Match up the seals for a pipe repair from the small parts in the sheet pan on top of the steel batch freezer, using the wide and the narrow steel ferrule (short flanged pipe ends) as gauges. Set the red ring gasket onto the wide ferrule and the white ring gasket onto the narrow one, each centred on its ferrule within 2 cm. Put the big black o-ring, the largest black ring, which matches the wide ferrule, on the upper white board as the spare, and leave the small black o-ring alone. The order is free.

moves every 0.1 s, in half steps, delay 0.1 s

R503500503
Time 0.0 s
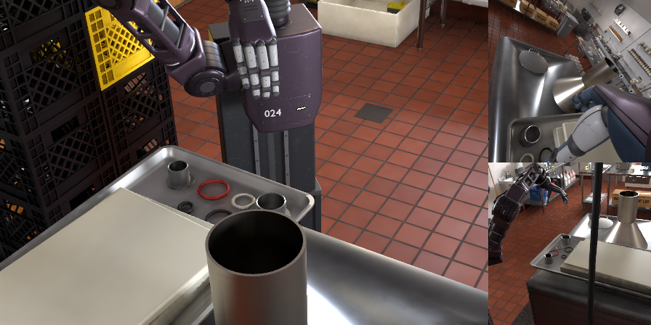C535 R500623478500600500521500402080t513490603i518589604m503590605r489590602l476588586e438600531

Rm500499500
Ri498500500m500484499r500491501l500498501
Ri496500500m500463488r500464495l502480506
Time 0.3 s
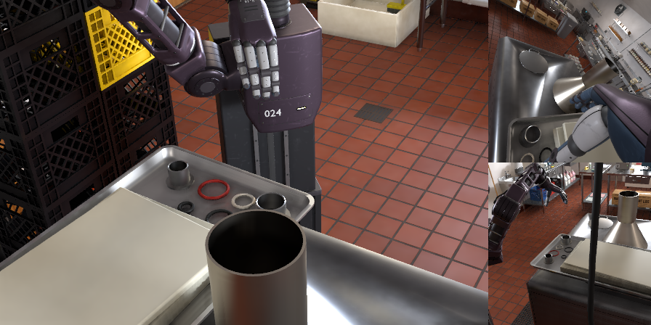C535 R500623478500600500521500402080t513490603i518589604m503589605r489590602l476588586e438600531

Ri496500500m501453468r502446473l505455497
Ri497500500m502465463r502457456l506449473
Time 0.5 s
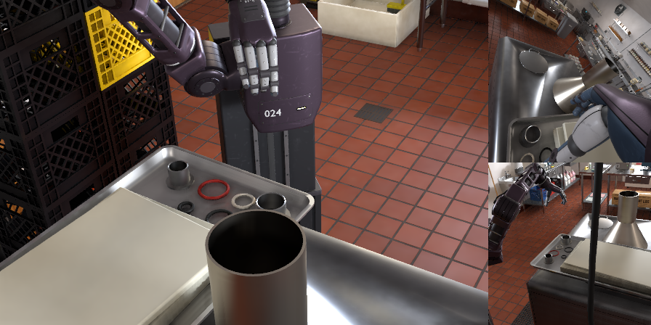C535 R500623478500600500521500402073t513490603i515589604m503562599r489565601l477575591e438600531

Rr502480463l503468461
Rl502489471
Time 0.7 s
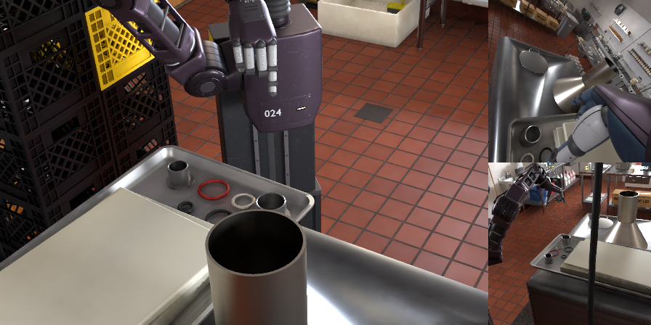C535 R500623478500600500521500402061t513490603i513589604m505538572r491534569l482535573e438600531

Rm500499494l501499488
R502500501t500501500i500499500r500500496l501500495
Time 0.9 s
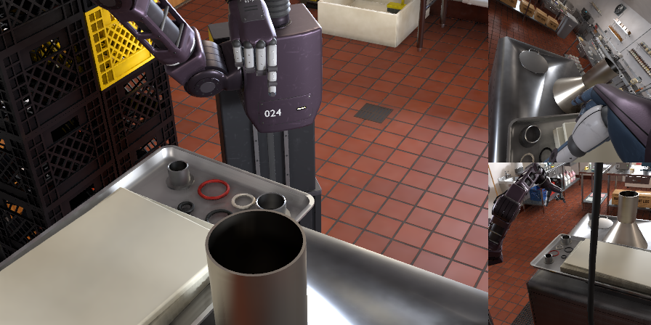C535 R500623478500600500521500402060t513489603i513589604m505537566r491533560l482532554e438600531

R499516498501502498500t500508501i500491500m500500497l500501496
R491542494502504492500t500512496i500487494
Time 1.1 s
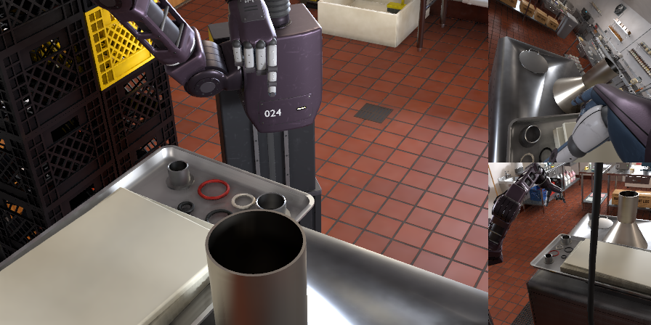C535 R500623478500600500521500402059t513490603i513587604m505537563r491533557l482532552e438600531

R485568488502506486500t500515490i500485487
R479588486502506484500t500513487i500489488
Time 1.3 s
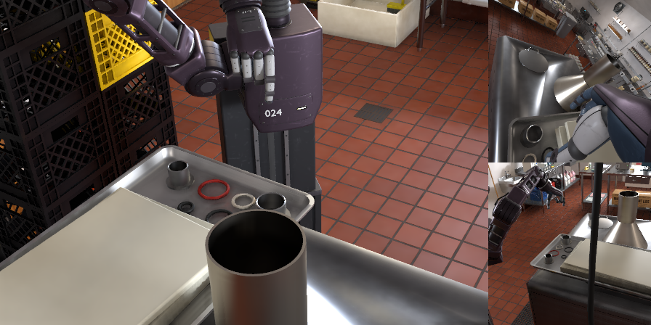C535 R499628477504600501519500402044t513500603i513576601m505537563r491533556l482533550e436602531

R477600486503506482500t500510490i500490493e443544489
R478606490503508482500t501511495i501489498e443558483
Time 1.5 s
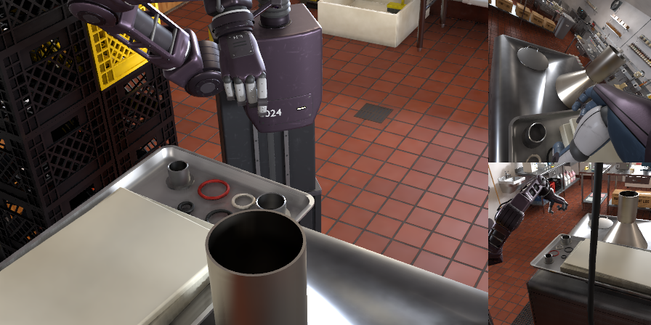C535 R497638475509600501517500402032t513508594i513569592m505537563r491533556l482533550e431606529

R477604494503508482500t501510498i501488500e440572476
R476604498503508482500t501512499i501489500e439586473
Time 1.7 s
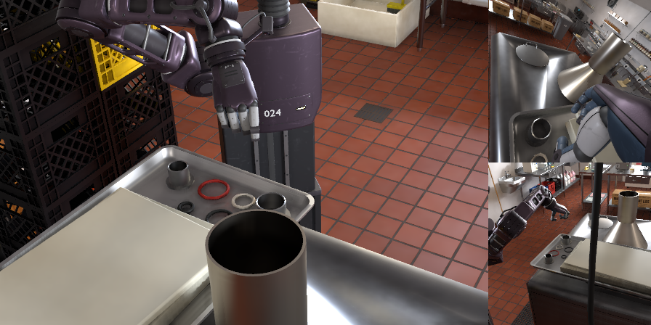C535 R494651474517598502514499401020t514516591i514560592m505537563r491533556l482533550e422615526

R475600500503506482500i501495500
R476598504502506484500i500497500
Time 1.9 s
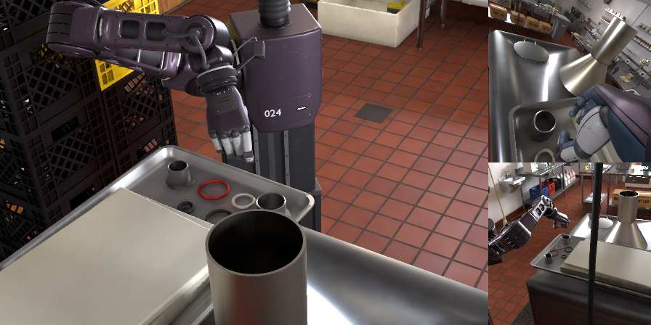C535 R492659474522597502512499401012t514521590i514555592m505537563r491533556l482533550e419619525

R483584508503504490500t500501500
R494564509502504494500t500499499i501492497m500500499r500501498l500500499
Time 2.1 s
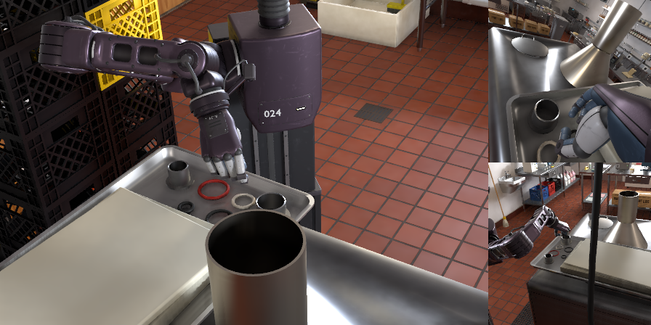C535 R490668474528596502510499401008t514524590i514555592m505536563r491533556l482533550e414627524

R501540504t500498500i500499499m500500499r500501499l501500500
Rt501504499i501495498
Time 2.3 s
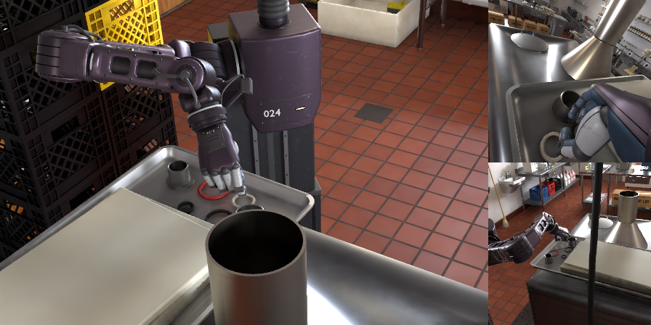C535 R489674475529596502509500400007t514524590i515551591m505536562r491534555l482533550e412631524

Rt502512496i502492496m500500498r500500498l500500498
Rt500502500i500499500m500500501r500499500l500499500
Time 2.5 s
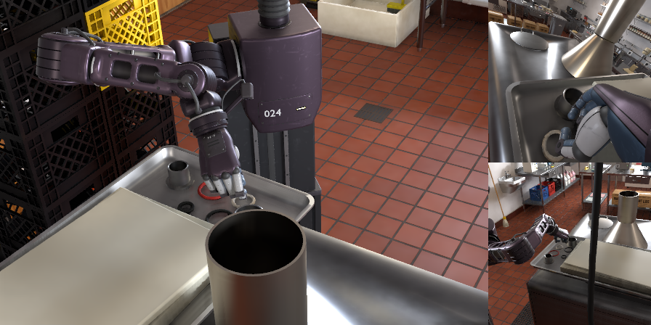C535 R489675475529596502509500400005t515525590i515550590m505536562r492534555l483533550e411632523

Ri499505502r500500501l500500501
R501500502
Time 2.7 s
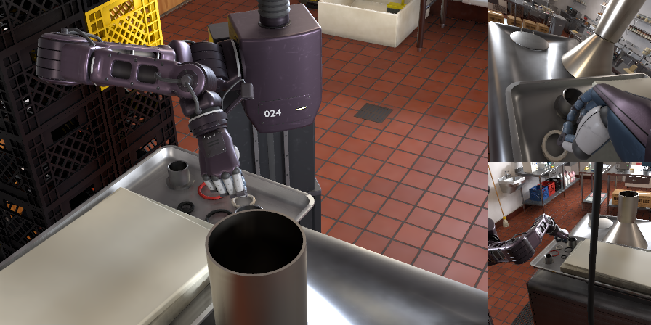C535 R489675475529596502509500400000t515529589i516547589m505536561r492533554l482533549e411632523

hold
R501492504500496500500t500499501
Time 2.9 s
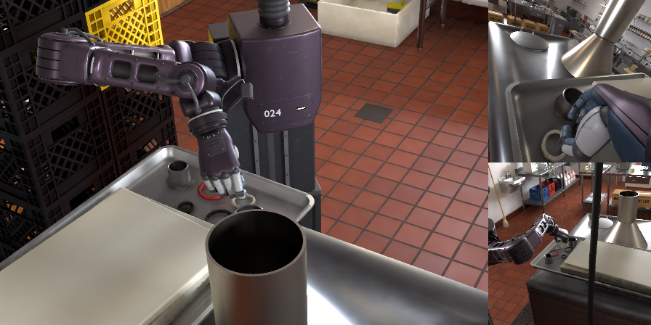C535 R489675475529596502509500400005t514526590i515552591m505536563r492534556l482533550e411632524

R500480506500492500500
R498478516500486500500
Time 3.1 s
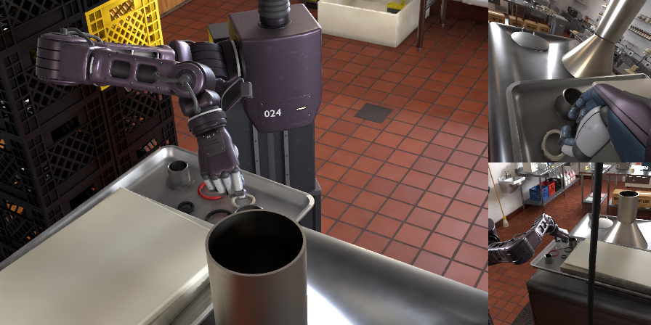C535 R489674475529596503510500401006t514526590i515553591m505536563r492534556l482533550e411632524

R496486530500478500500
R495504536500470500500
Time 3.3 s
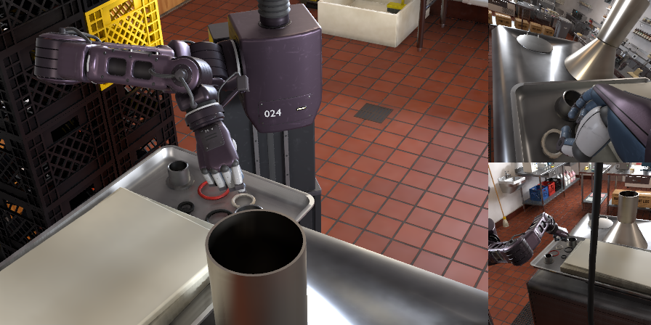C535 R488672477529596504516500401006t514526591i515553591m505536563r492534556l482533550e410633525

R493522533500468500500
R496536524500474500500
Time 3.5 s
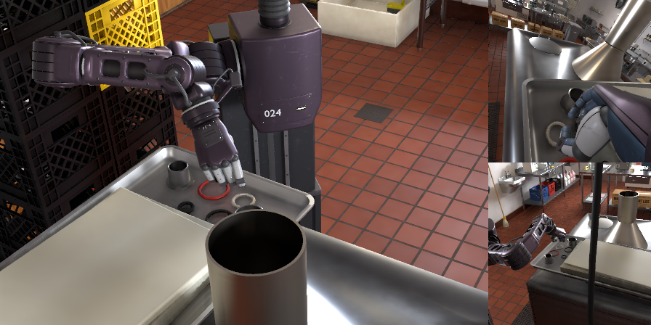C535 R488673481528596507526500404006t514526591i515553591m505536563r492534556l482533550e407635527

R499542512502484501500
R503534505
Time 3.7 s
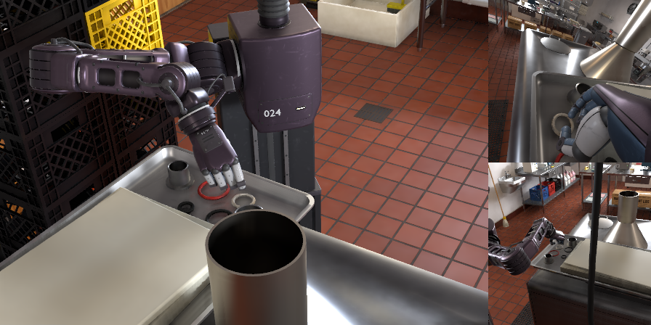C535 R487677483528596510534500406006t514526591i515553591m505536563r492534556l482533550e405639528

R504518501500498500500
hold
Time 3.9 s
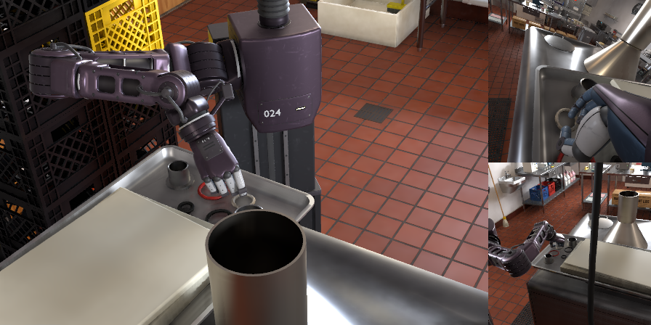C535 R487680483527596511536500407006t514526591i515553591m505536563r492534556l482533550e405641528

hold
hold
hold
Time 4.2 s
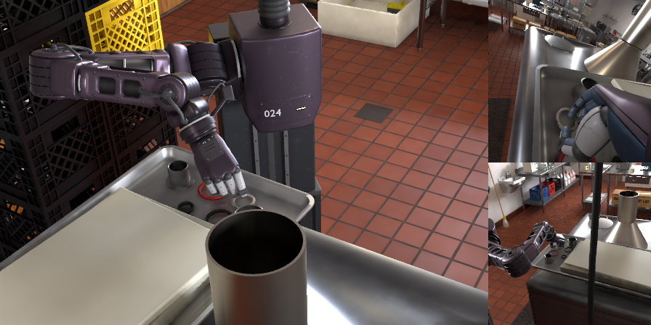C535 R487681483527596510536500407006t514526591i515553591m505536563r492534556l482533550e404641528

hold
R506498502
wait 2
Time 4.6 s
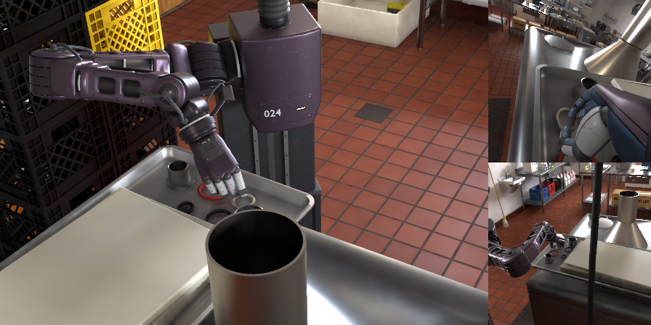C535 R487680483528596510536500407006t514526591i515553591m505536563r492534556l482533550e405641528

hold
R501502502
R501506502
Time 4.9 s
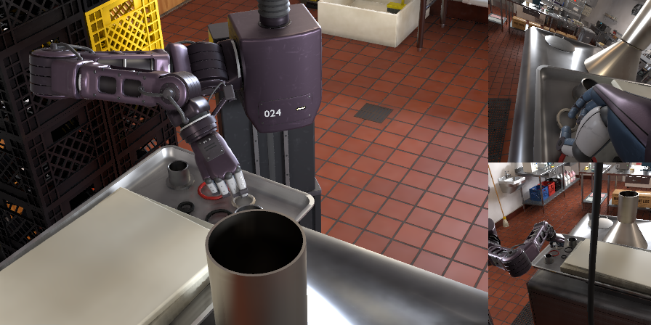C535 R487680483527596510536500407006t514526591i515553591m505536563r492534556l482533550e405641528

R501510502
R501510502
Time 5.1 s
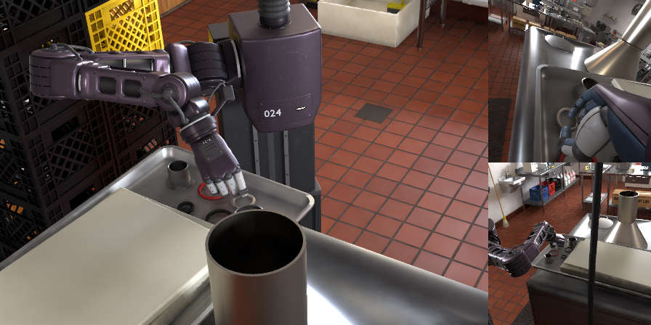C535 R487681483528596511536500407006t514526591i515553591m505536563r492534556l482533550e404641528

R501510502
R501512502
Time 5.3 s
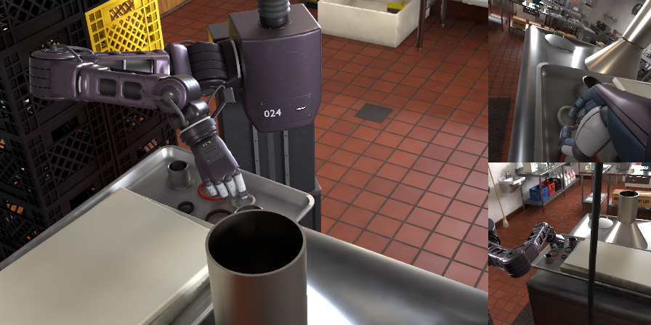C535 R487682483527596511536500407006t514526591i515553591m505536563r492534556l482533550e404642528

R502512501
R502512501
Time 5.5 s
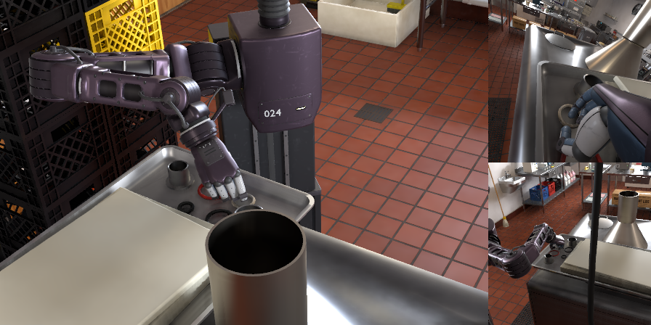C535 R487683483527596511536500407006t514526591i515553591m505536563r492534556l482533550e404642528

R502512501
R504510501
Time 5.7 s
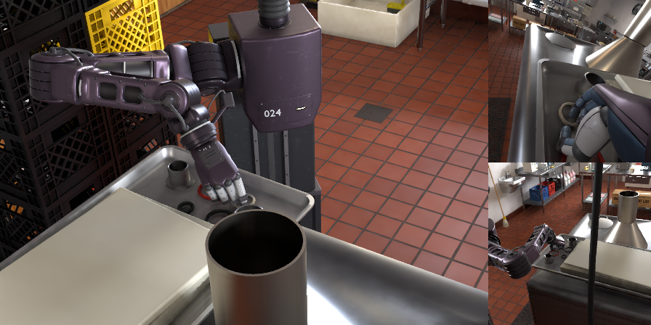C535 R487684483527596511536500407006t515526591i515553591m505536563r492534556l482533550e404643527

R504498501
hold
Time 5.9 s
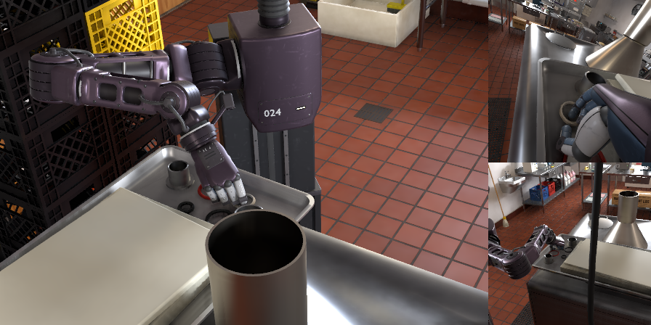C535 R487685483528596510536500407005t515526590i515553591m505536563r492534556l482533550e404643527

Rt500499501
hold
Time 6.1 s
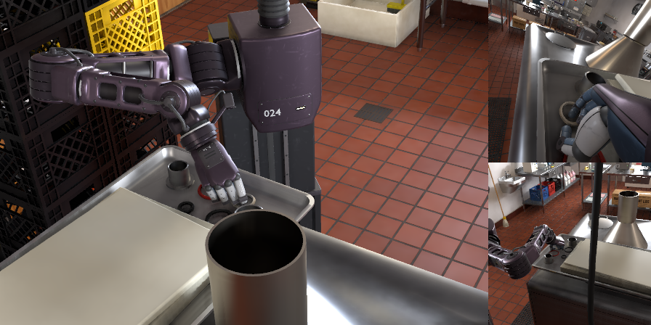C535 R487684483527596511536500407006t515526590i515553591m505536563r492534556l482533550e404643527

hold
hold
R502500501t500505500i500495500
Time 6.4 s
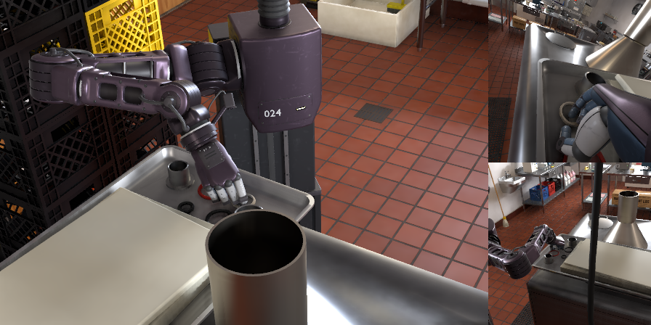C535 R487684483527596511536500407006t515526591i515553591m505536563r492534556l482533550e404643527

hold
hold
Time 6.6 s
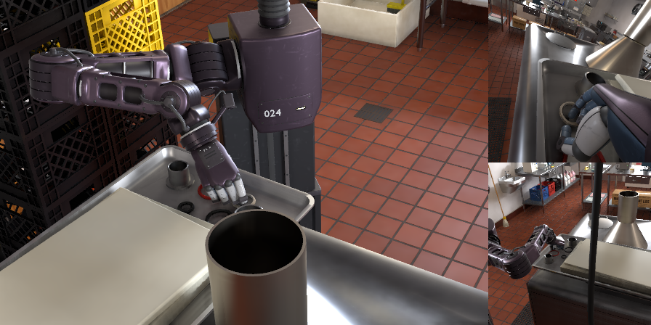C535 R487684483527596510536500407003t515528591i515551592m505536563r492534556l482533550e404643527

Rt500502500i501495500
Rt500502500i501495500
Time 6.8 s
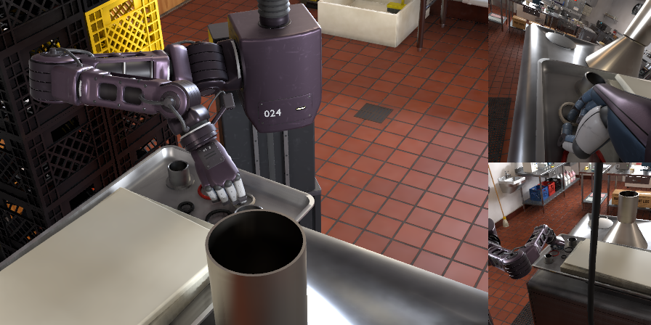C535 R487684483527596511536500407000t515530590i515549592m505536563r492534556l482533550e404643527

Rt500502500i501495500
Rt500499500i500499500
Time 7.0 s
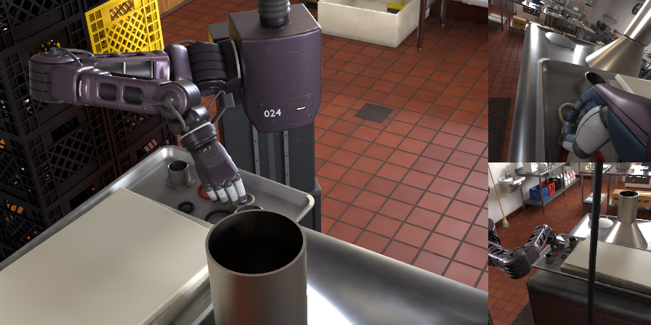C535 R487684483527596510536500407000t515531591i516545592m505536563r492534556l482533550e404643527

Rt500502498i500498498m500500499r500500499l500500499
R503502503t500503497i500497497m500500497r500500497l500500498
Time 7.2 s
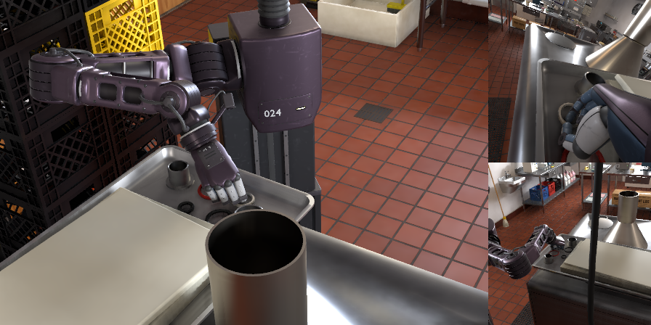C535 R487684483527596510536500407000t515531590i516545592m505536562r492534556l482533550e404643527

Rt500504498
Ri501496499m500500497l501500498
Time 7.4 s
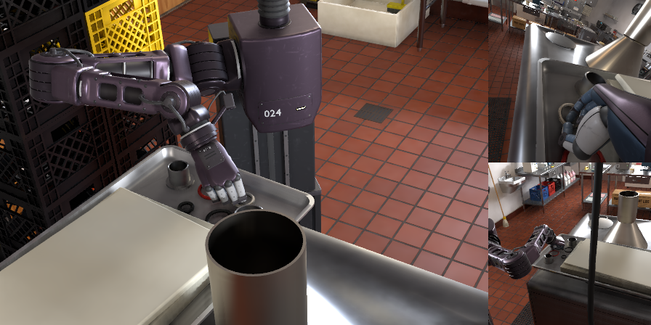C535 R487685483527596511536500407000t515531590i516545591m505536561r492534554l482533549e404643527

R504502501m500500497r500500498l501500498
Rt500502500i500498500r500500498
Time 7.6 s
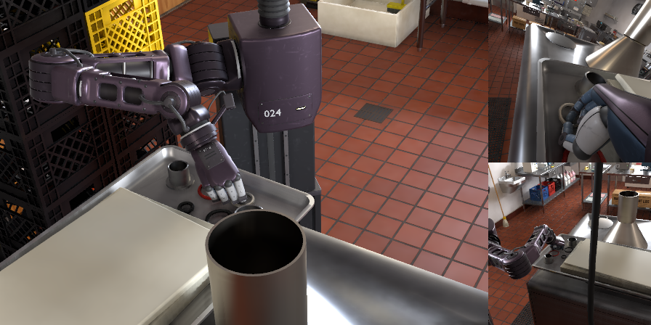C535 R487685483528596510536500407000t515531590i516545591m505537559r492534553l482533548e404643527

Ri500498499m500500498l500500498
Rr500501499l500501499
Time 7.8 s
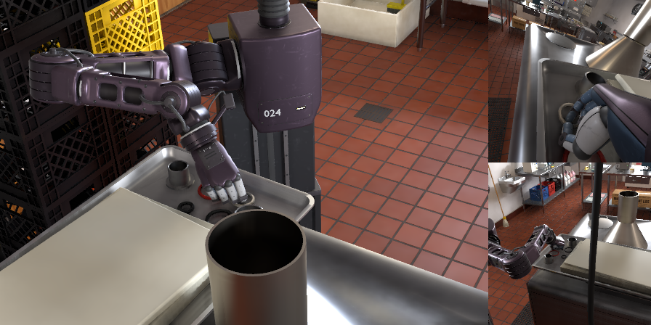C535 R487685483528596510536500407000t515531590i516545592m505537557r492534552l483533547e404643527

Rr500501499
Rt501503499i501497499
Ri501497498m500501499r500501499l500500499
Rt501504498r500501498
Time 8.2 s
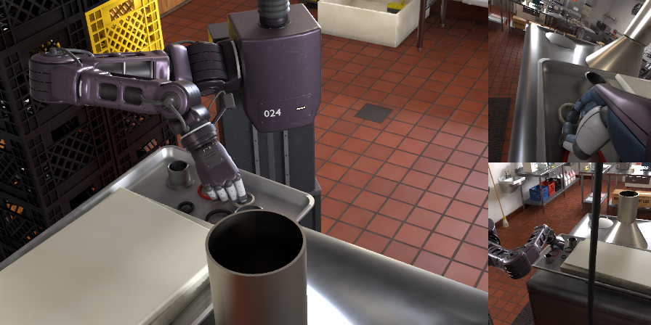C535 R487685483528596510536500407000t515531590i516545592m505537557r492535551l482534546e404643527

R504498501m500501498l500500498
R504488501t500504499
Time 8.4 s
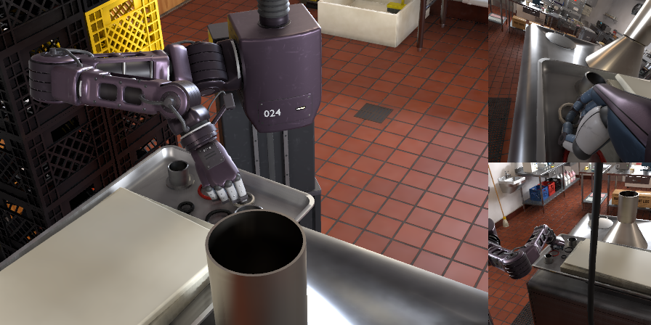C535 R487685483528596510536500407000t515531590i516545591m505537556r492535550l482534545e404643527

R502474501
R497454503500498500500t500503499
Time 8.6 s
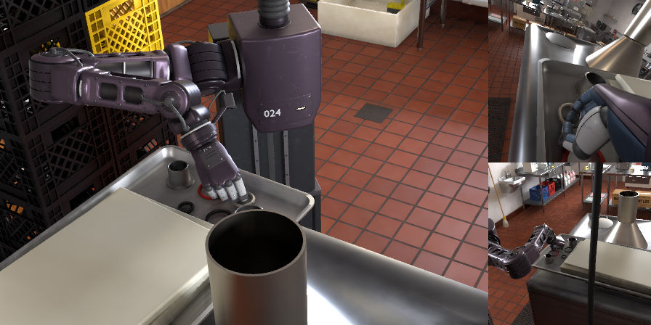C535 R487684483527596511536500407000t515531590i516545591m505538555r492535549l482534544e404643527

R487440509500494500500t500502499i500498499m500499501l500500501
R463440523500488500500r500500501
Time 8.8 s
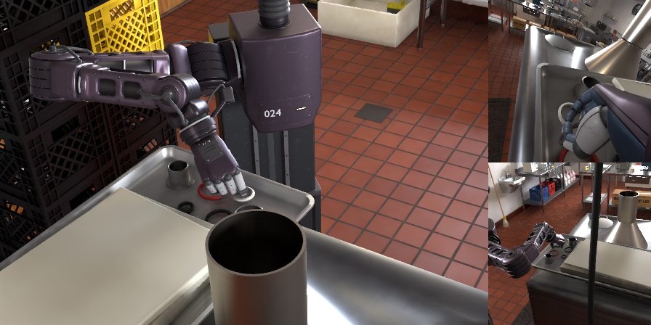C535 R487680483527596511536500407000t515532590i516545591m505538555r492535549l482534544e404642528

R437452535502484501500m500499502
R420470545502482501500r500499501l501500501
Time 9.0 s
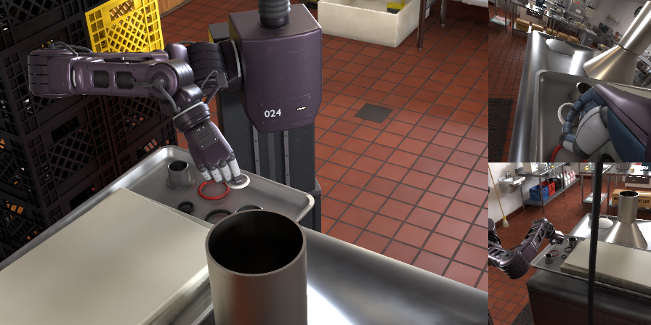C535 R484674485527596511539500408000t515531590i516545592m505537555r492536549l482534545e402643531

R413486547500482500500i500497499
R417498546500484500500t500503499
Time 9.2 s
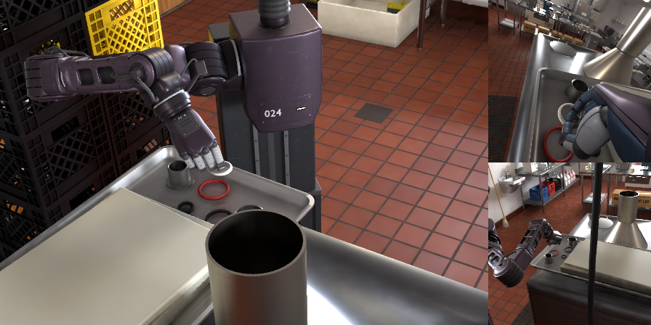C535 R475670489527595513545500411000t515531590i516545592m505537556r492535550l482534545e398649537

R427504542502484501500i501496498m500501499
R444510533t501504498i501495497r500501499l500500499
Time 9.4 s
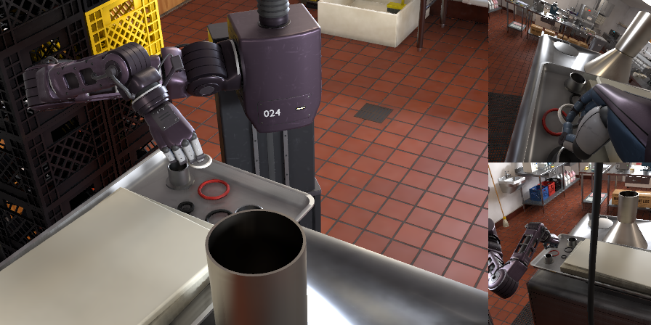C535 R467670494526595514550499413000t515531590i516545592m505537557r492535550l482534545e394657543

R463512521501494502500m500501498
R481510509r500501498
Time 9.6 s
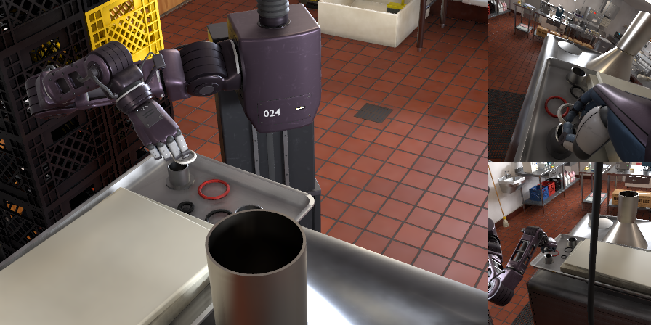C535 R460670498526595516553499415000t515531590i516545592m505537556r492535550l482534545e393664548

R495504503t500503499i500497498r499500499
Rm500499501r500500501
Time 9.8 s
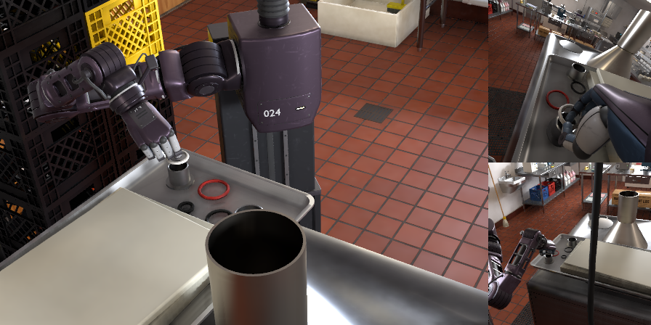C535 R458671499525595516554500416000t515531590i516545592m505538555r492536549l482534545e393667549

Rm500499502l500500501
Rr500499502
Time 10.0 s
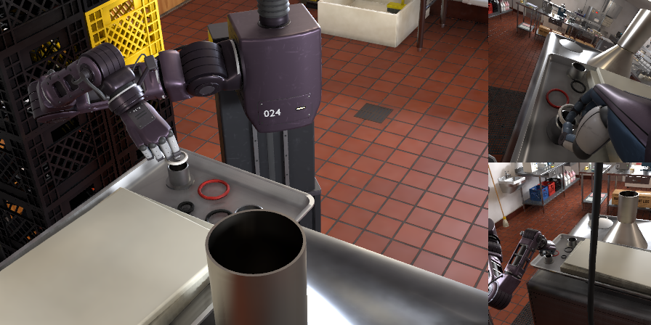C535 R457672499525595516554500416000t515531590i516545592m505537555r492535549l482534544e393667549

R504504501
R504508501
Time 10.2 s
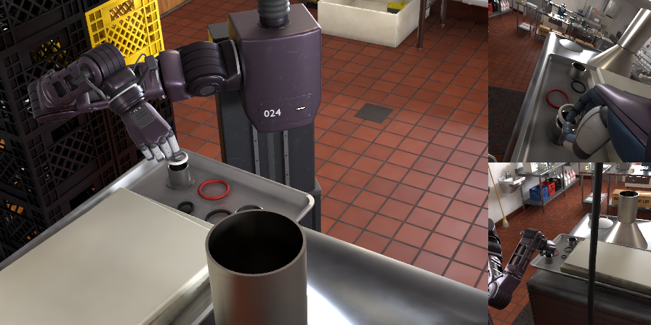C535 R457672499525595516554500416000t515531590i516545592m505537556r492535550l482534545e393666549

R504510501
R504512501e497504510
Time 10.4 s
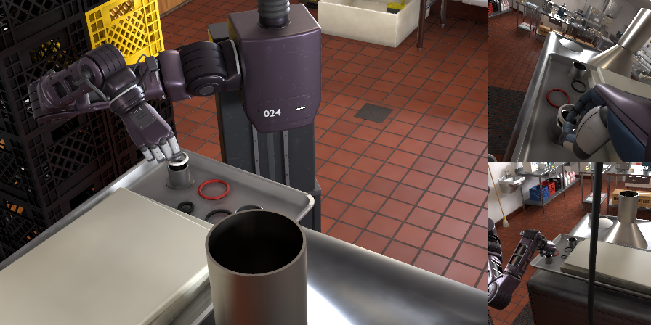C535 R457672499525595516554500416000t515531590i516545592m505537556r492534551l482534545e392667550

R504512501e497502512
R502512501e497502512
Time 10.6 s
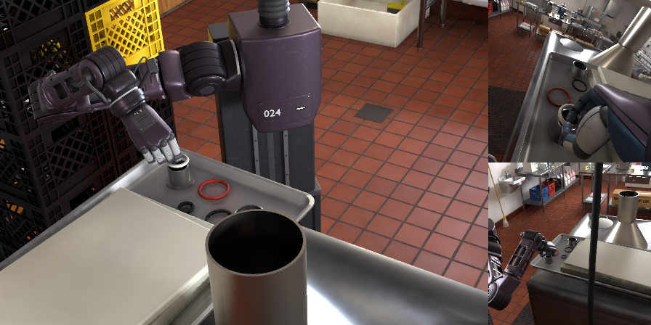C535 R458673499525595516554500416000t515531590i516545592m505537556r492534551l482534545e392667550

R502508501
R502506501
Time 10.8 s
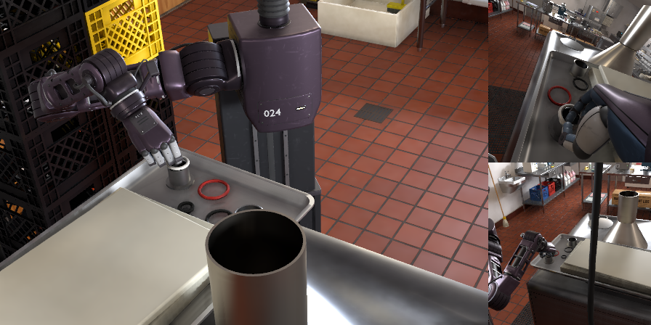C535 R458675500525595516554500416000t515531590i516545592m505537556r492534551l482534545e392667551

R504502499
hold
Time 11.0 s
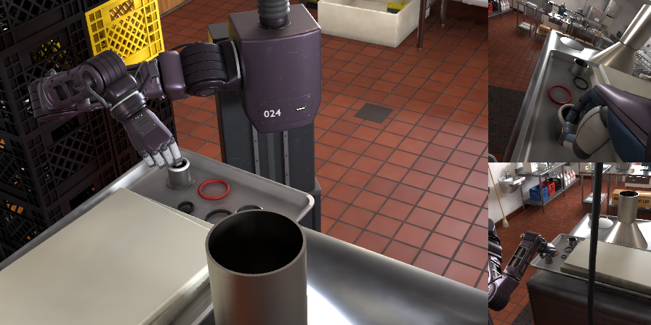C535 R457675500525595516554500416000t515531590i516545592m505537556r492534551l482534545e392667552

hold
hold
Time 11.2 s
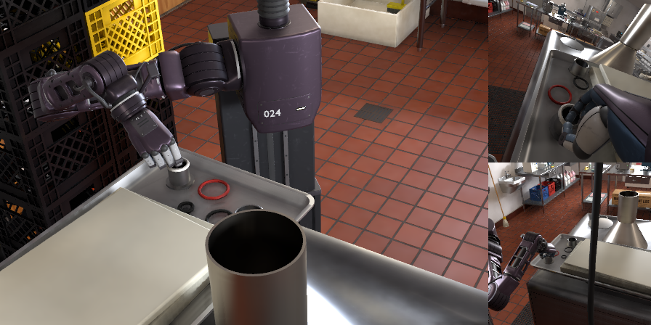C535 R458675499525595516554500416000t515531590i516545592m505537556r492534551l482534545e392667551

Rt500501499i500498499
Rt500501500i500499500
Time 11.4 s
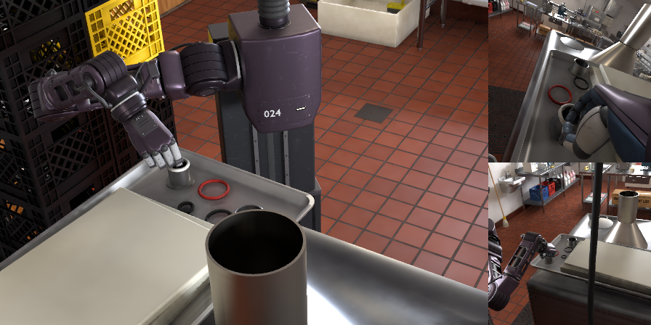C535 R458676499525595517554500416000t515531590i516545592m505537556r492534551l482534545e392667551

Rt500498500i500502500
Rt500496500i499504500
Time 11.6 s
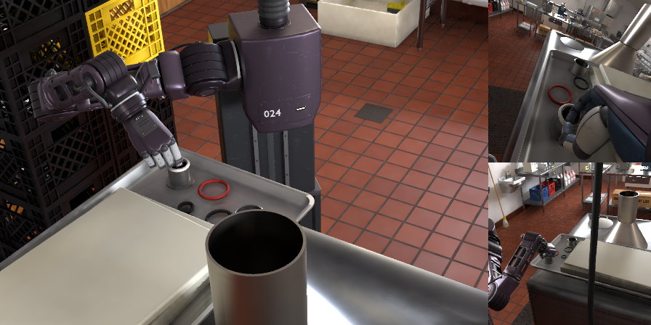C535 R458675499525595516554500416000t515531591i516545592m505537556r492534551l482534545e392667551

R502500501t500493501i499508500m500500501r500500501l500500501
Rt500496500i499507500m500500502r500500502l500499502
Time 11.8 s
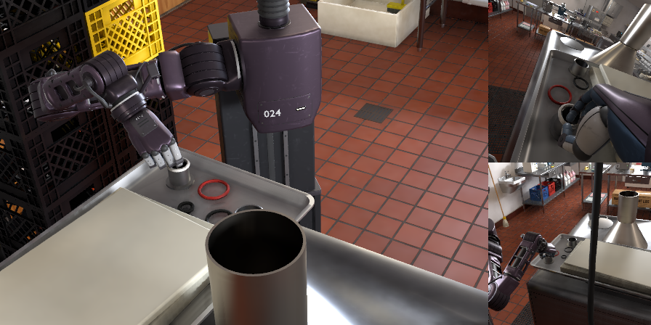C535 R458675499525595516554500416001t515529590i515548592m505537556r492534551l482534545e392667551

Rm500501503r500500503
Rm500500504r500500502l501499502
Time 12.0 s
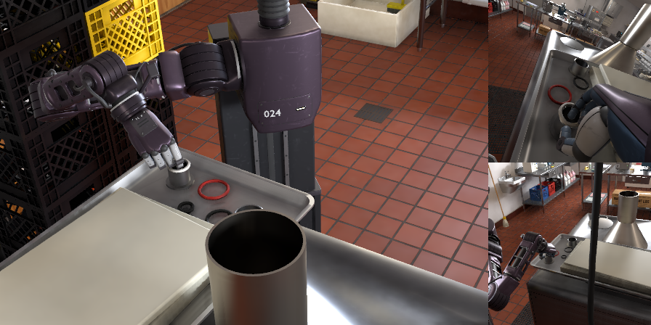C535 R458676499525595516554500416006t515526591i515553592m505537558r492534552l482533547e392667552

R504490501m500500504r500500502l501499502
R504466501m500500502l500500501
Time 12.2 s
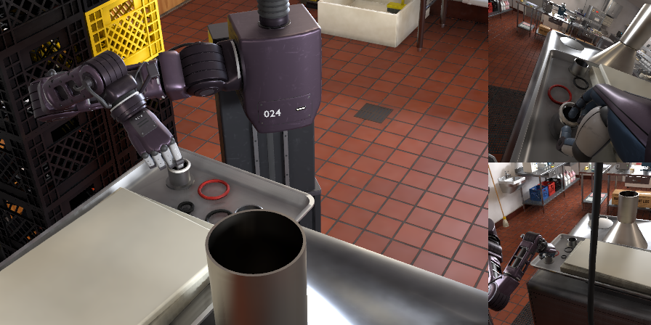C535 R458675500525595516554500416007t515526591i515554592m505537560r492534553l482533548e392667552

R502450501m500500501r500500501l500500501
R502454499m500500501r500500501l500500501
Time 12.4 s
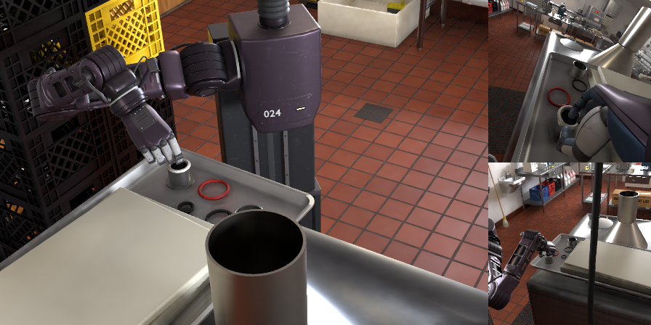C535 R457670500525595516554500416007t515526590i515554592m505537561r492534554l482533549e392665550

R502468499
R502476501
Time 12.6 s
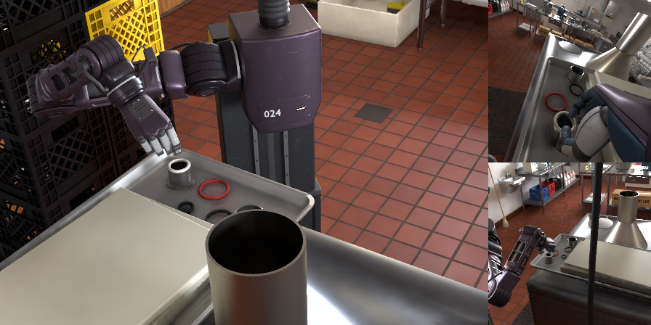C535 R457667499525596516554500416007t515526590i515554592m505537562r492534555l482532549e393663549

R504478501
R504484501
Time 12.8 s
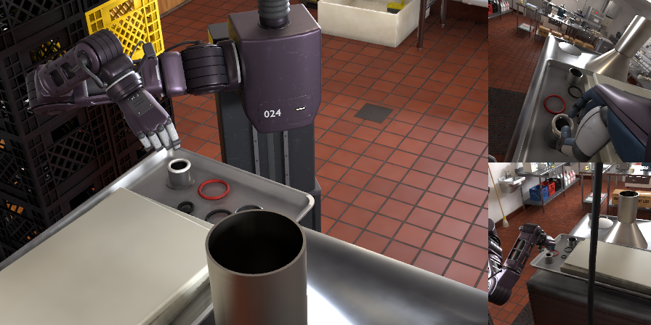C535 R457665500525595516554500416007t515526590i515554592m505537562r492534555l482532550e393661549

Re500488506
hold
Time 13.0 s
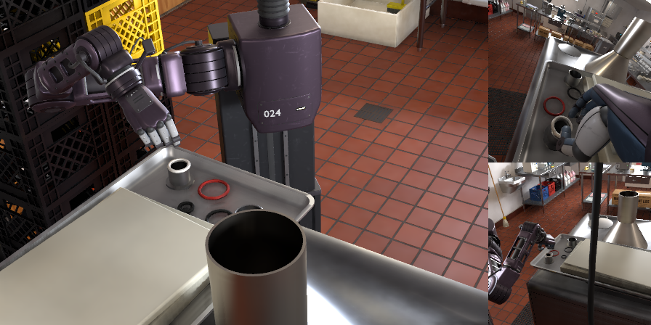C535 R458664499525595516554500416007t515526590i515554592m505537562r492534555l482532550e393660548

hold
hold
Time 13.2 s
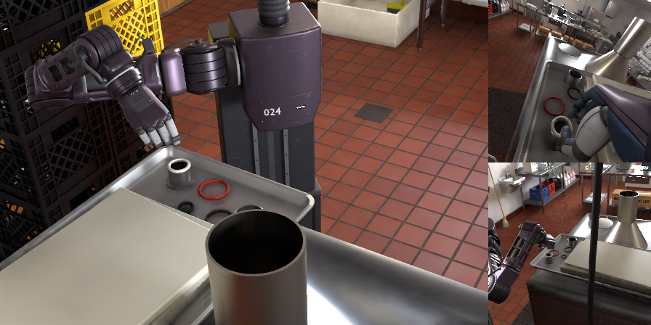C535 R458664500525595517554501416007t515526590i515554592m505537562r492534555l482532550e393659549

R504500499
R510504492502506501500
R522512481508514500500
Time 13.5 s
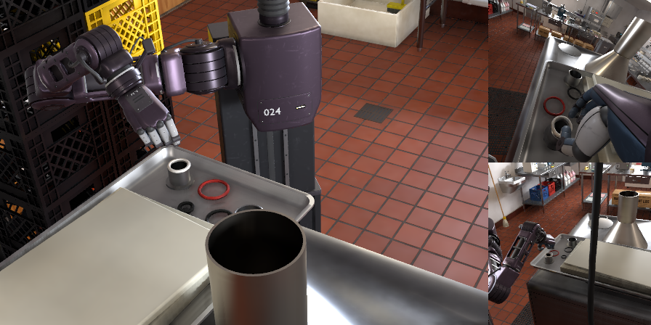C535 R458664500525595516554500416007t515526590i515554592m505537562r492534555l482532550e393659549

R535520468512524501500
R547526457514534504500
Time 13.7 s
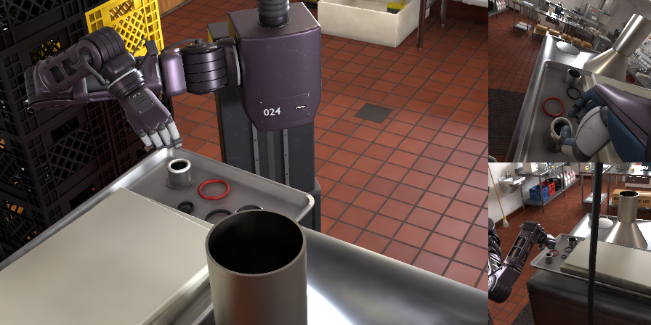C535 R459665498526595518551502414007t515526590i515554592m505537562r492534555l482532550e393658547

R557530449513542506500e524480440
R563532444509550505500e531462440
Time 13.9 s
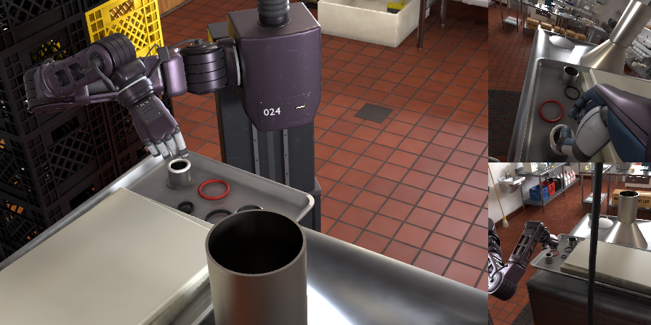C535 R463667494527594519541507409007t515526591i515554592m505537562r492534555l482532550e395657541

R563530444503554505500e531450446
R556526445495556505500e536444450
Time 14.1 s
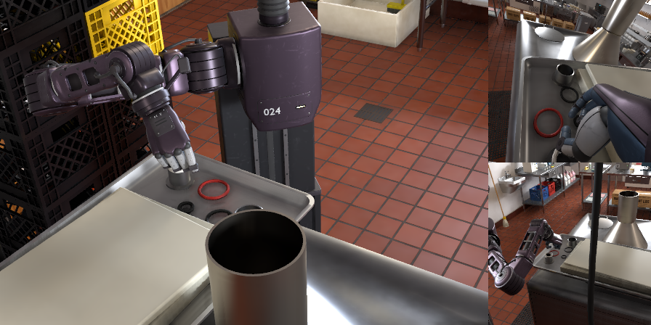C535 R469670488528594519526512404007t515526591i515554592m505537562r492534555l482532550e398654535

R546520450489552503500e538442458
R537514456485546502500e535444468
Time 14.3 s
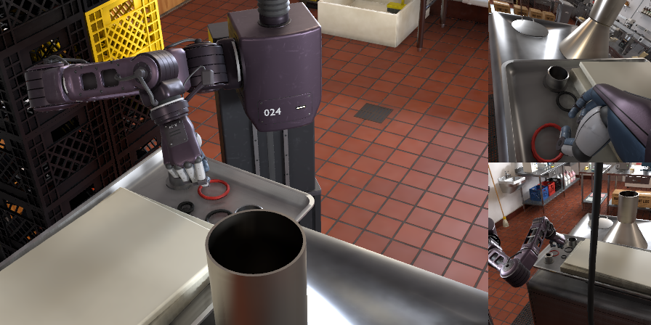C535 R476674481530595511502511401007t515526591i515554592m505537562r492534555l482532550e404645527

R524508465484538500500e530450481
R515504475485528500500e524462488
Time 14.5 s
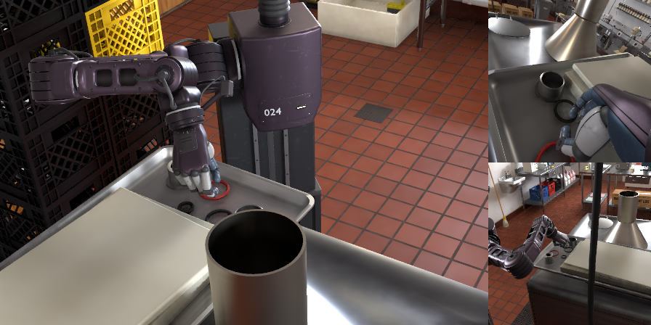C535 R478675477530595504490507401007t515526591i515554592m505537562r492534555l482532550e405642525

R508500486490518499500e514478493
Re507490498
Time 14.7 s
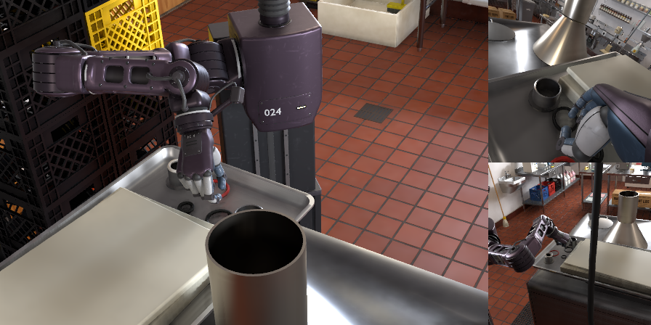C535 R480676474530595496480502402007t515526591i515554592m505537562r492534555l482532550e408638524

hold
hold
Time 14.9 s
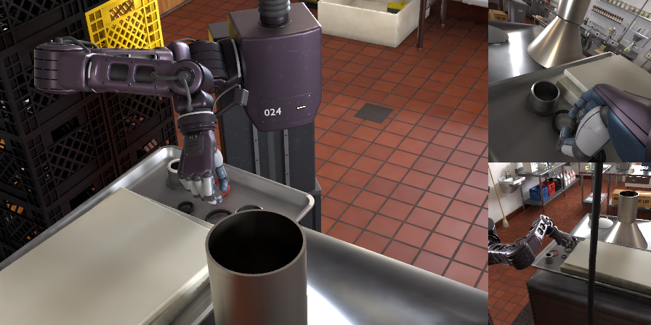C535 R480676473530595493476500403007t515526591i515554592m505537562r492534555l482532550e409636523

R504500501
R504504501
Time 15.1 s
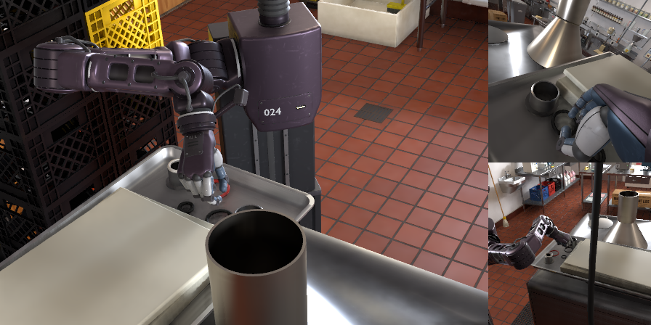C535 R480676473530595493476500403007t515526591i515554592m505537562r492534555l482532550e409636523

R504508501
R501512502
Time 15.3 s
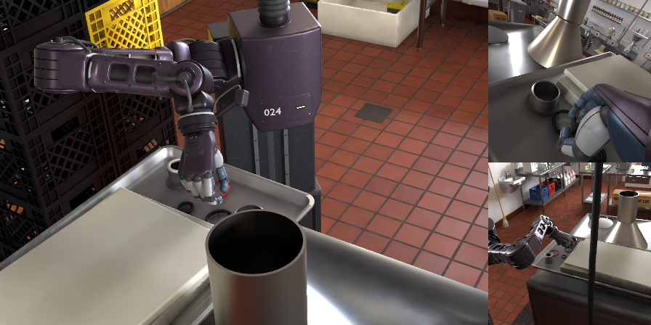C535 R480676472530595493476500403007t515526591i515554592m505537562r492534555l482532550e409636523

R501512502
R501512502499500502500
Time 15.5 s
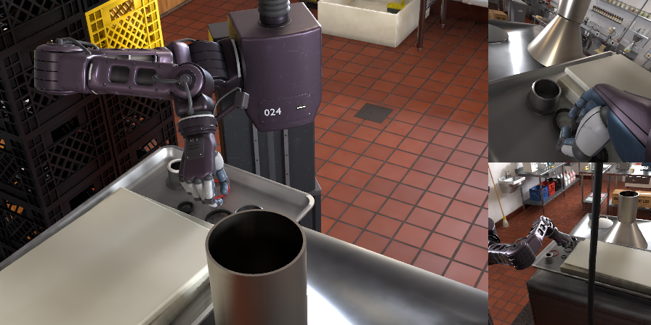C535 R480677473530595493476500403007t515526591i515554592m505537562r492534555l482532550e409637523

R504512501
R504512501
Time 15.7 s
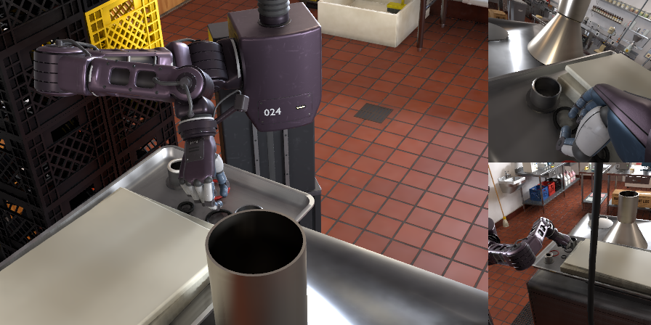C535 R480679473530595493476500403007t515526591i515554592m505537562r492534555l482532550e409637523

R504512501
R501512502
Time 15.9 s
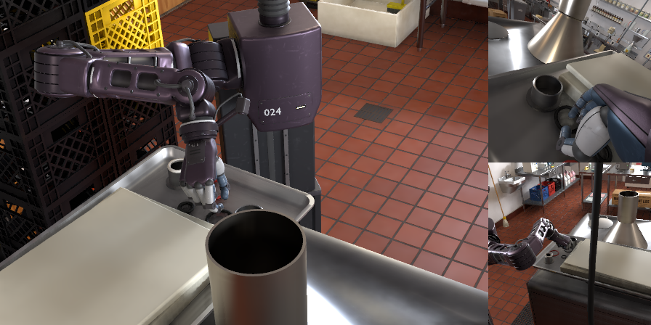C535 R480680472530595493476500403007t515526591i515554592m505537562r492534555l482532550e409638522

R501512502
R501510502
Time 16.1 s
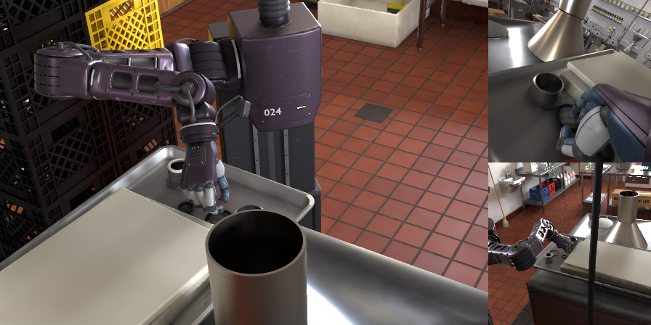C535 R480681473530595493476500403007t515526591i515554592m505537562r492534555l482532550e409638522

R504510501
R504512501
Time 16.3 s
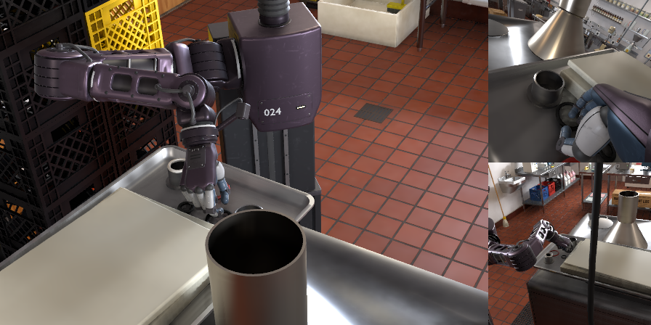C535 R480682473530595493476500403007t515526591i515554592m505537562r492534555l482532550e409639522

R504512501
R502512501
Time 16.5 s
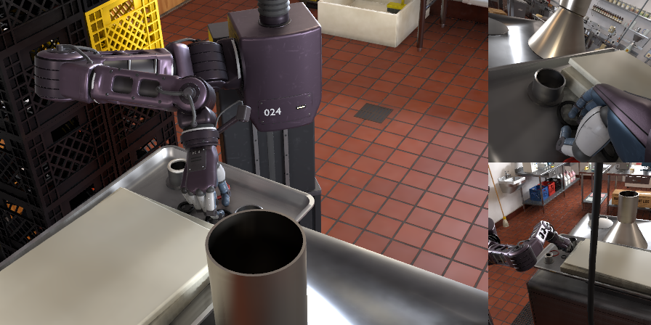C535 R480684473530595493476500403007t515526591i515554592m505537562r492534555l482532550e409639522

R501512502
R501500502i500499500
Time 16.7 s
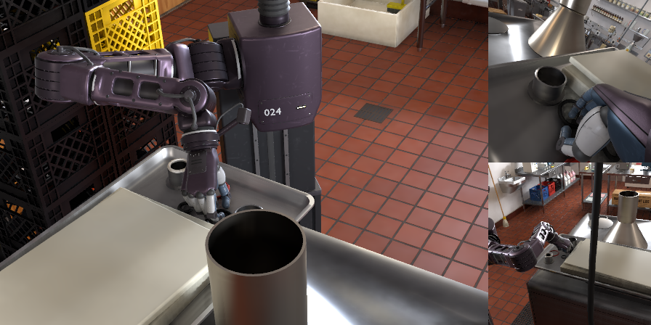C535 R480685472530595493476500403007t515526590i515554592m505537562r492534555l482532550e409640522

hold
hold
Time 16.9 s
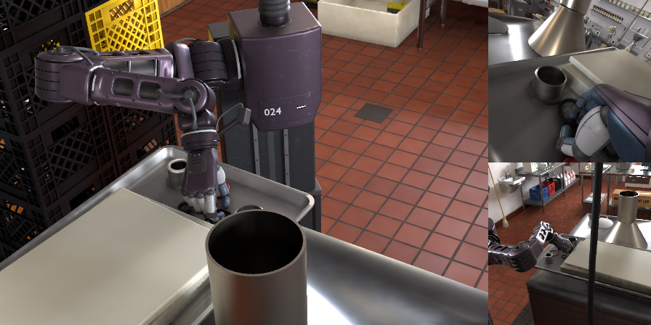C535 R480684473530595493476500403006t515526590i515553592m505537562r492534555l482532550e409640522

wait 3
Rt499501500i500498500
Rt500504500i501495500
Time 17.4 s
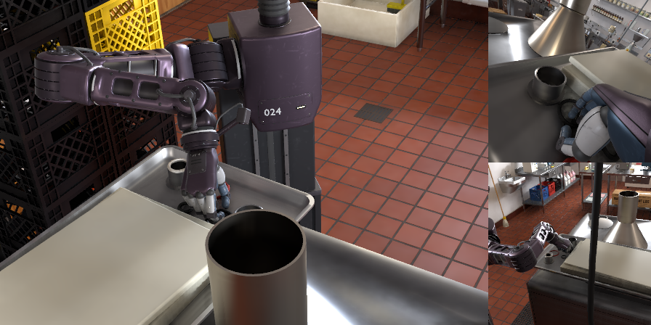C535 R480684473530595493476500403006t515526590i515553592m505537562r492534555l482532550e409640522

hold
Ri500495500
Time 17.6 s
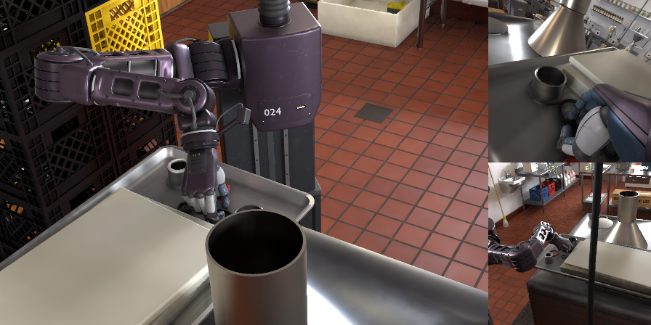C535 R480684473530595493476500403003t515528590i515550592m505537562r492534555l482532550e409640522

R504502501t500502500i500495500
Rt500502500i501495500
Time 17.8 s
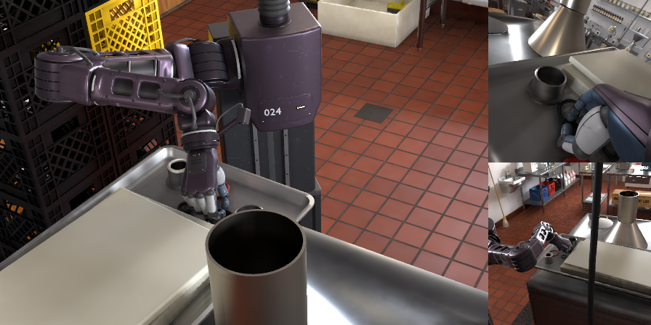C535 R480685473530595493476500403000t515530590i515547592m505537562r492534555l482532550e409640522

Rt500501500i500499500
Rt500501499i500499499m500500499
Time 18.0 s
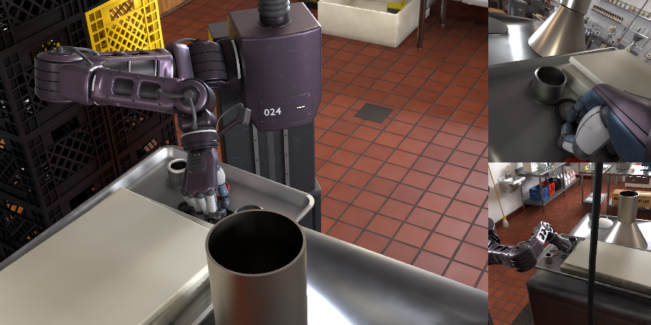C535 R480684473530595493476500403000t515530590i516545592m505537562r492534555l482532550e409640522

Rt500503498i500497497m500500497r500500498l500501498
Rl501500498
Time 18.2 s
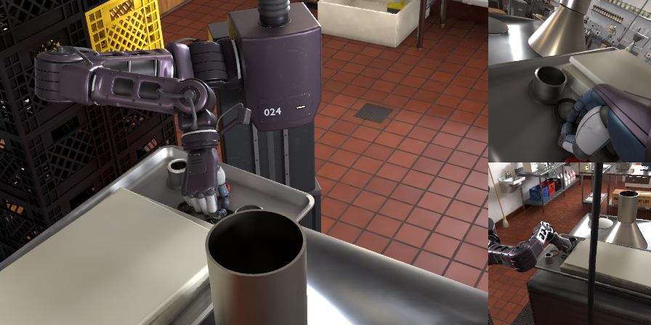C535 R480685473530595493476500403000t515530590i516545592m505537562r492534555l482532550e409640522

Ri501496499m500500497r500500498l501500498
Rm500500497r500500498l501500498
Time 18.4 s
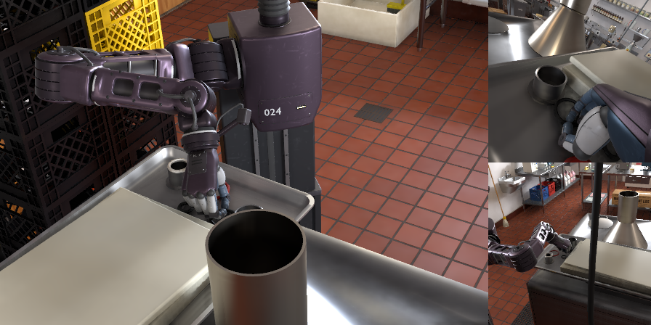C535 R480685473530595493476500403000t515531589i516545591m506537560r492534553l482533548e409640521

Rr500500498
Rm500500497r500500498l500500498
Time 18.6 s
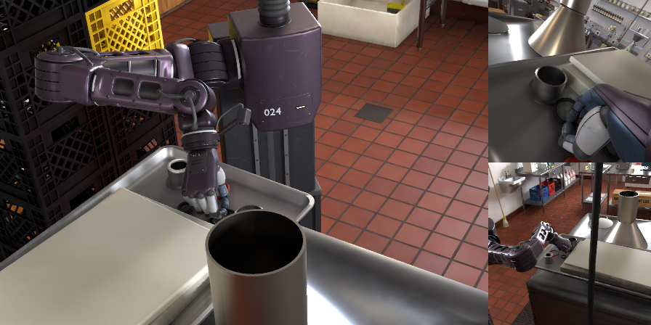C535 R480685473530595493476500403000t515531590i516544591m506537558r492534552l483533547e409640521

R504496501t501503499r500500498
R504486501
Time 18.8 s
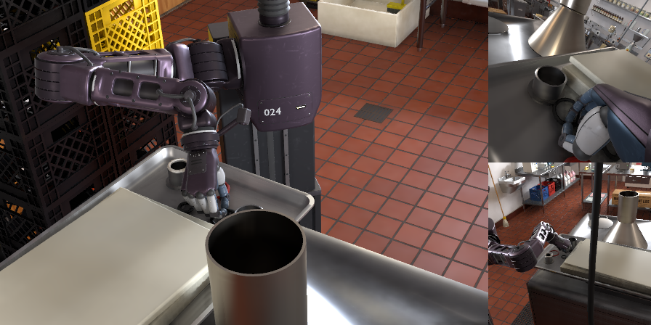C535 R480685473530595493476500403000t515530590i516544591m506537556r492534551l482533546e409640522

R502470501i500498499m500501499r500501498l500501499
R497450495
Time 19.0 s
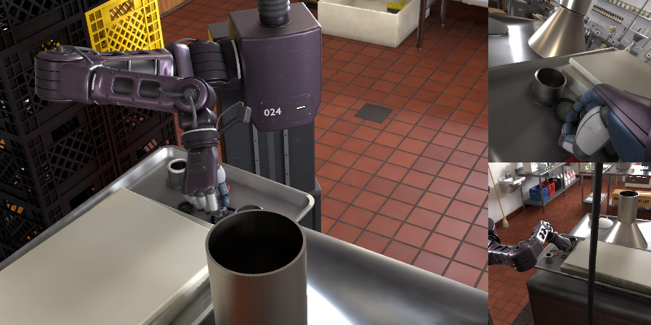C535 R480683473530595493476500403000t515530590i516544592m506537555r492534550l482533545e409640522

R490438485m500500501r500501500l500501500
R474440464
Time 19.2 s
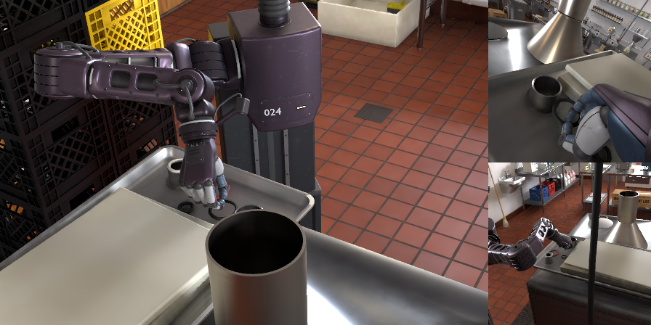C535 R480678472530595493476500403000t515530590i516544592m506538555r492535549l482534545e409638522

R459454444l500500501
R447474428
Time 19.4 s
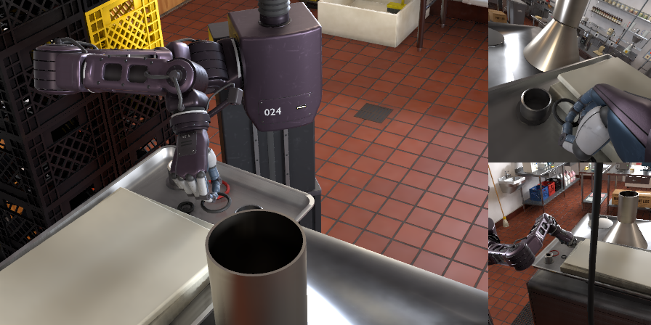C535 R475671466530595493476500403000t515531590i516544592m506537556r492535550l482534545e408638524

R442490424e493510504
R443498427
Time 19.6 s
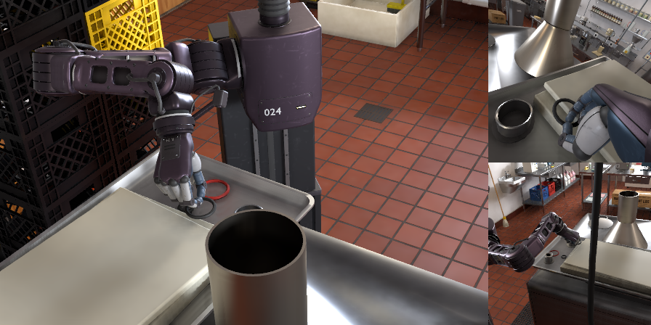C535 R471670460530595493476500403000t515531590i516544592m506537556r492535550l482534546e408638524

R453502436t501503499m500500501r500499501
R467510454i501497498r500499500
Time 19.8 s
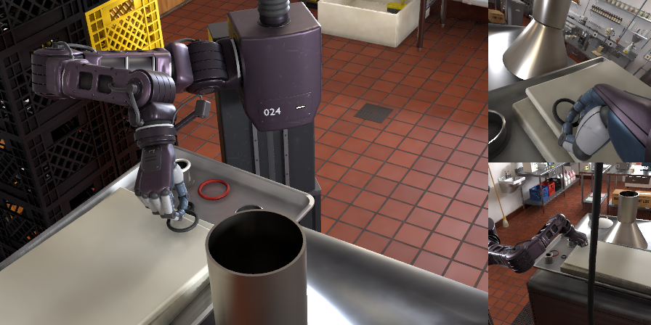C535 R465670453530595493476501403000t515531590i516544592m506537556r492535550l482534546e407639524

R479512470t501504499m500500499
R491508487i500497498r500501499l500500499
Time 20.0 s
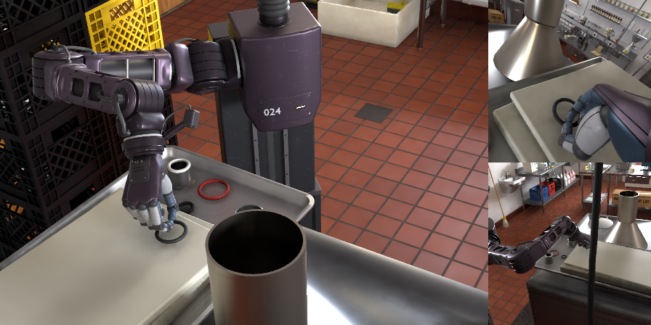C535 R461671448530595493476500403000t515531590i517544592m506537557r492534550l482534546e407640523

R499502498t501503499i500498499m500500499
hold
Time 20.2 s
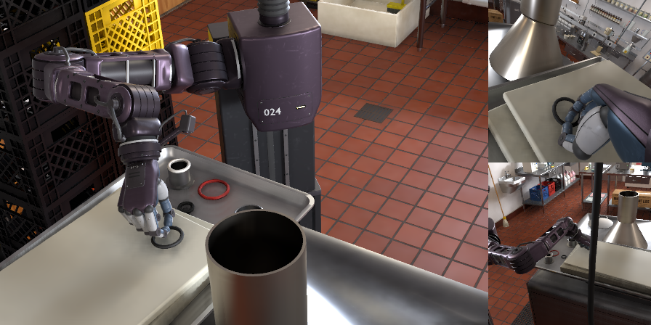C535 R460672447530595493476500403000t515531590i516544592m506537556r492535550l482534545e407641523

Rm500500501r500500501l500500501
hold
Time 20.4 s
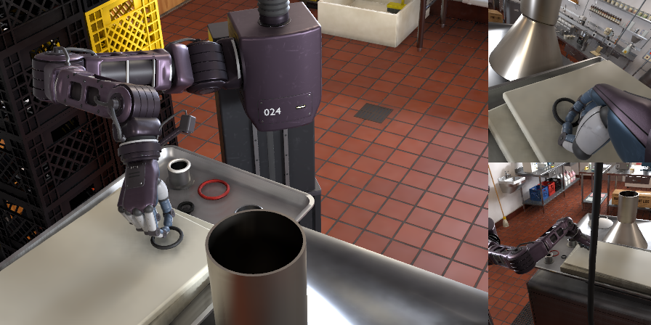C535 R460672447530595493476500403000t515531590i516545592m506537556r492535550l482534545e407641523

hold
R502500501
R502504501
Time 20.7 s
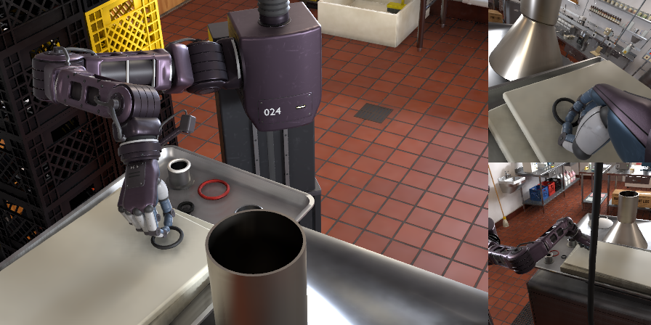C535 R460672447530595493476500403000t515531590i516545592m506537557r492535551l482534546e407641523

R503508503
R503510503
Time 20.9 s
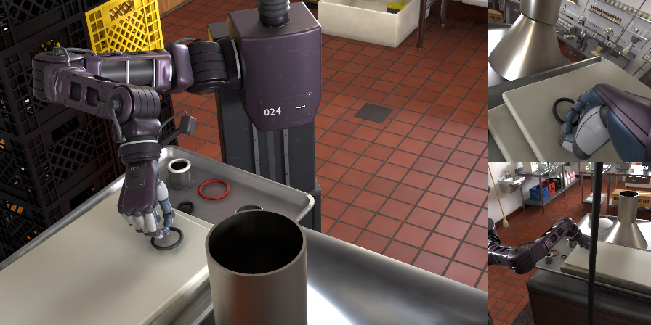C535 R460672447530595493476500403000t515531590i516545592m506537557r492535551l482534546e407641523

R501510502
R501510502
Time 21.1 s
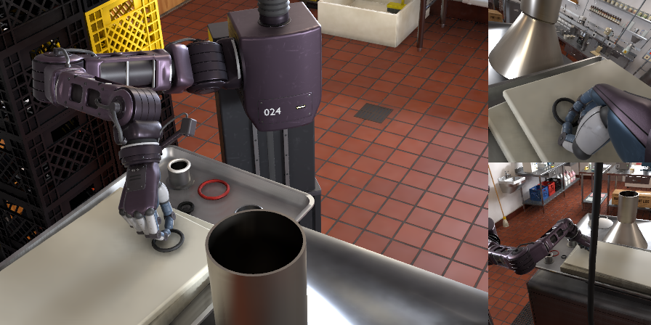C535 R460673447530595493476500403000t515531590i516545592m506537557r492535551l482534546e407641523

R503508503
R501498502
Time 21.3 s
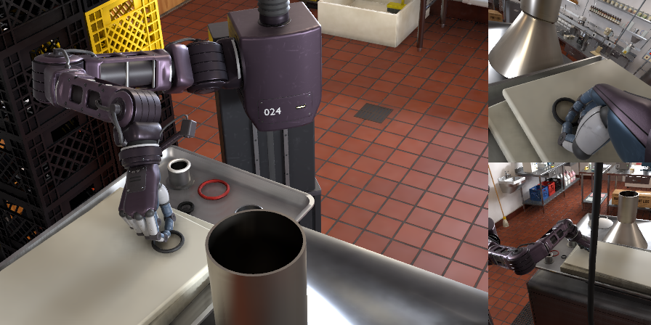C535 R460674447530595492476500403000t515531590i516545592m506537557r492535551l482534546e407642523

R502498501
hold
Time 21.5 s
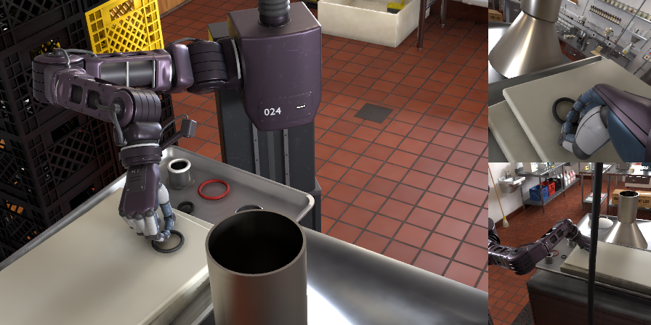C535 R460673447530595493476500403000t515531590i516545592m506537557r492535551l482534546e407642523

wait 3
Rt500501499i500498499
Rt500501500i500499500
Rt500498500i500502500
Rt500496500i500504500
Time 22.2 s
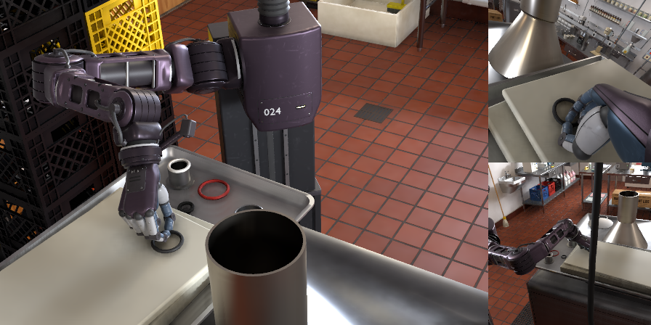C535 R460673447530595493476500403000t515531590i516545592m506537557r492535551l482534546e407641523

Rt500493501i499509500m500500501r500500501l500500501
Rt500495500m500500503r500500502l500499502
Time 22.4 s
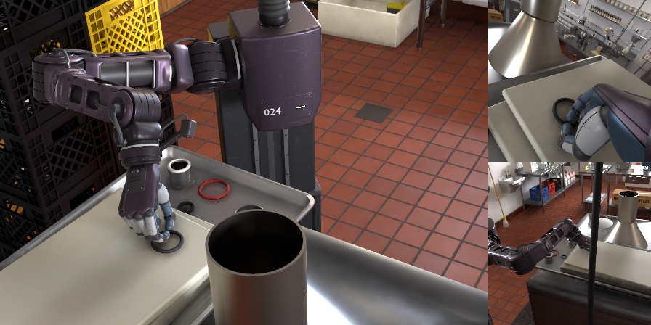C535 R460674447530595493476500403001t515528590i516547592m506537557r492535551l482534546e407641523

Rt500498500i499504500m500500504l501499502
Rt499500500i499502500m500500504l501499502
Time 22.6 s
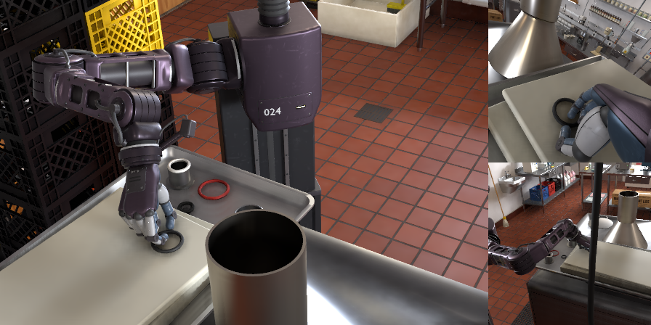C535 R460673447530595493476500403007t515525590i515553592m506537558r492535552l482533547e407641523

R505494505r499500502
R507482512m500500502l500500501
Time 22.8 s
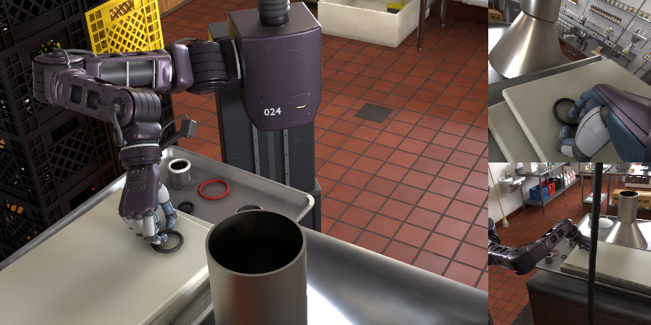C535 R460673447530595493476500403007t515525590i515553592m506537561r492535553l482533548e407641523

R513472528500494500500l500500501
R527474555499482502500i500499500r500499501l500500501
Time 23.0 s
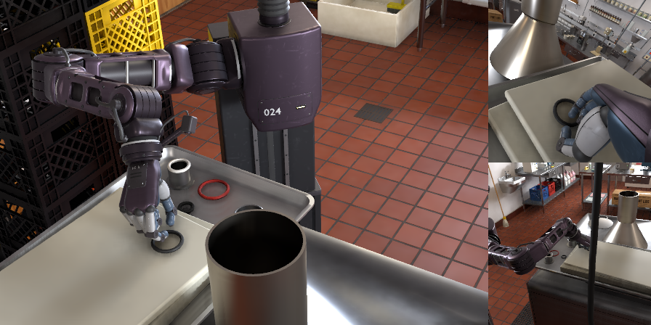C535 R461672448530595493476500403007t514525590i515554592m506537562r491535554l482533549e407641523

R537482578499470502500
R542492590499464502500
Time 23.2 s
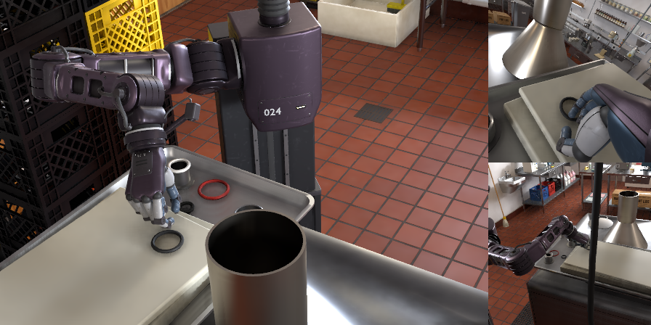C535 R464669454529595495484500401007t514525590i515554592m506537562r491535555l482532550e406641525

R543498594499462502500r500499501
R546504597501462502500
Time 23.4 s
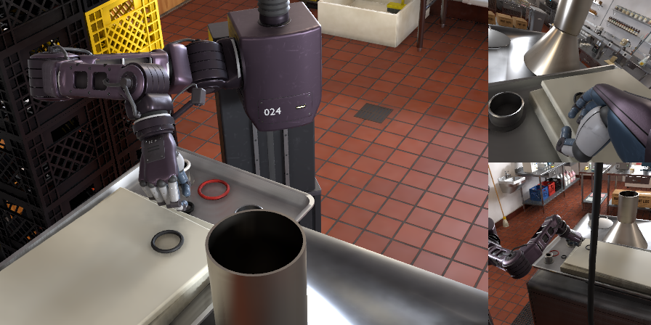C535 R468669463529596498496499400007t514525590i515553592m506537562r491534555l482532550e404642527

R544516590501464502500
R538536576502470501500
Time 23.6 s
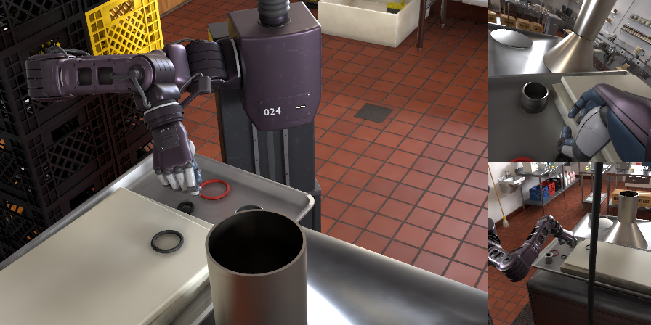C535 R472669473528596502509499400007t514525590i515553592m506537562r491534556l482532550e402644530

R528552557502476501500
R516556531
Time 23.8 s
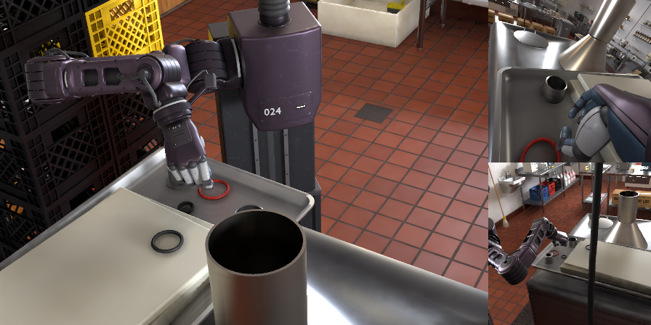C535 R476673480528596504519499402007t514525590i515553592m506537562r491534556l482532550e401646531

R508544510
R504524501
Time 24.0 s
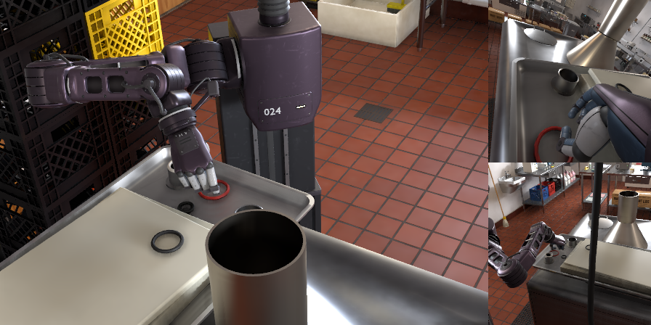C535 R477679483527596506522499403007t514525590i515553592m506537562r491534556l482532550e400649532

hold
hold
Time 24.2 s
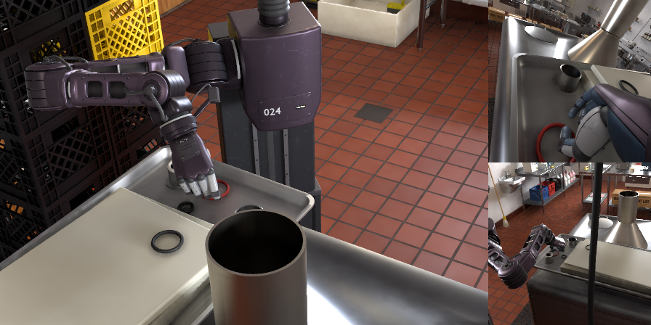C535 R477681483527596506522500403007t514525590i515553592m506537562r491534556l482532550e399650532

hold
R502502501
R502506501
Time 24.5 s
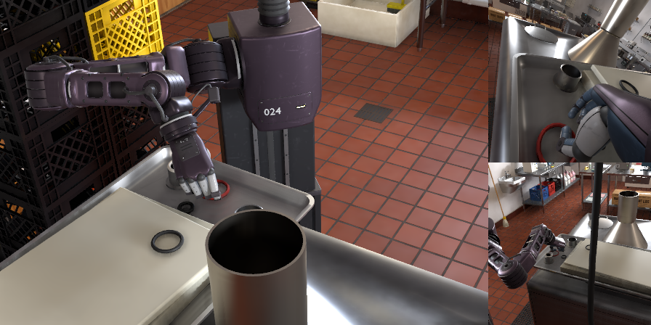C535 R477681483527596506522500403007t514525590i515553592m506537562r491534556l482532550e399650532

R502510501e497500505
R502512501e497502505
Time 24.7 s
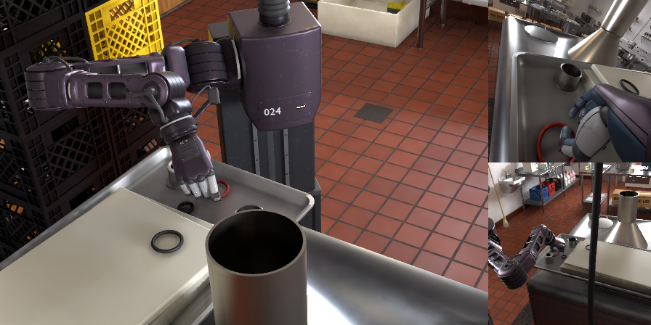C535 R477682483527596506522500403007t514525590i515553592m506537562r491534556l482532550e399650532

R502512501e497502505
R502512501
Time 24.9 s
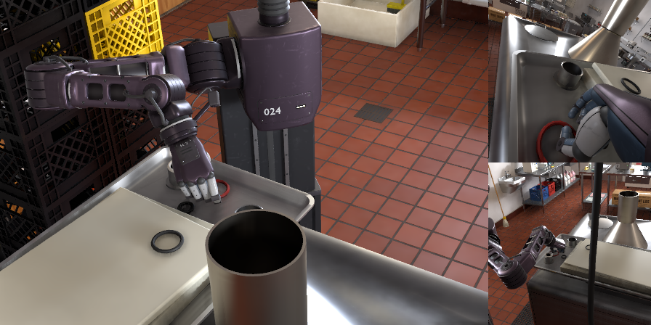C535 R477683482527596506522500403007t514525590i515553592m506537562r491534556l482532550e399650533

R502510501
R502512501
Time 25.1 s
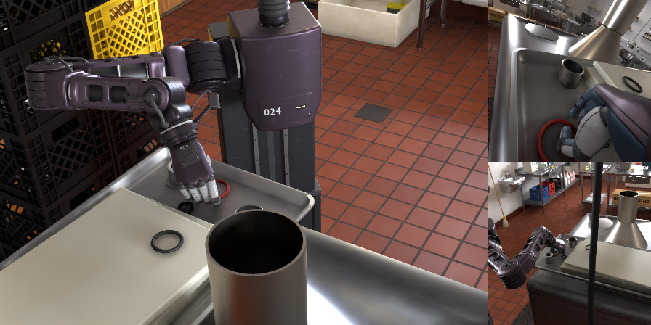C535 R477684482527596506522500403007t514525590i515553592m506537562r491534556l482532550e399650533

R502512501
R502498501
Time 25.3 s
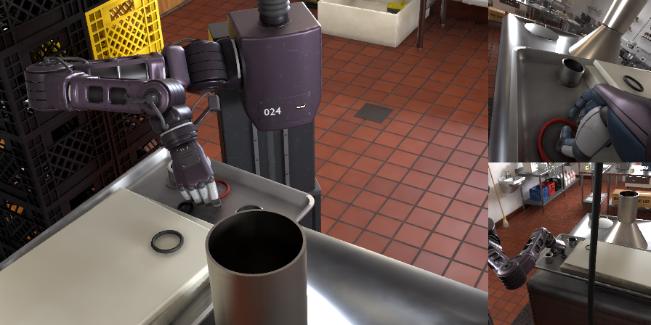C535 R477685482528596506522499403006t514526590i515553591m506537562r491534556l482532550e399650533

R502498501
hold
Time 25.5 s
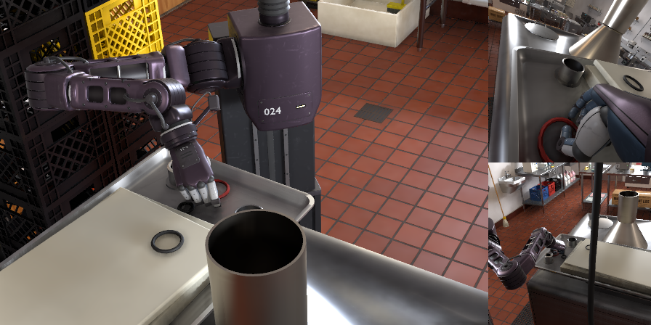C535 R476684483527596506522500403006t514526590i515553592m506537562r491534556l482532550e399650533

hold
hold
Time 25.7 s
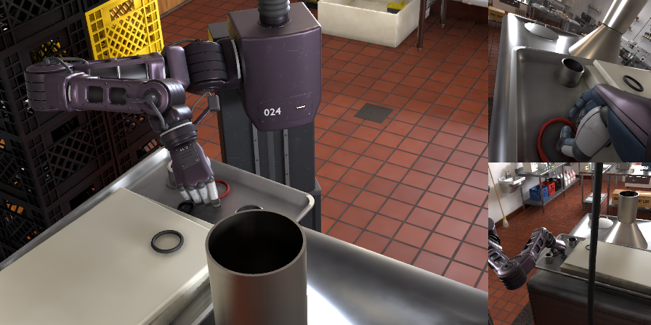C535 R476685482527596506522500402006t514526590i515553592m506537562r491534556l482532550e399650533

hold
Rt500504500i500495500
hold
R504502501
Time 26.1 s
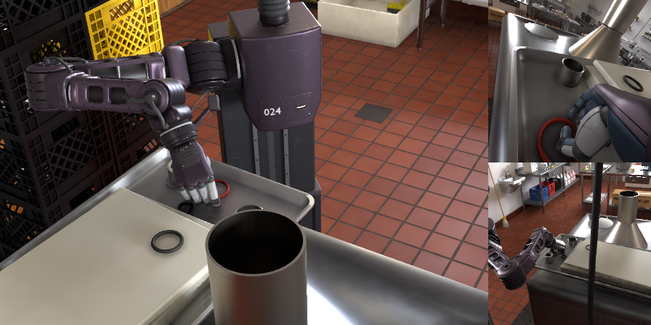C535 R476684482527596506522500403005t514526590i515552592m506537562r491534556l482532550e399650533

Rt500503500i500495500
R504502501i500495500
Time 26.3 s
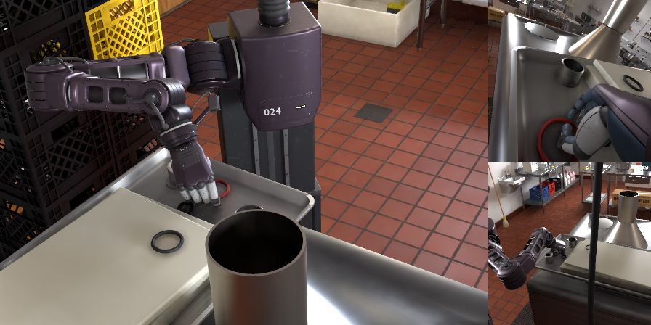C535 R477685482527596506522500402001t514529590i515549592m506537562r491534556l482532550e399650533

hold
Rt500499500i500499500
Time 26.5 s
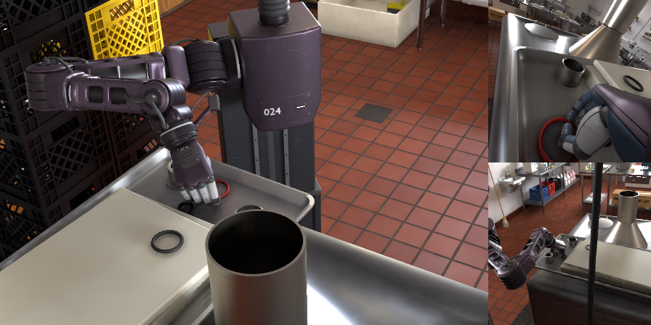C535 R477685482527596506522500403000t514530590i516546592m506537562r491534556l482532550e399650533

Rt501501499i501498498m500500499r500500499
Rt501503498i501497497m500500497r500500497l501500498
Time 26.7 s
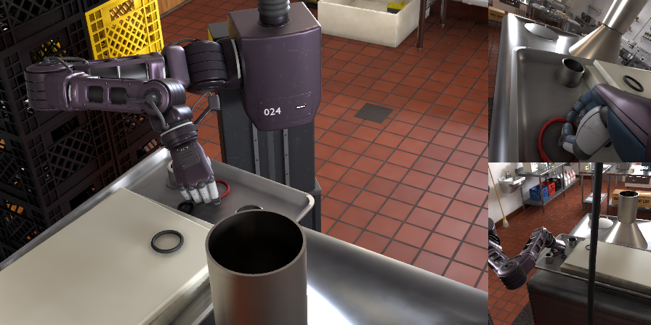C535 R477685482527596506522500402000t514530590i516545592m506537562r491534556l482532550e399650533

Ri501497498
Rt500504499i500497499m500500497
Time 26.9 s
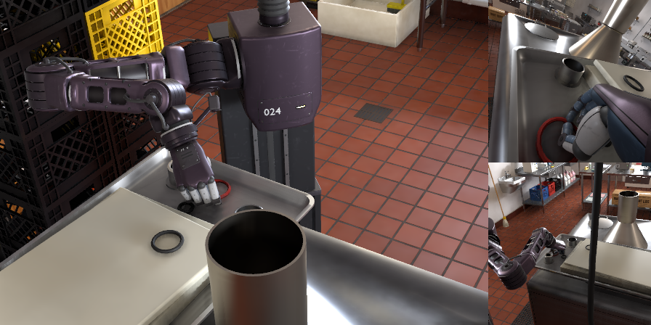C535 R477685482527596506522500403000t515530589i516545591m506537560r491534554l482532549e399650533

Rt500503500m500500497r500500498l500500498
Rt500501500i500498500r500500498
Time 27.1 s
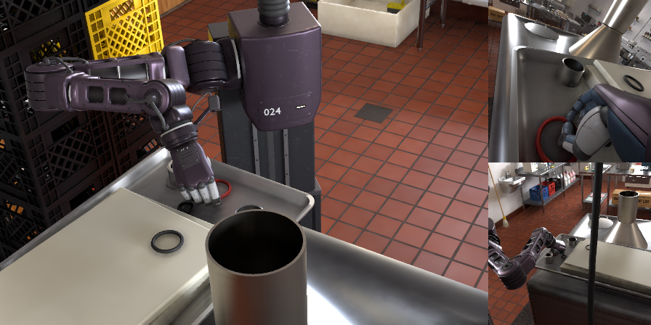C535 R477685482527596506522500403000t515531589i516545591m506537559r491533553l483532548e399650533

R502500501t500502499m500500498
R502494501r500501498l500501499
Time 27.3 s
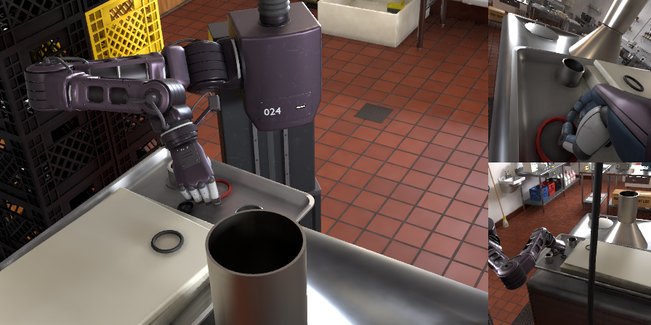C535 R477685482527596506522500403000t515531590i516545591m506537557r492533552l482533547e399650533

R504482501t500504499i500497499m500500499
R505464497t500503499
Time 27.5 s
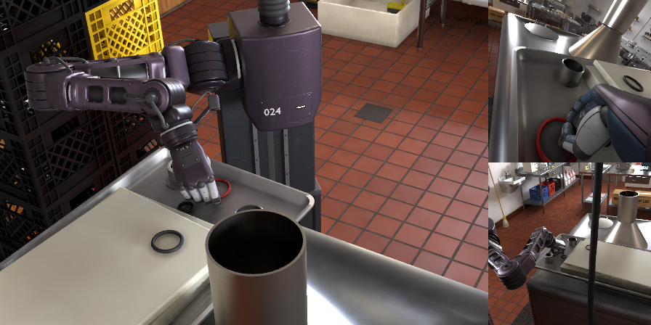C535 R477684482527596506522500402000t515531590i516545592m506537556r492534551l482533546e399650533

R508444492
R519438474500502500500t500502499
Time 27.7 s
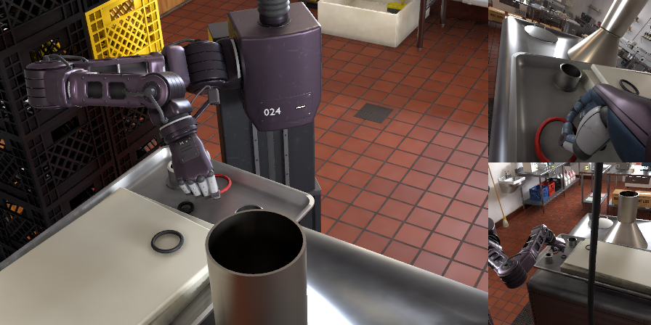C535 R477680482527596506522500402000t515531590i516545592m506537556r492534550l482533546e399649533

R534444449m500500501
R546462428500504500500
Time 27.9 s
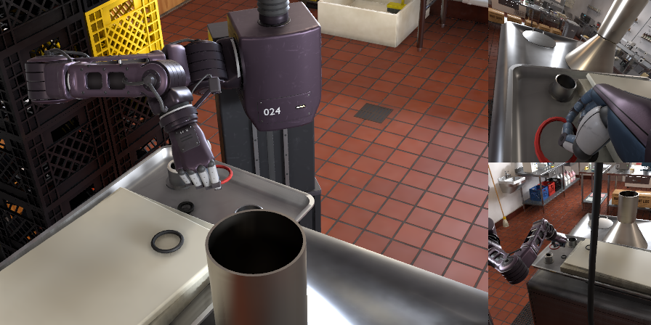C535 R479673479527596506522500402000t515531590i516545592m506537556r492534550l482533546e401646531

R554482415500504500500e556452445
R552496415500506500500
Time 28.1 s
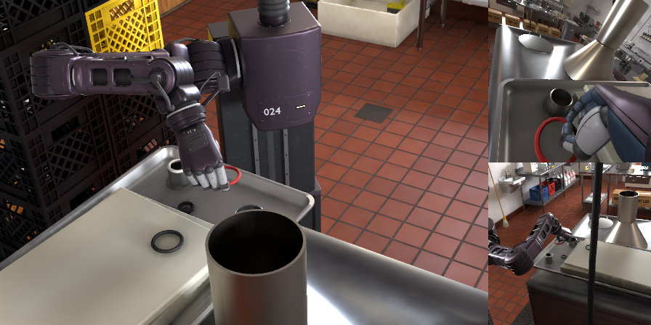C535 R483670471527596506520500402000t514531590i516545592m506537557r492534550l482533546e406640525

R548502422
R539506438498504499500
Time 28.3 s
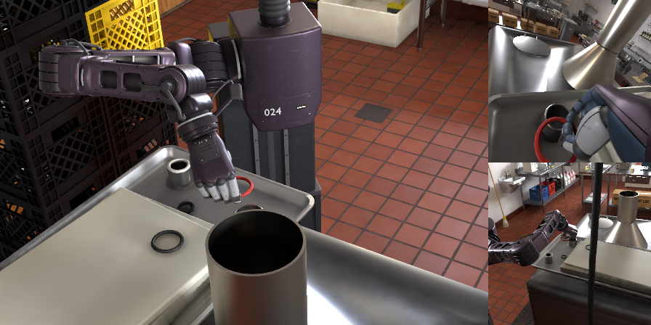C535 R488670462527596506519501402000t514531590i516545592m506537557r492534550l482533546e412636519

R528512456t501504499i501496498m500500499r500501500
R517512476r500501499l500501499
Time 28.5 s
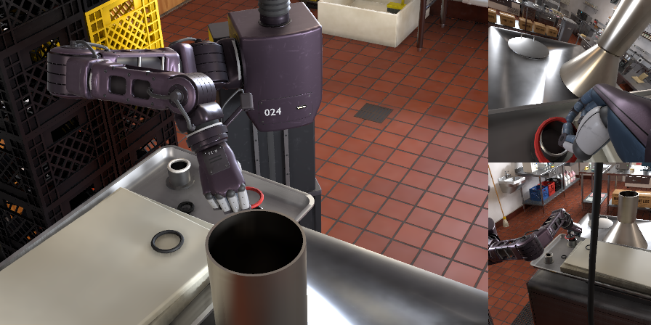C535 R492671455528596506518501402000t515531590i516544592m506537557r492534550l482533546e419634513

Rm500500498
Rt500503499i500497498m500500499
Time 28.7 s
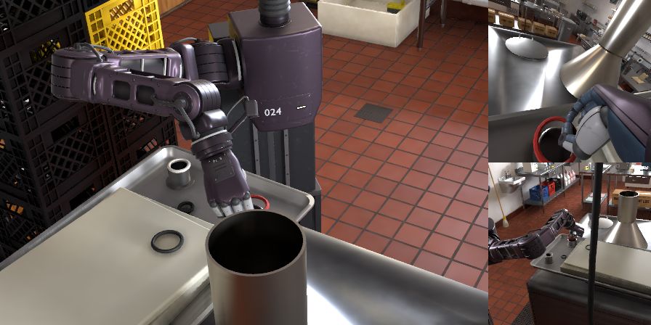C535 R493672454528596506518501402000t515531590i516544592m506537556r492535550l482534545e420635512

Rm500500501r500500501l501500501
hold
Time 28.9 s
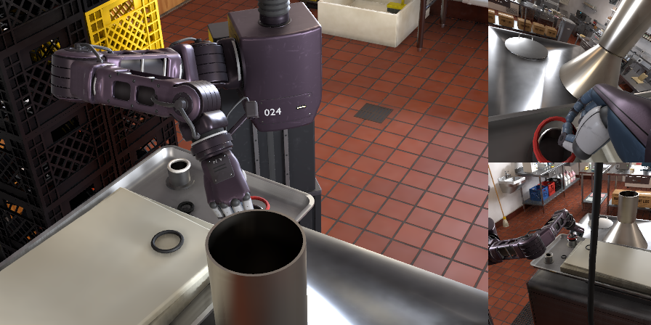C535 R493672454528596505518500402000t515531591i516544592m506537555r492535549l482534545e420635512

hold
hold
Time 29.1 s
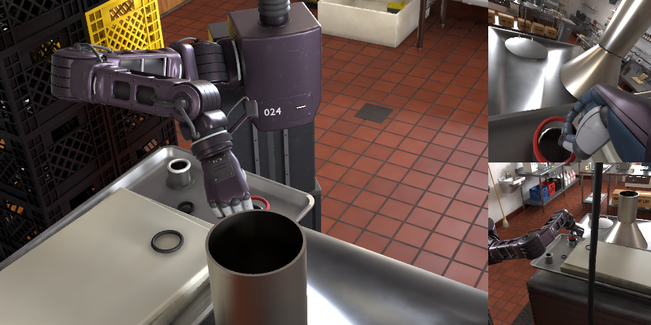C535 R493672454528596505518500402000t515531591i516545592m506537557r492535550l482534546e420635512

R501502502
R499506504
R497508505
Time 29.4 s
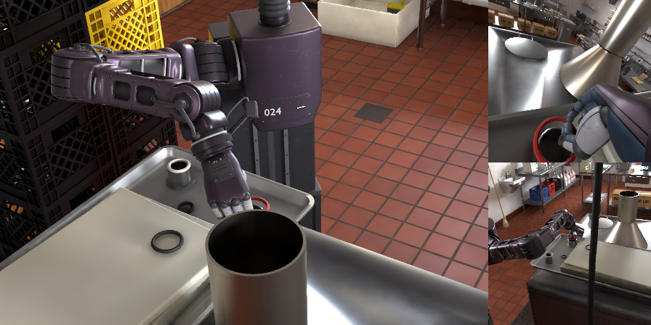C535 R493672454528596505518500402000t515531591i516545592m506537557r492535550l482534546e420635512

R497508505
R497510503
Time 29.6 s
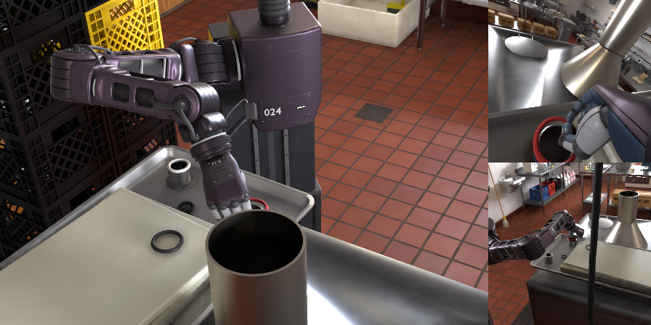C535 R492673454528596505518500402000t515531591i516545592m506537557r492535550l482534546e419635512

R499512502
R501512502
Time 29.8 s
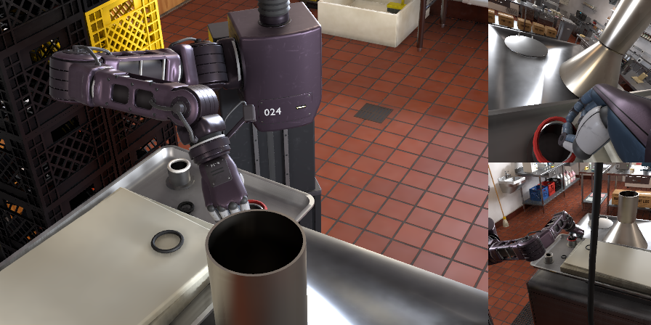C535 R492674454528596505518500402000t515531591i516545592m506537557r492535550l482534546e419636513

R503510503
R503510503
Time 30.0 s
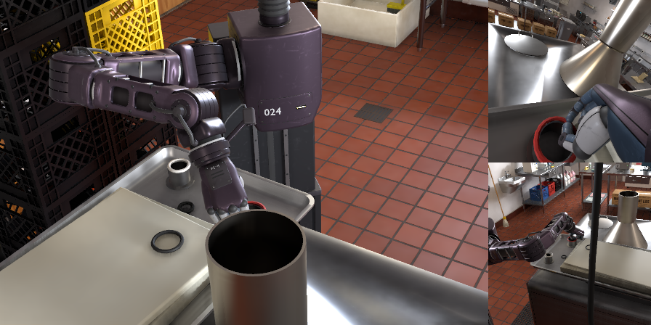C535 R492676454528596505518500402000t515531590i516545592m506537557r492535550l482534546e419636512

R501498502
hold
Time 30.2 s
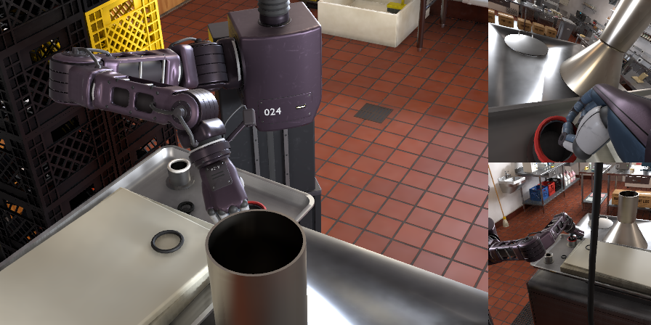C535 R492676454528596505518500402000t515531590i516545592m506537557r492535550l482534546e418637512

hold
hold
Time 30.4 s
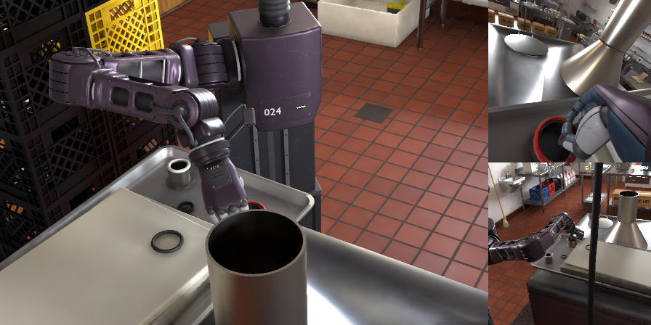C535 R492676454528596505518500402000t515531590i516545592m506537557r492535550l482534546e418637512

hold
hold
Rt500501499i500498499
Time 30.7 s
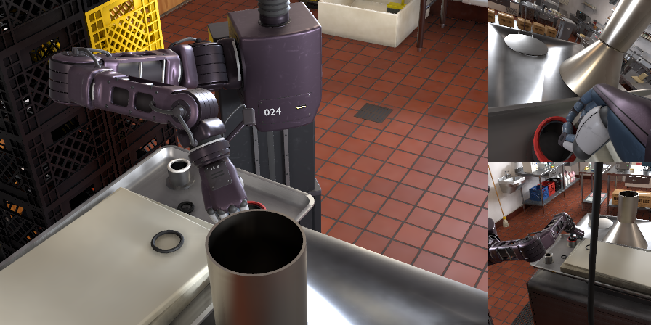C535 R491676454528596505518500402000t515531590i516545592m506537557r492535550l482534546e418637512

Rt500501500i500499500
Rt500498500i500502500
Rt500496500i499504500
Rt500492501i499509499m500500501r500500501l500500501
Rt500495500m500499503r500500502
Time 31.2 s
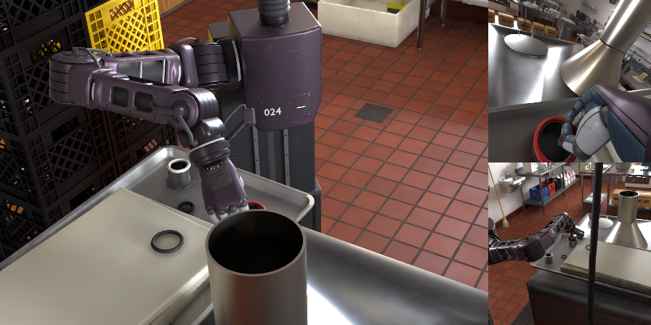C535 R491675454528596505518500402000t515529590i515547592m506537557r492535550l482534546e418637512

Rt500498500i500504500m500500504l500500501
Ri500501500m499500504r500500502l500500501
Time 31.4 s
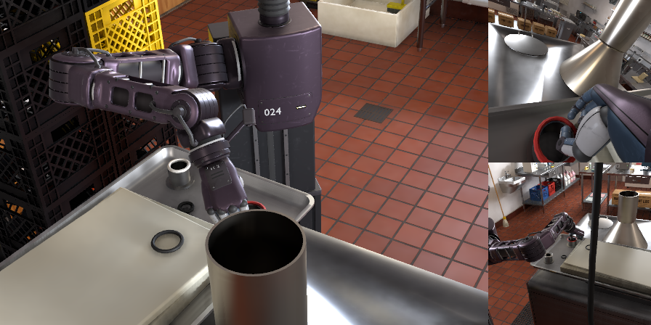C535 R492676454528596505518500402007t515525591i515552591m506537558r492535551l482534546e418637512

R503490503t500501500l500500501
R503468503r500500502l500500501
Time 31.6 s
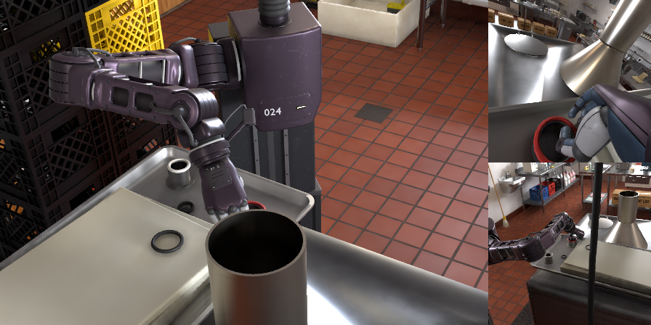C535 R492676454528596505518500402007t515525591i515553592m506537561r492535552l482534547e418637512

R503456503m500500501l500500501
R503468503
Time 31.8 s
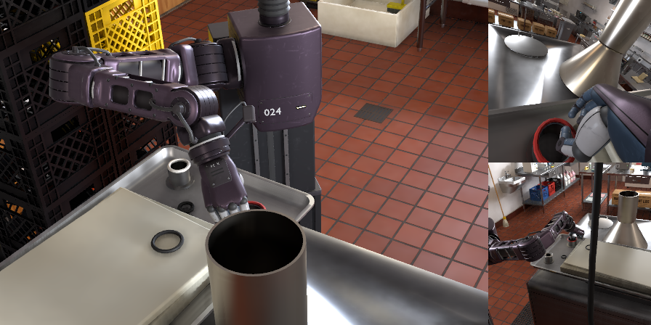C535 R492673454528596505517500402007t515525591i515554591m505536562r492535553l482534548e419636513

Rr500499501
Rl500499501
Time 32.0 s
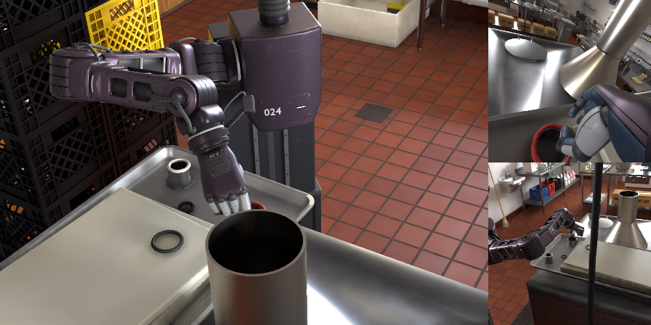C535 R492669454528596505518500402007t515526591i515554591m505536562r492535554l482534548e419635513

hold
R501498502t499496500i499504500
R501482504t499489500i499512500
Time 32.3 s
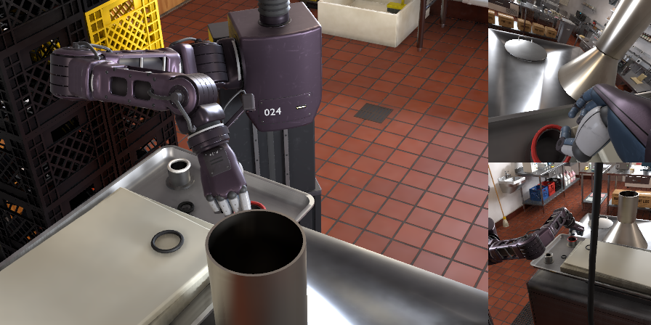C535 R492669454528596505518500402007t515526591i515554591m505536562r492534555l482533549e419634513

R500458506501500498500t499489500i499511500l501500501
R499440520501500496500t499492500
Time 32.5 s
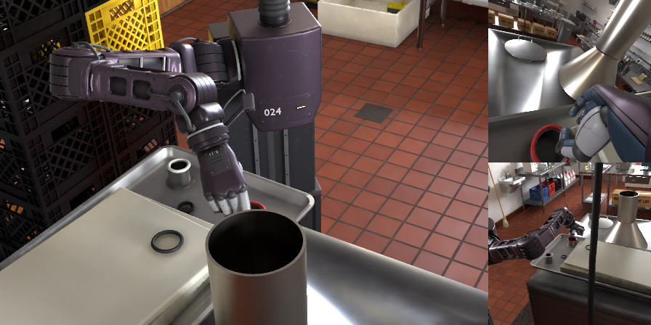C535 R492668454528596505518500402013t514522591i514558592m505536562r492534555l482533549e419634513

R494430538500500494500
R490434553502500494500e477484531
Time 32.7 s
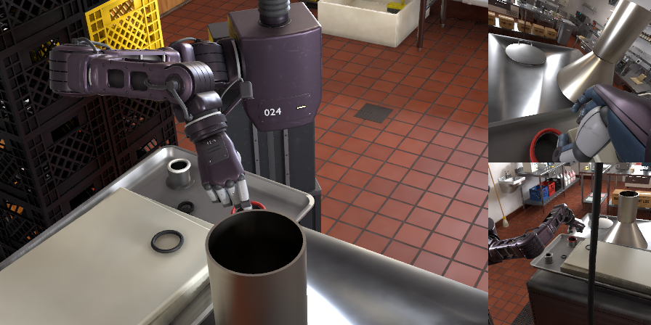C535 R491662455529596505518500402023t513515591i514565592m505536562r492534555l482533550e419633514

R488444561502500494500e474486534
R490460553501500496500
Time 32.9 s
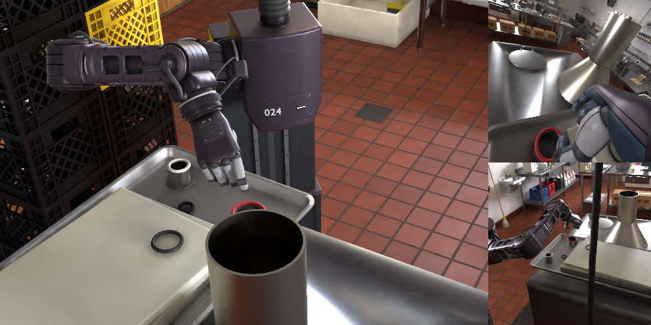C535 R490656460531595505517500402024t513514591i514565592m505536562r492534555l482533550e417631517

R493472542
R498484524501500498500
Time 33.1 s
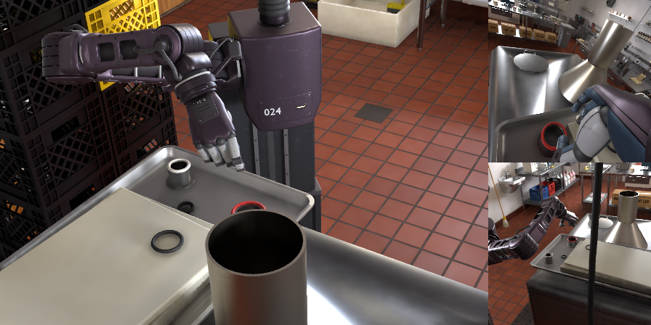C535 R489651467533594505517499402024t513514591i514565592m505536562r492534555l482533550e414630521

hold
hold
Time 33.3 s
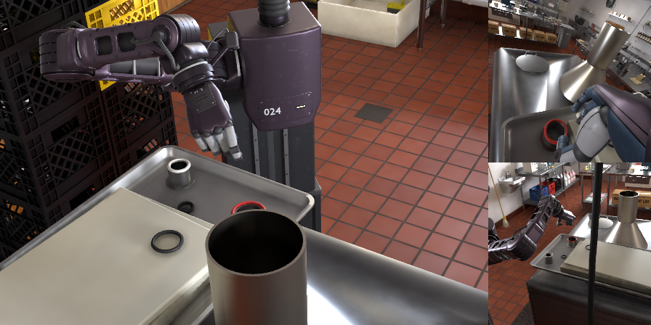C535 R488649469534594505517499401024t513514591i514565592m505536562r492534555l482533550e414630521

hold
hold
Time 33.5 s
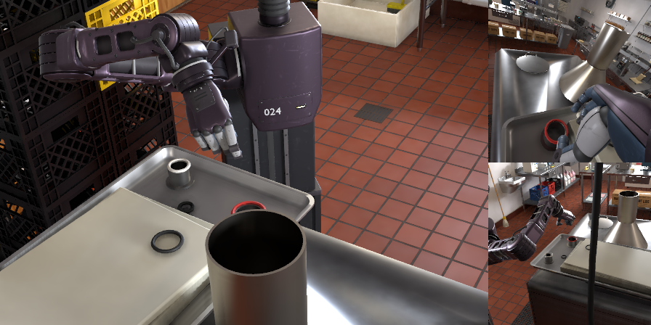C535 R488649469534594505517499401024t513514591i514565592m505536562r492534555l482533550e413630521

hold
hold
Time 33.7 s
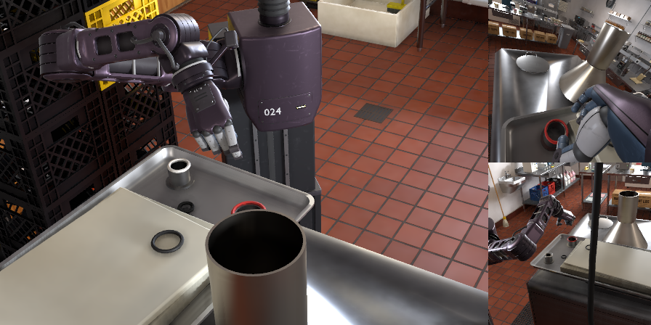C535 R488649469534594506517500402024t513514591i514565592m505536562r492534555l482533550e413630521

hold
hold
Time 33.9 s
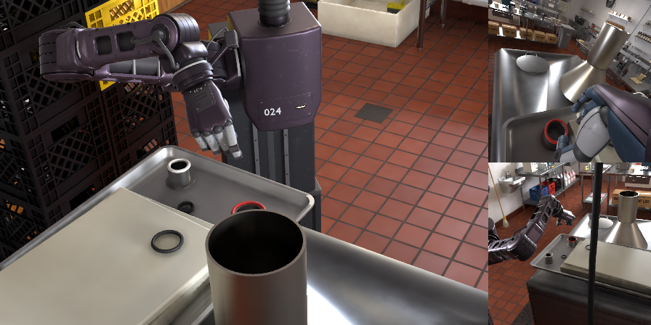C535 R488649469534594506517500402024t513514591i514565592m505536562r492534555l482533550e414630521

hold
hold
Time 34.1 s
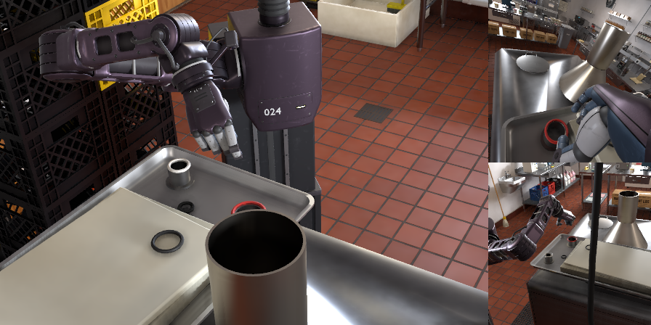C535 R488649469534594506517500402024t513514591i514565592m505536562r492534555l482533550e413630521

hold
hold
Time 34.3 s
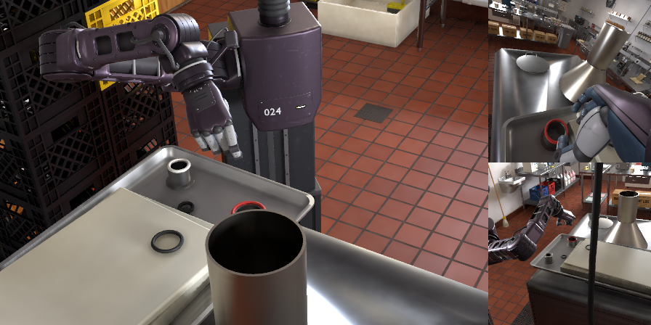C535 R488649469534594506517500402024t513514591i514565592m505536562r492534555l482533550e413630521

done
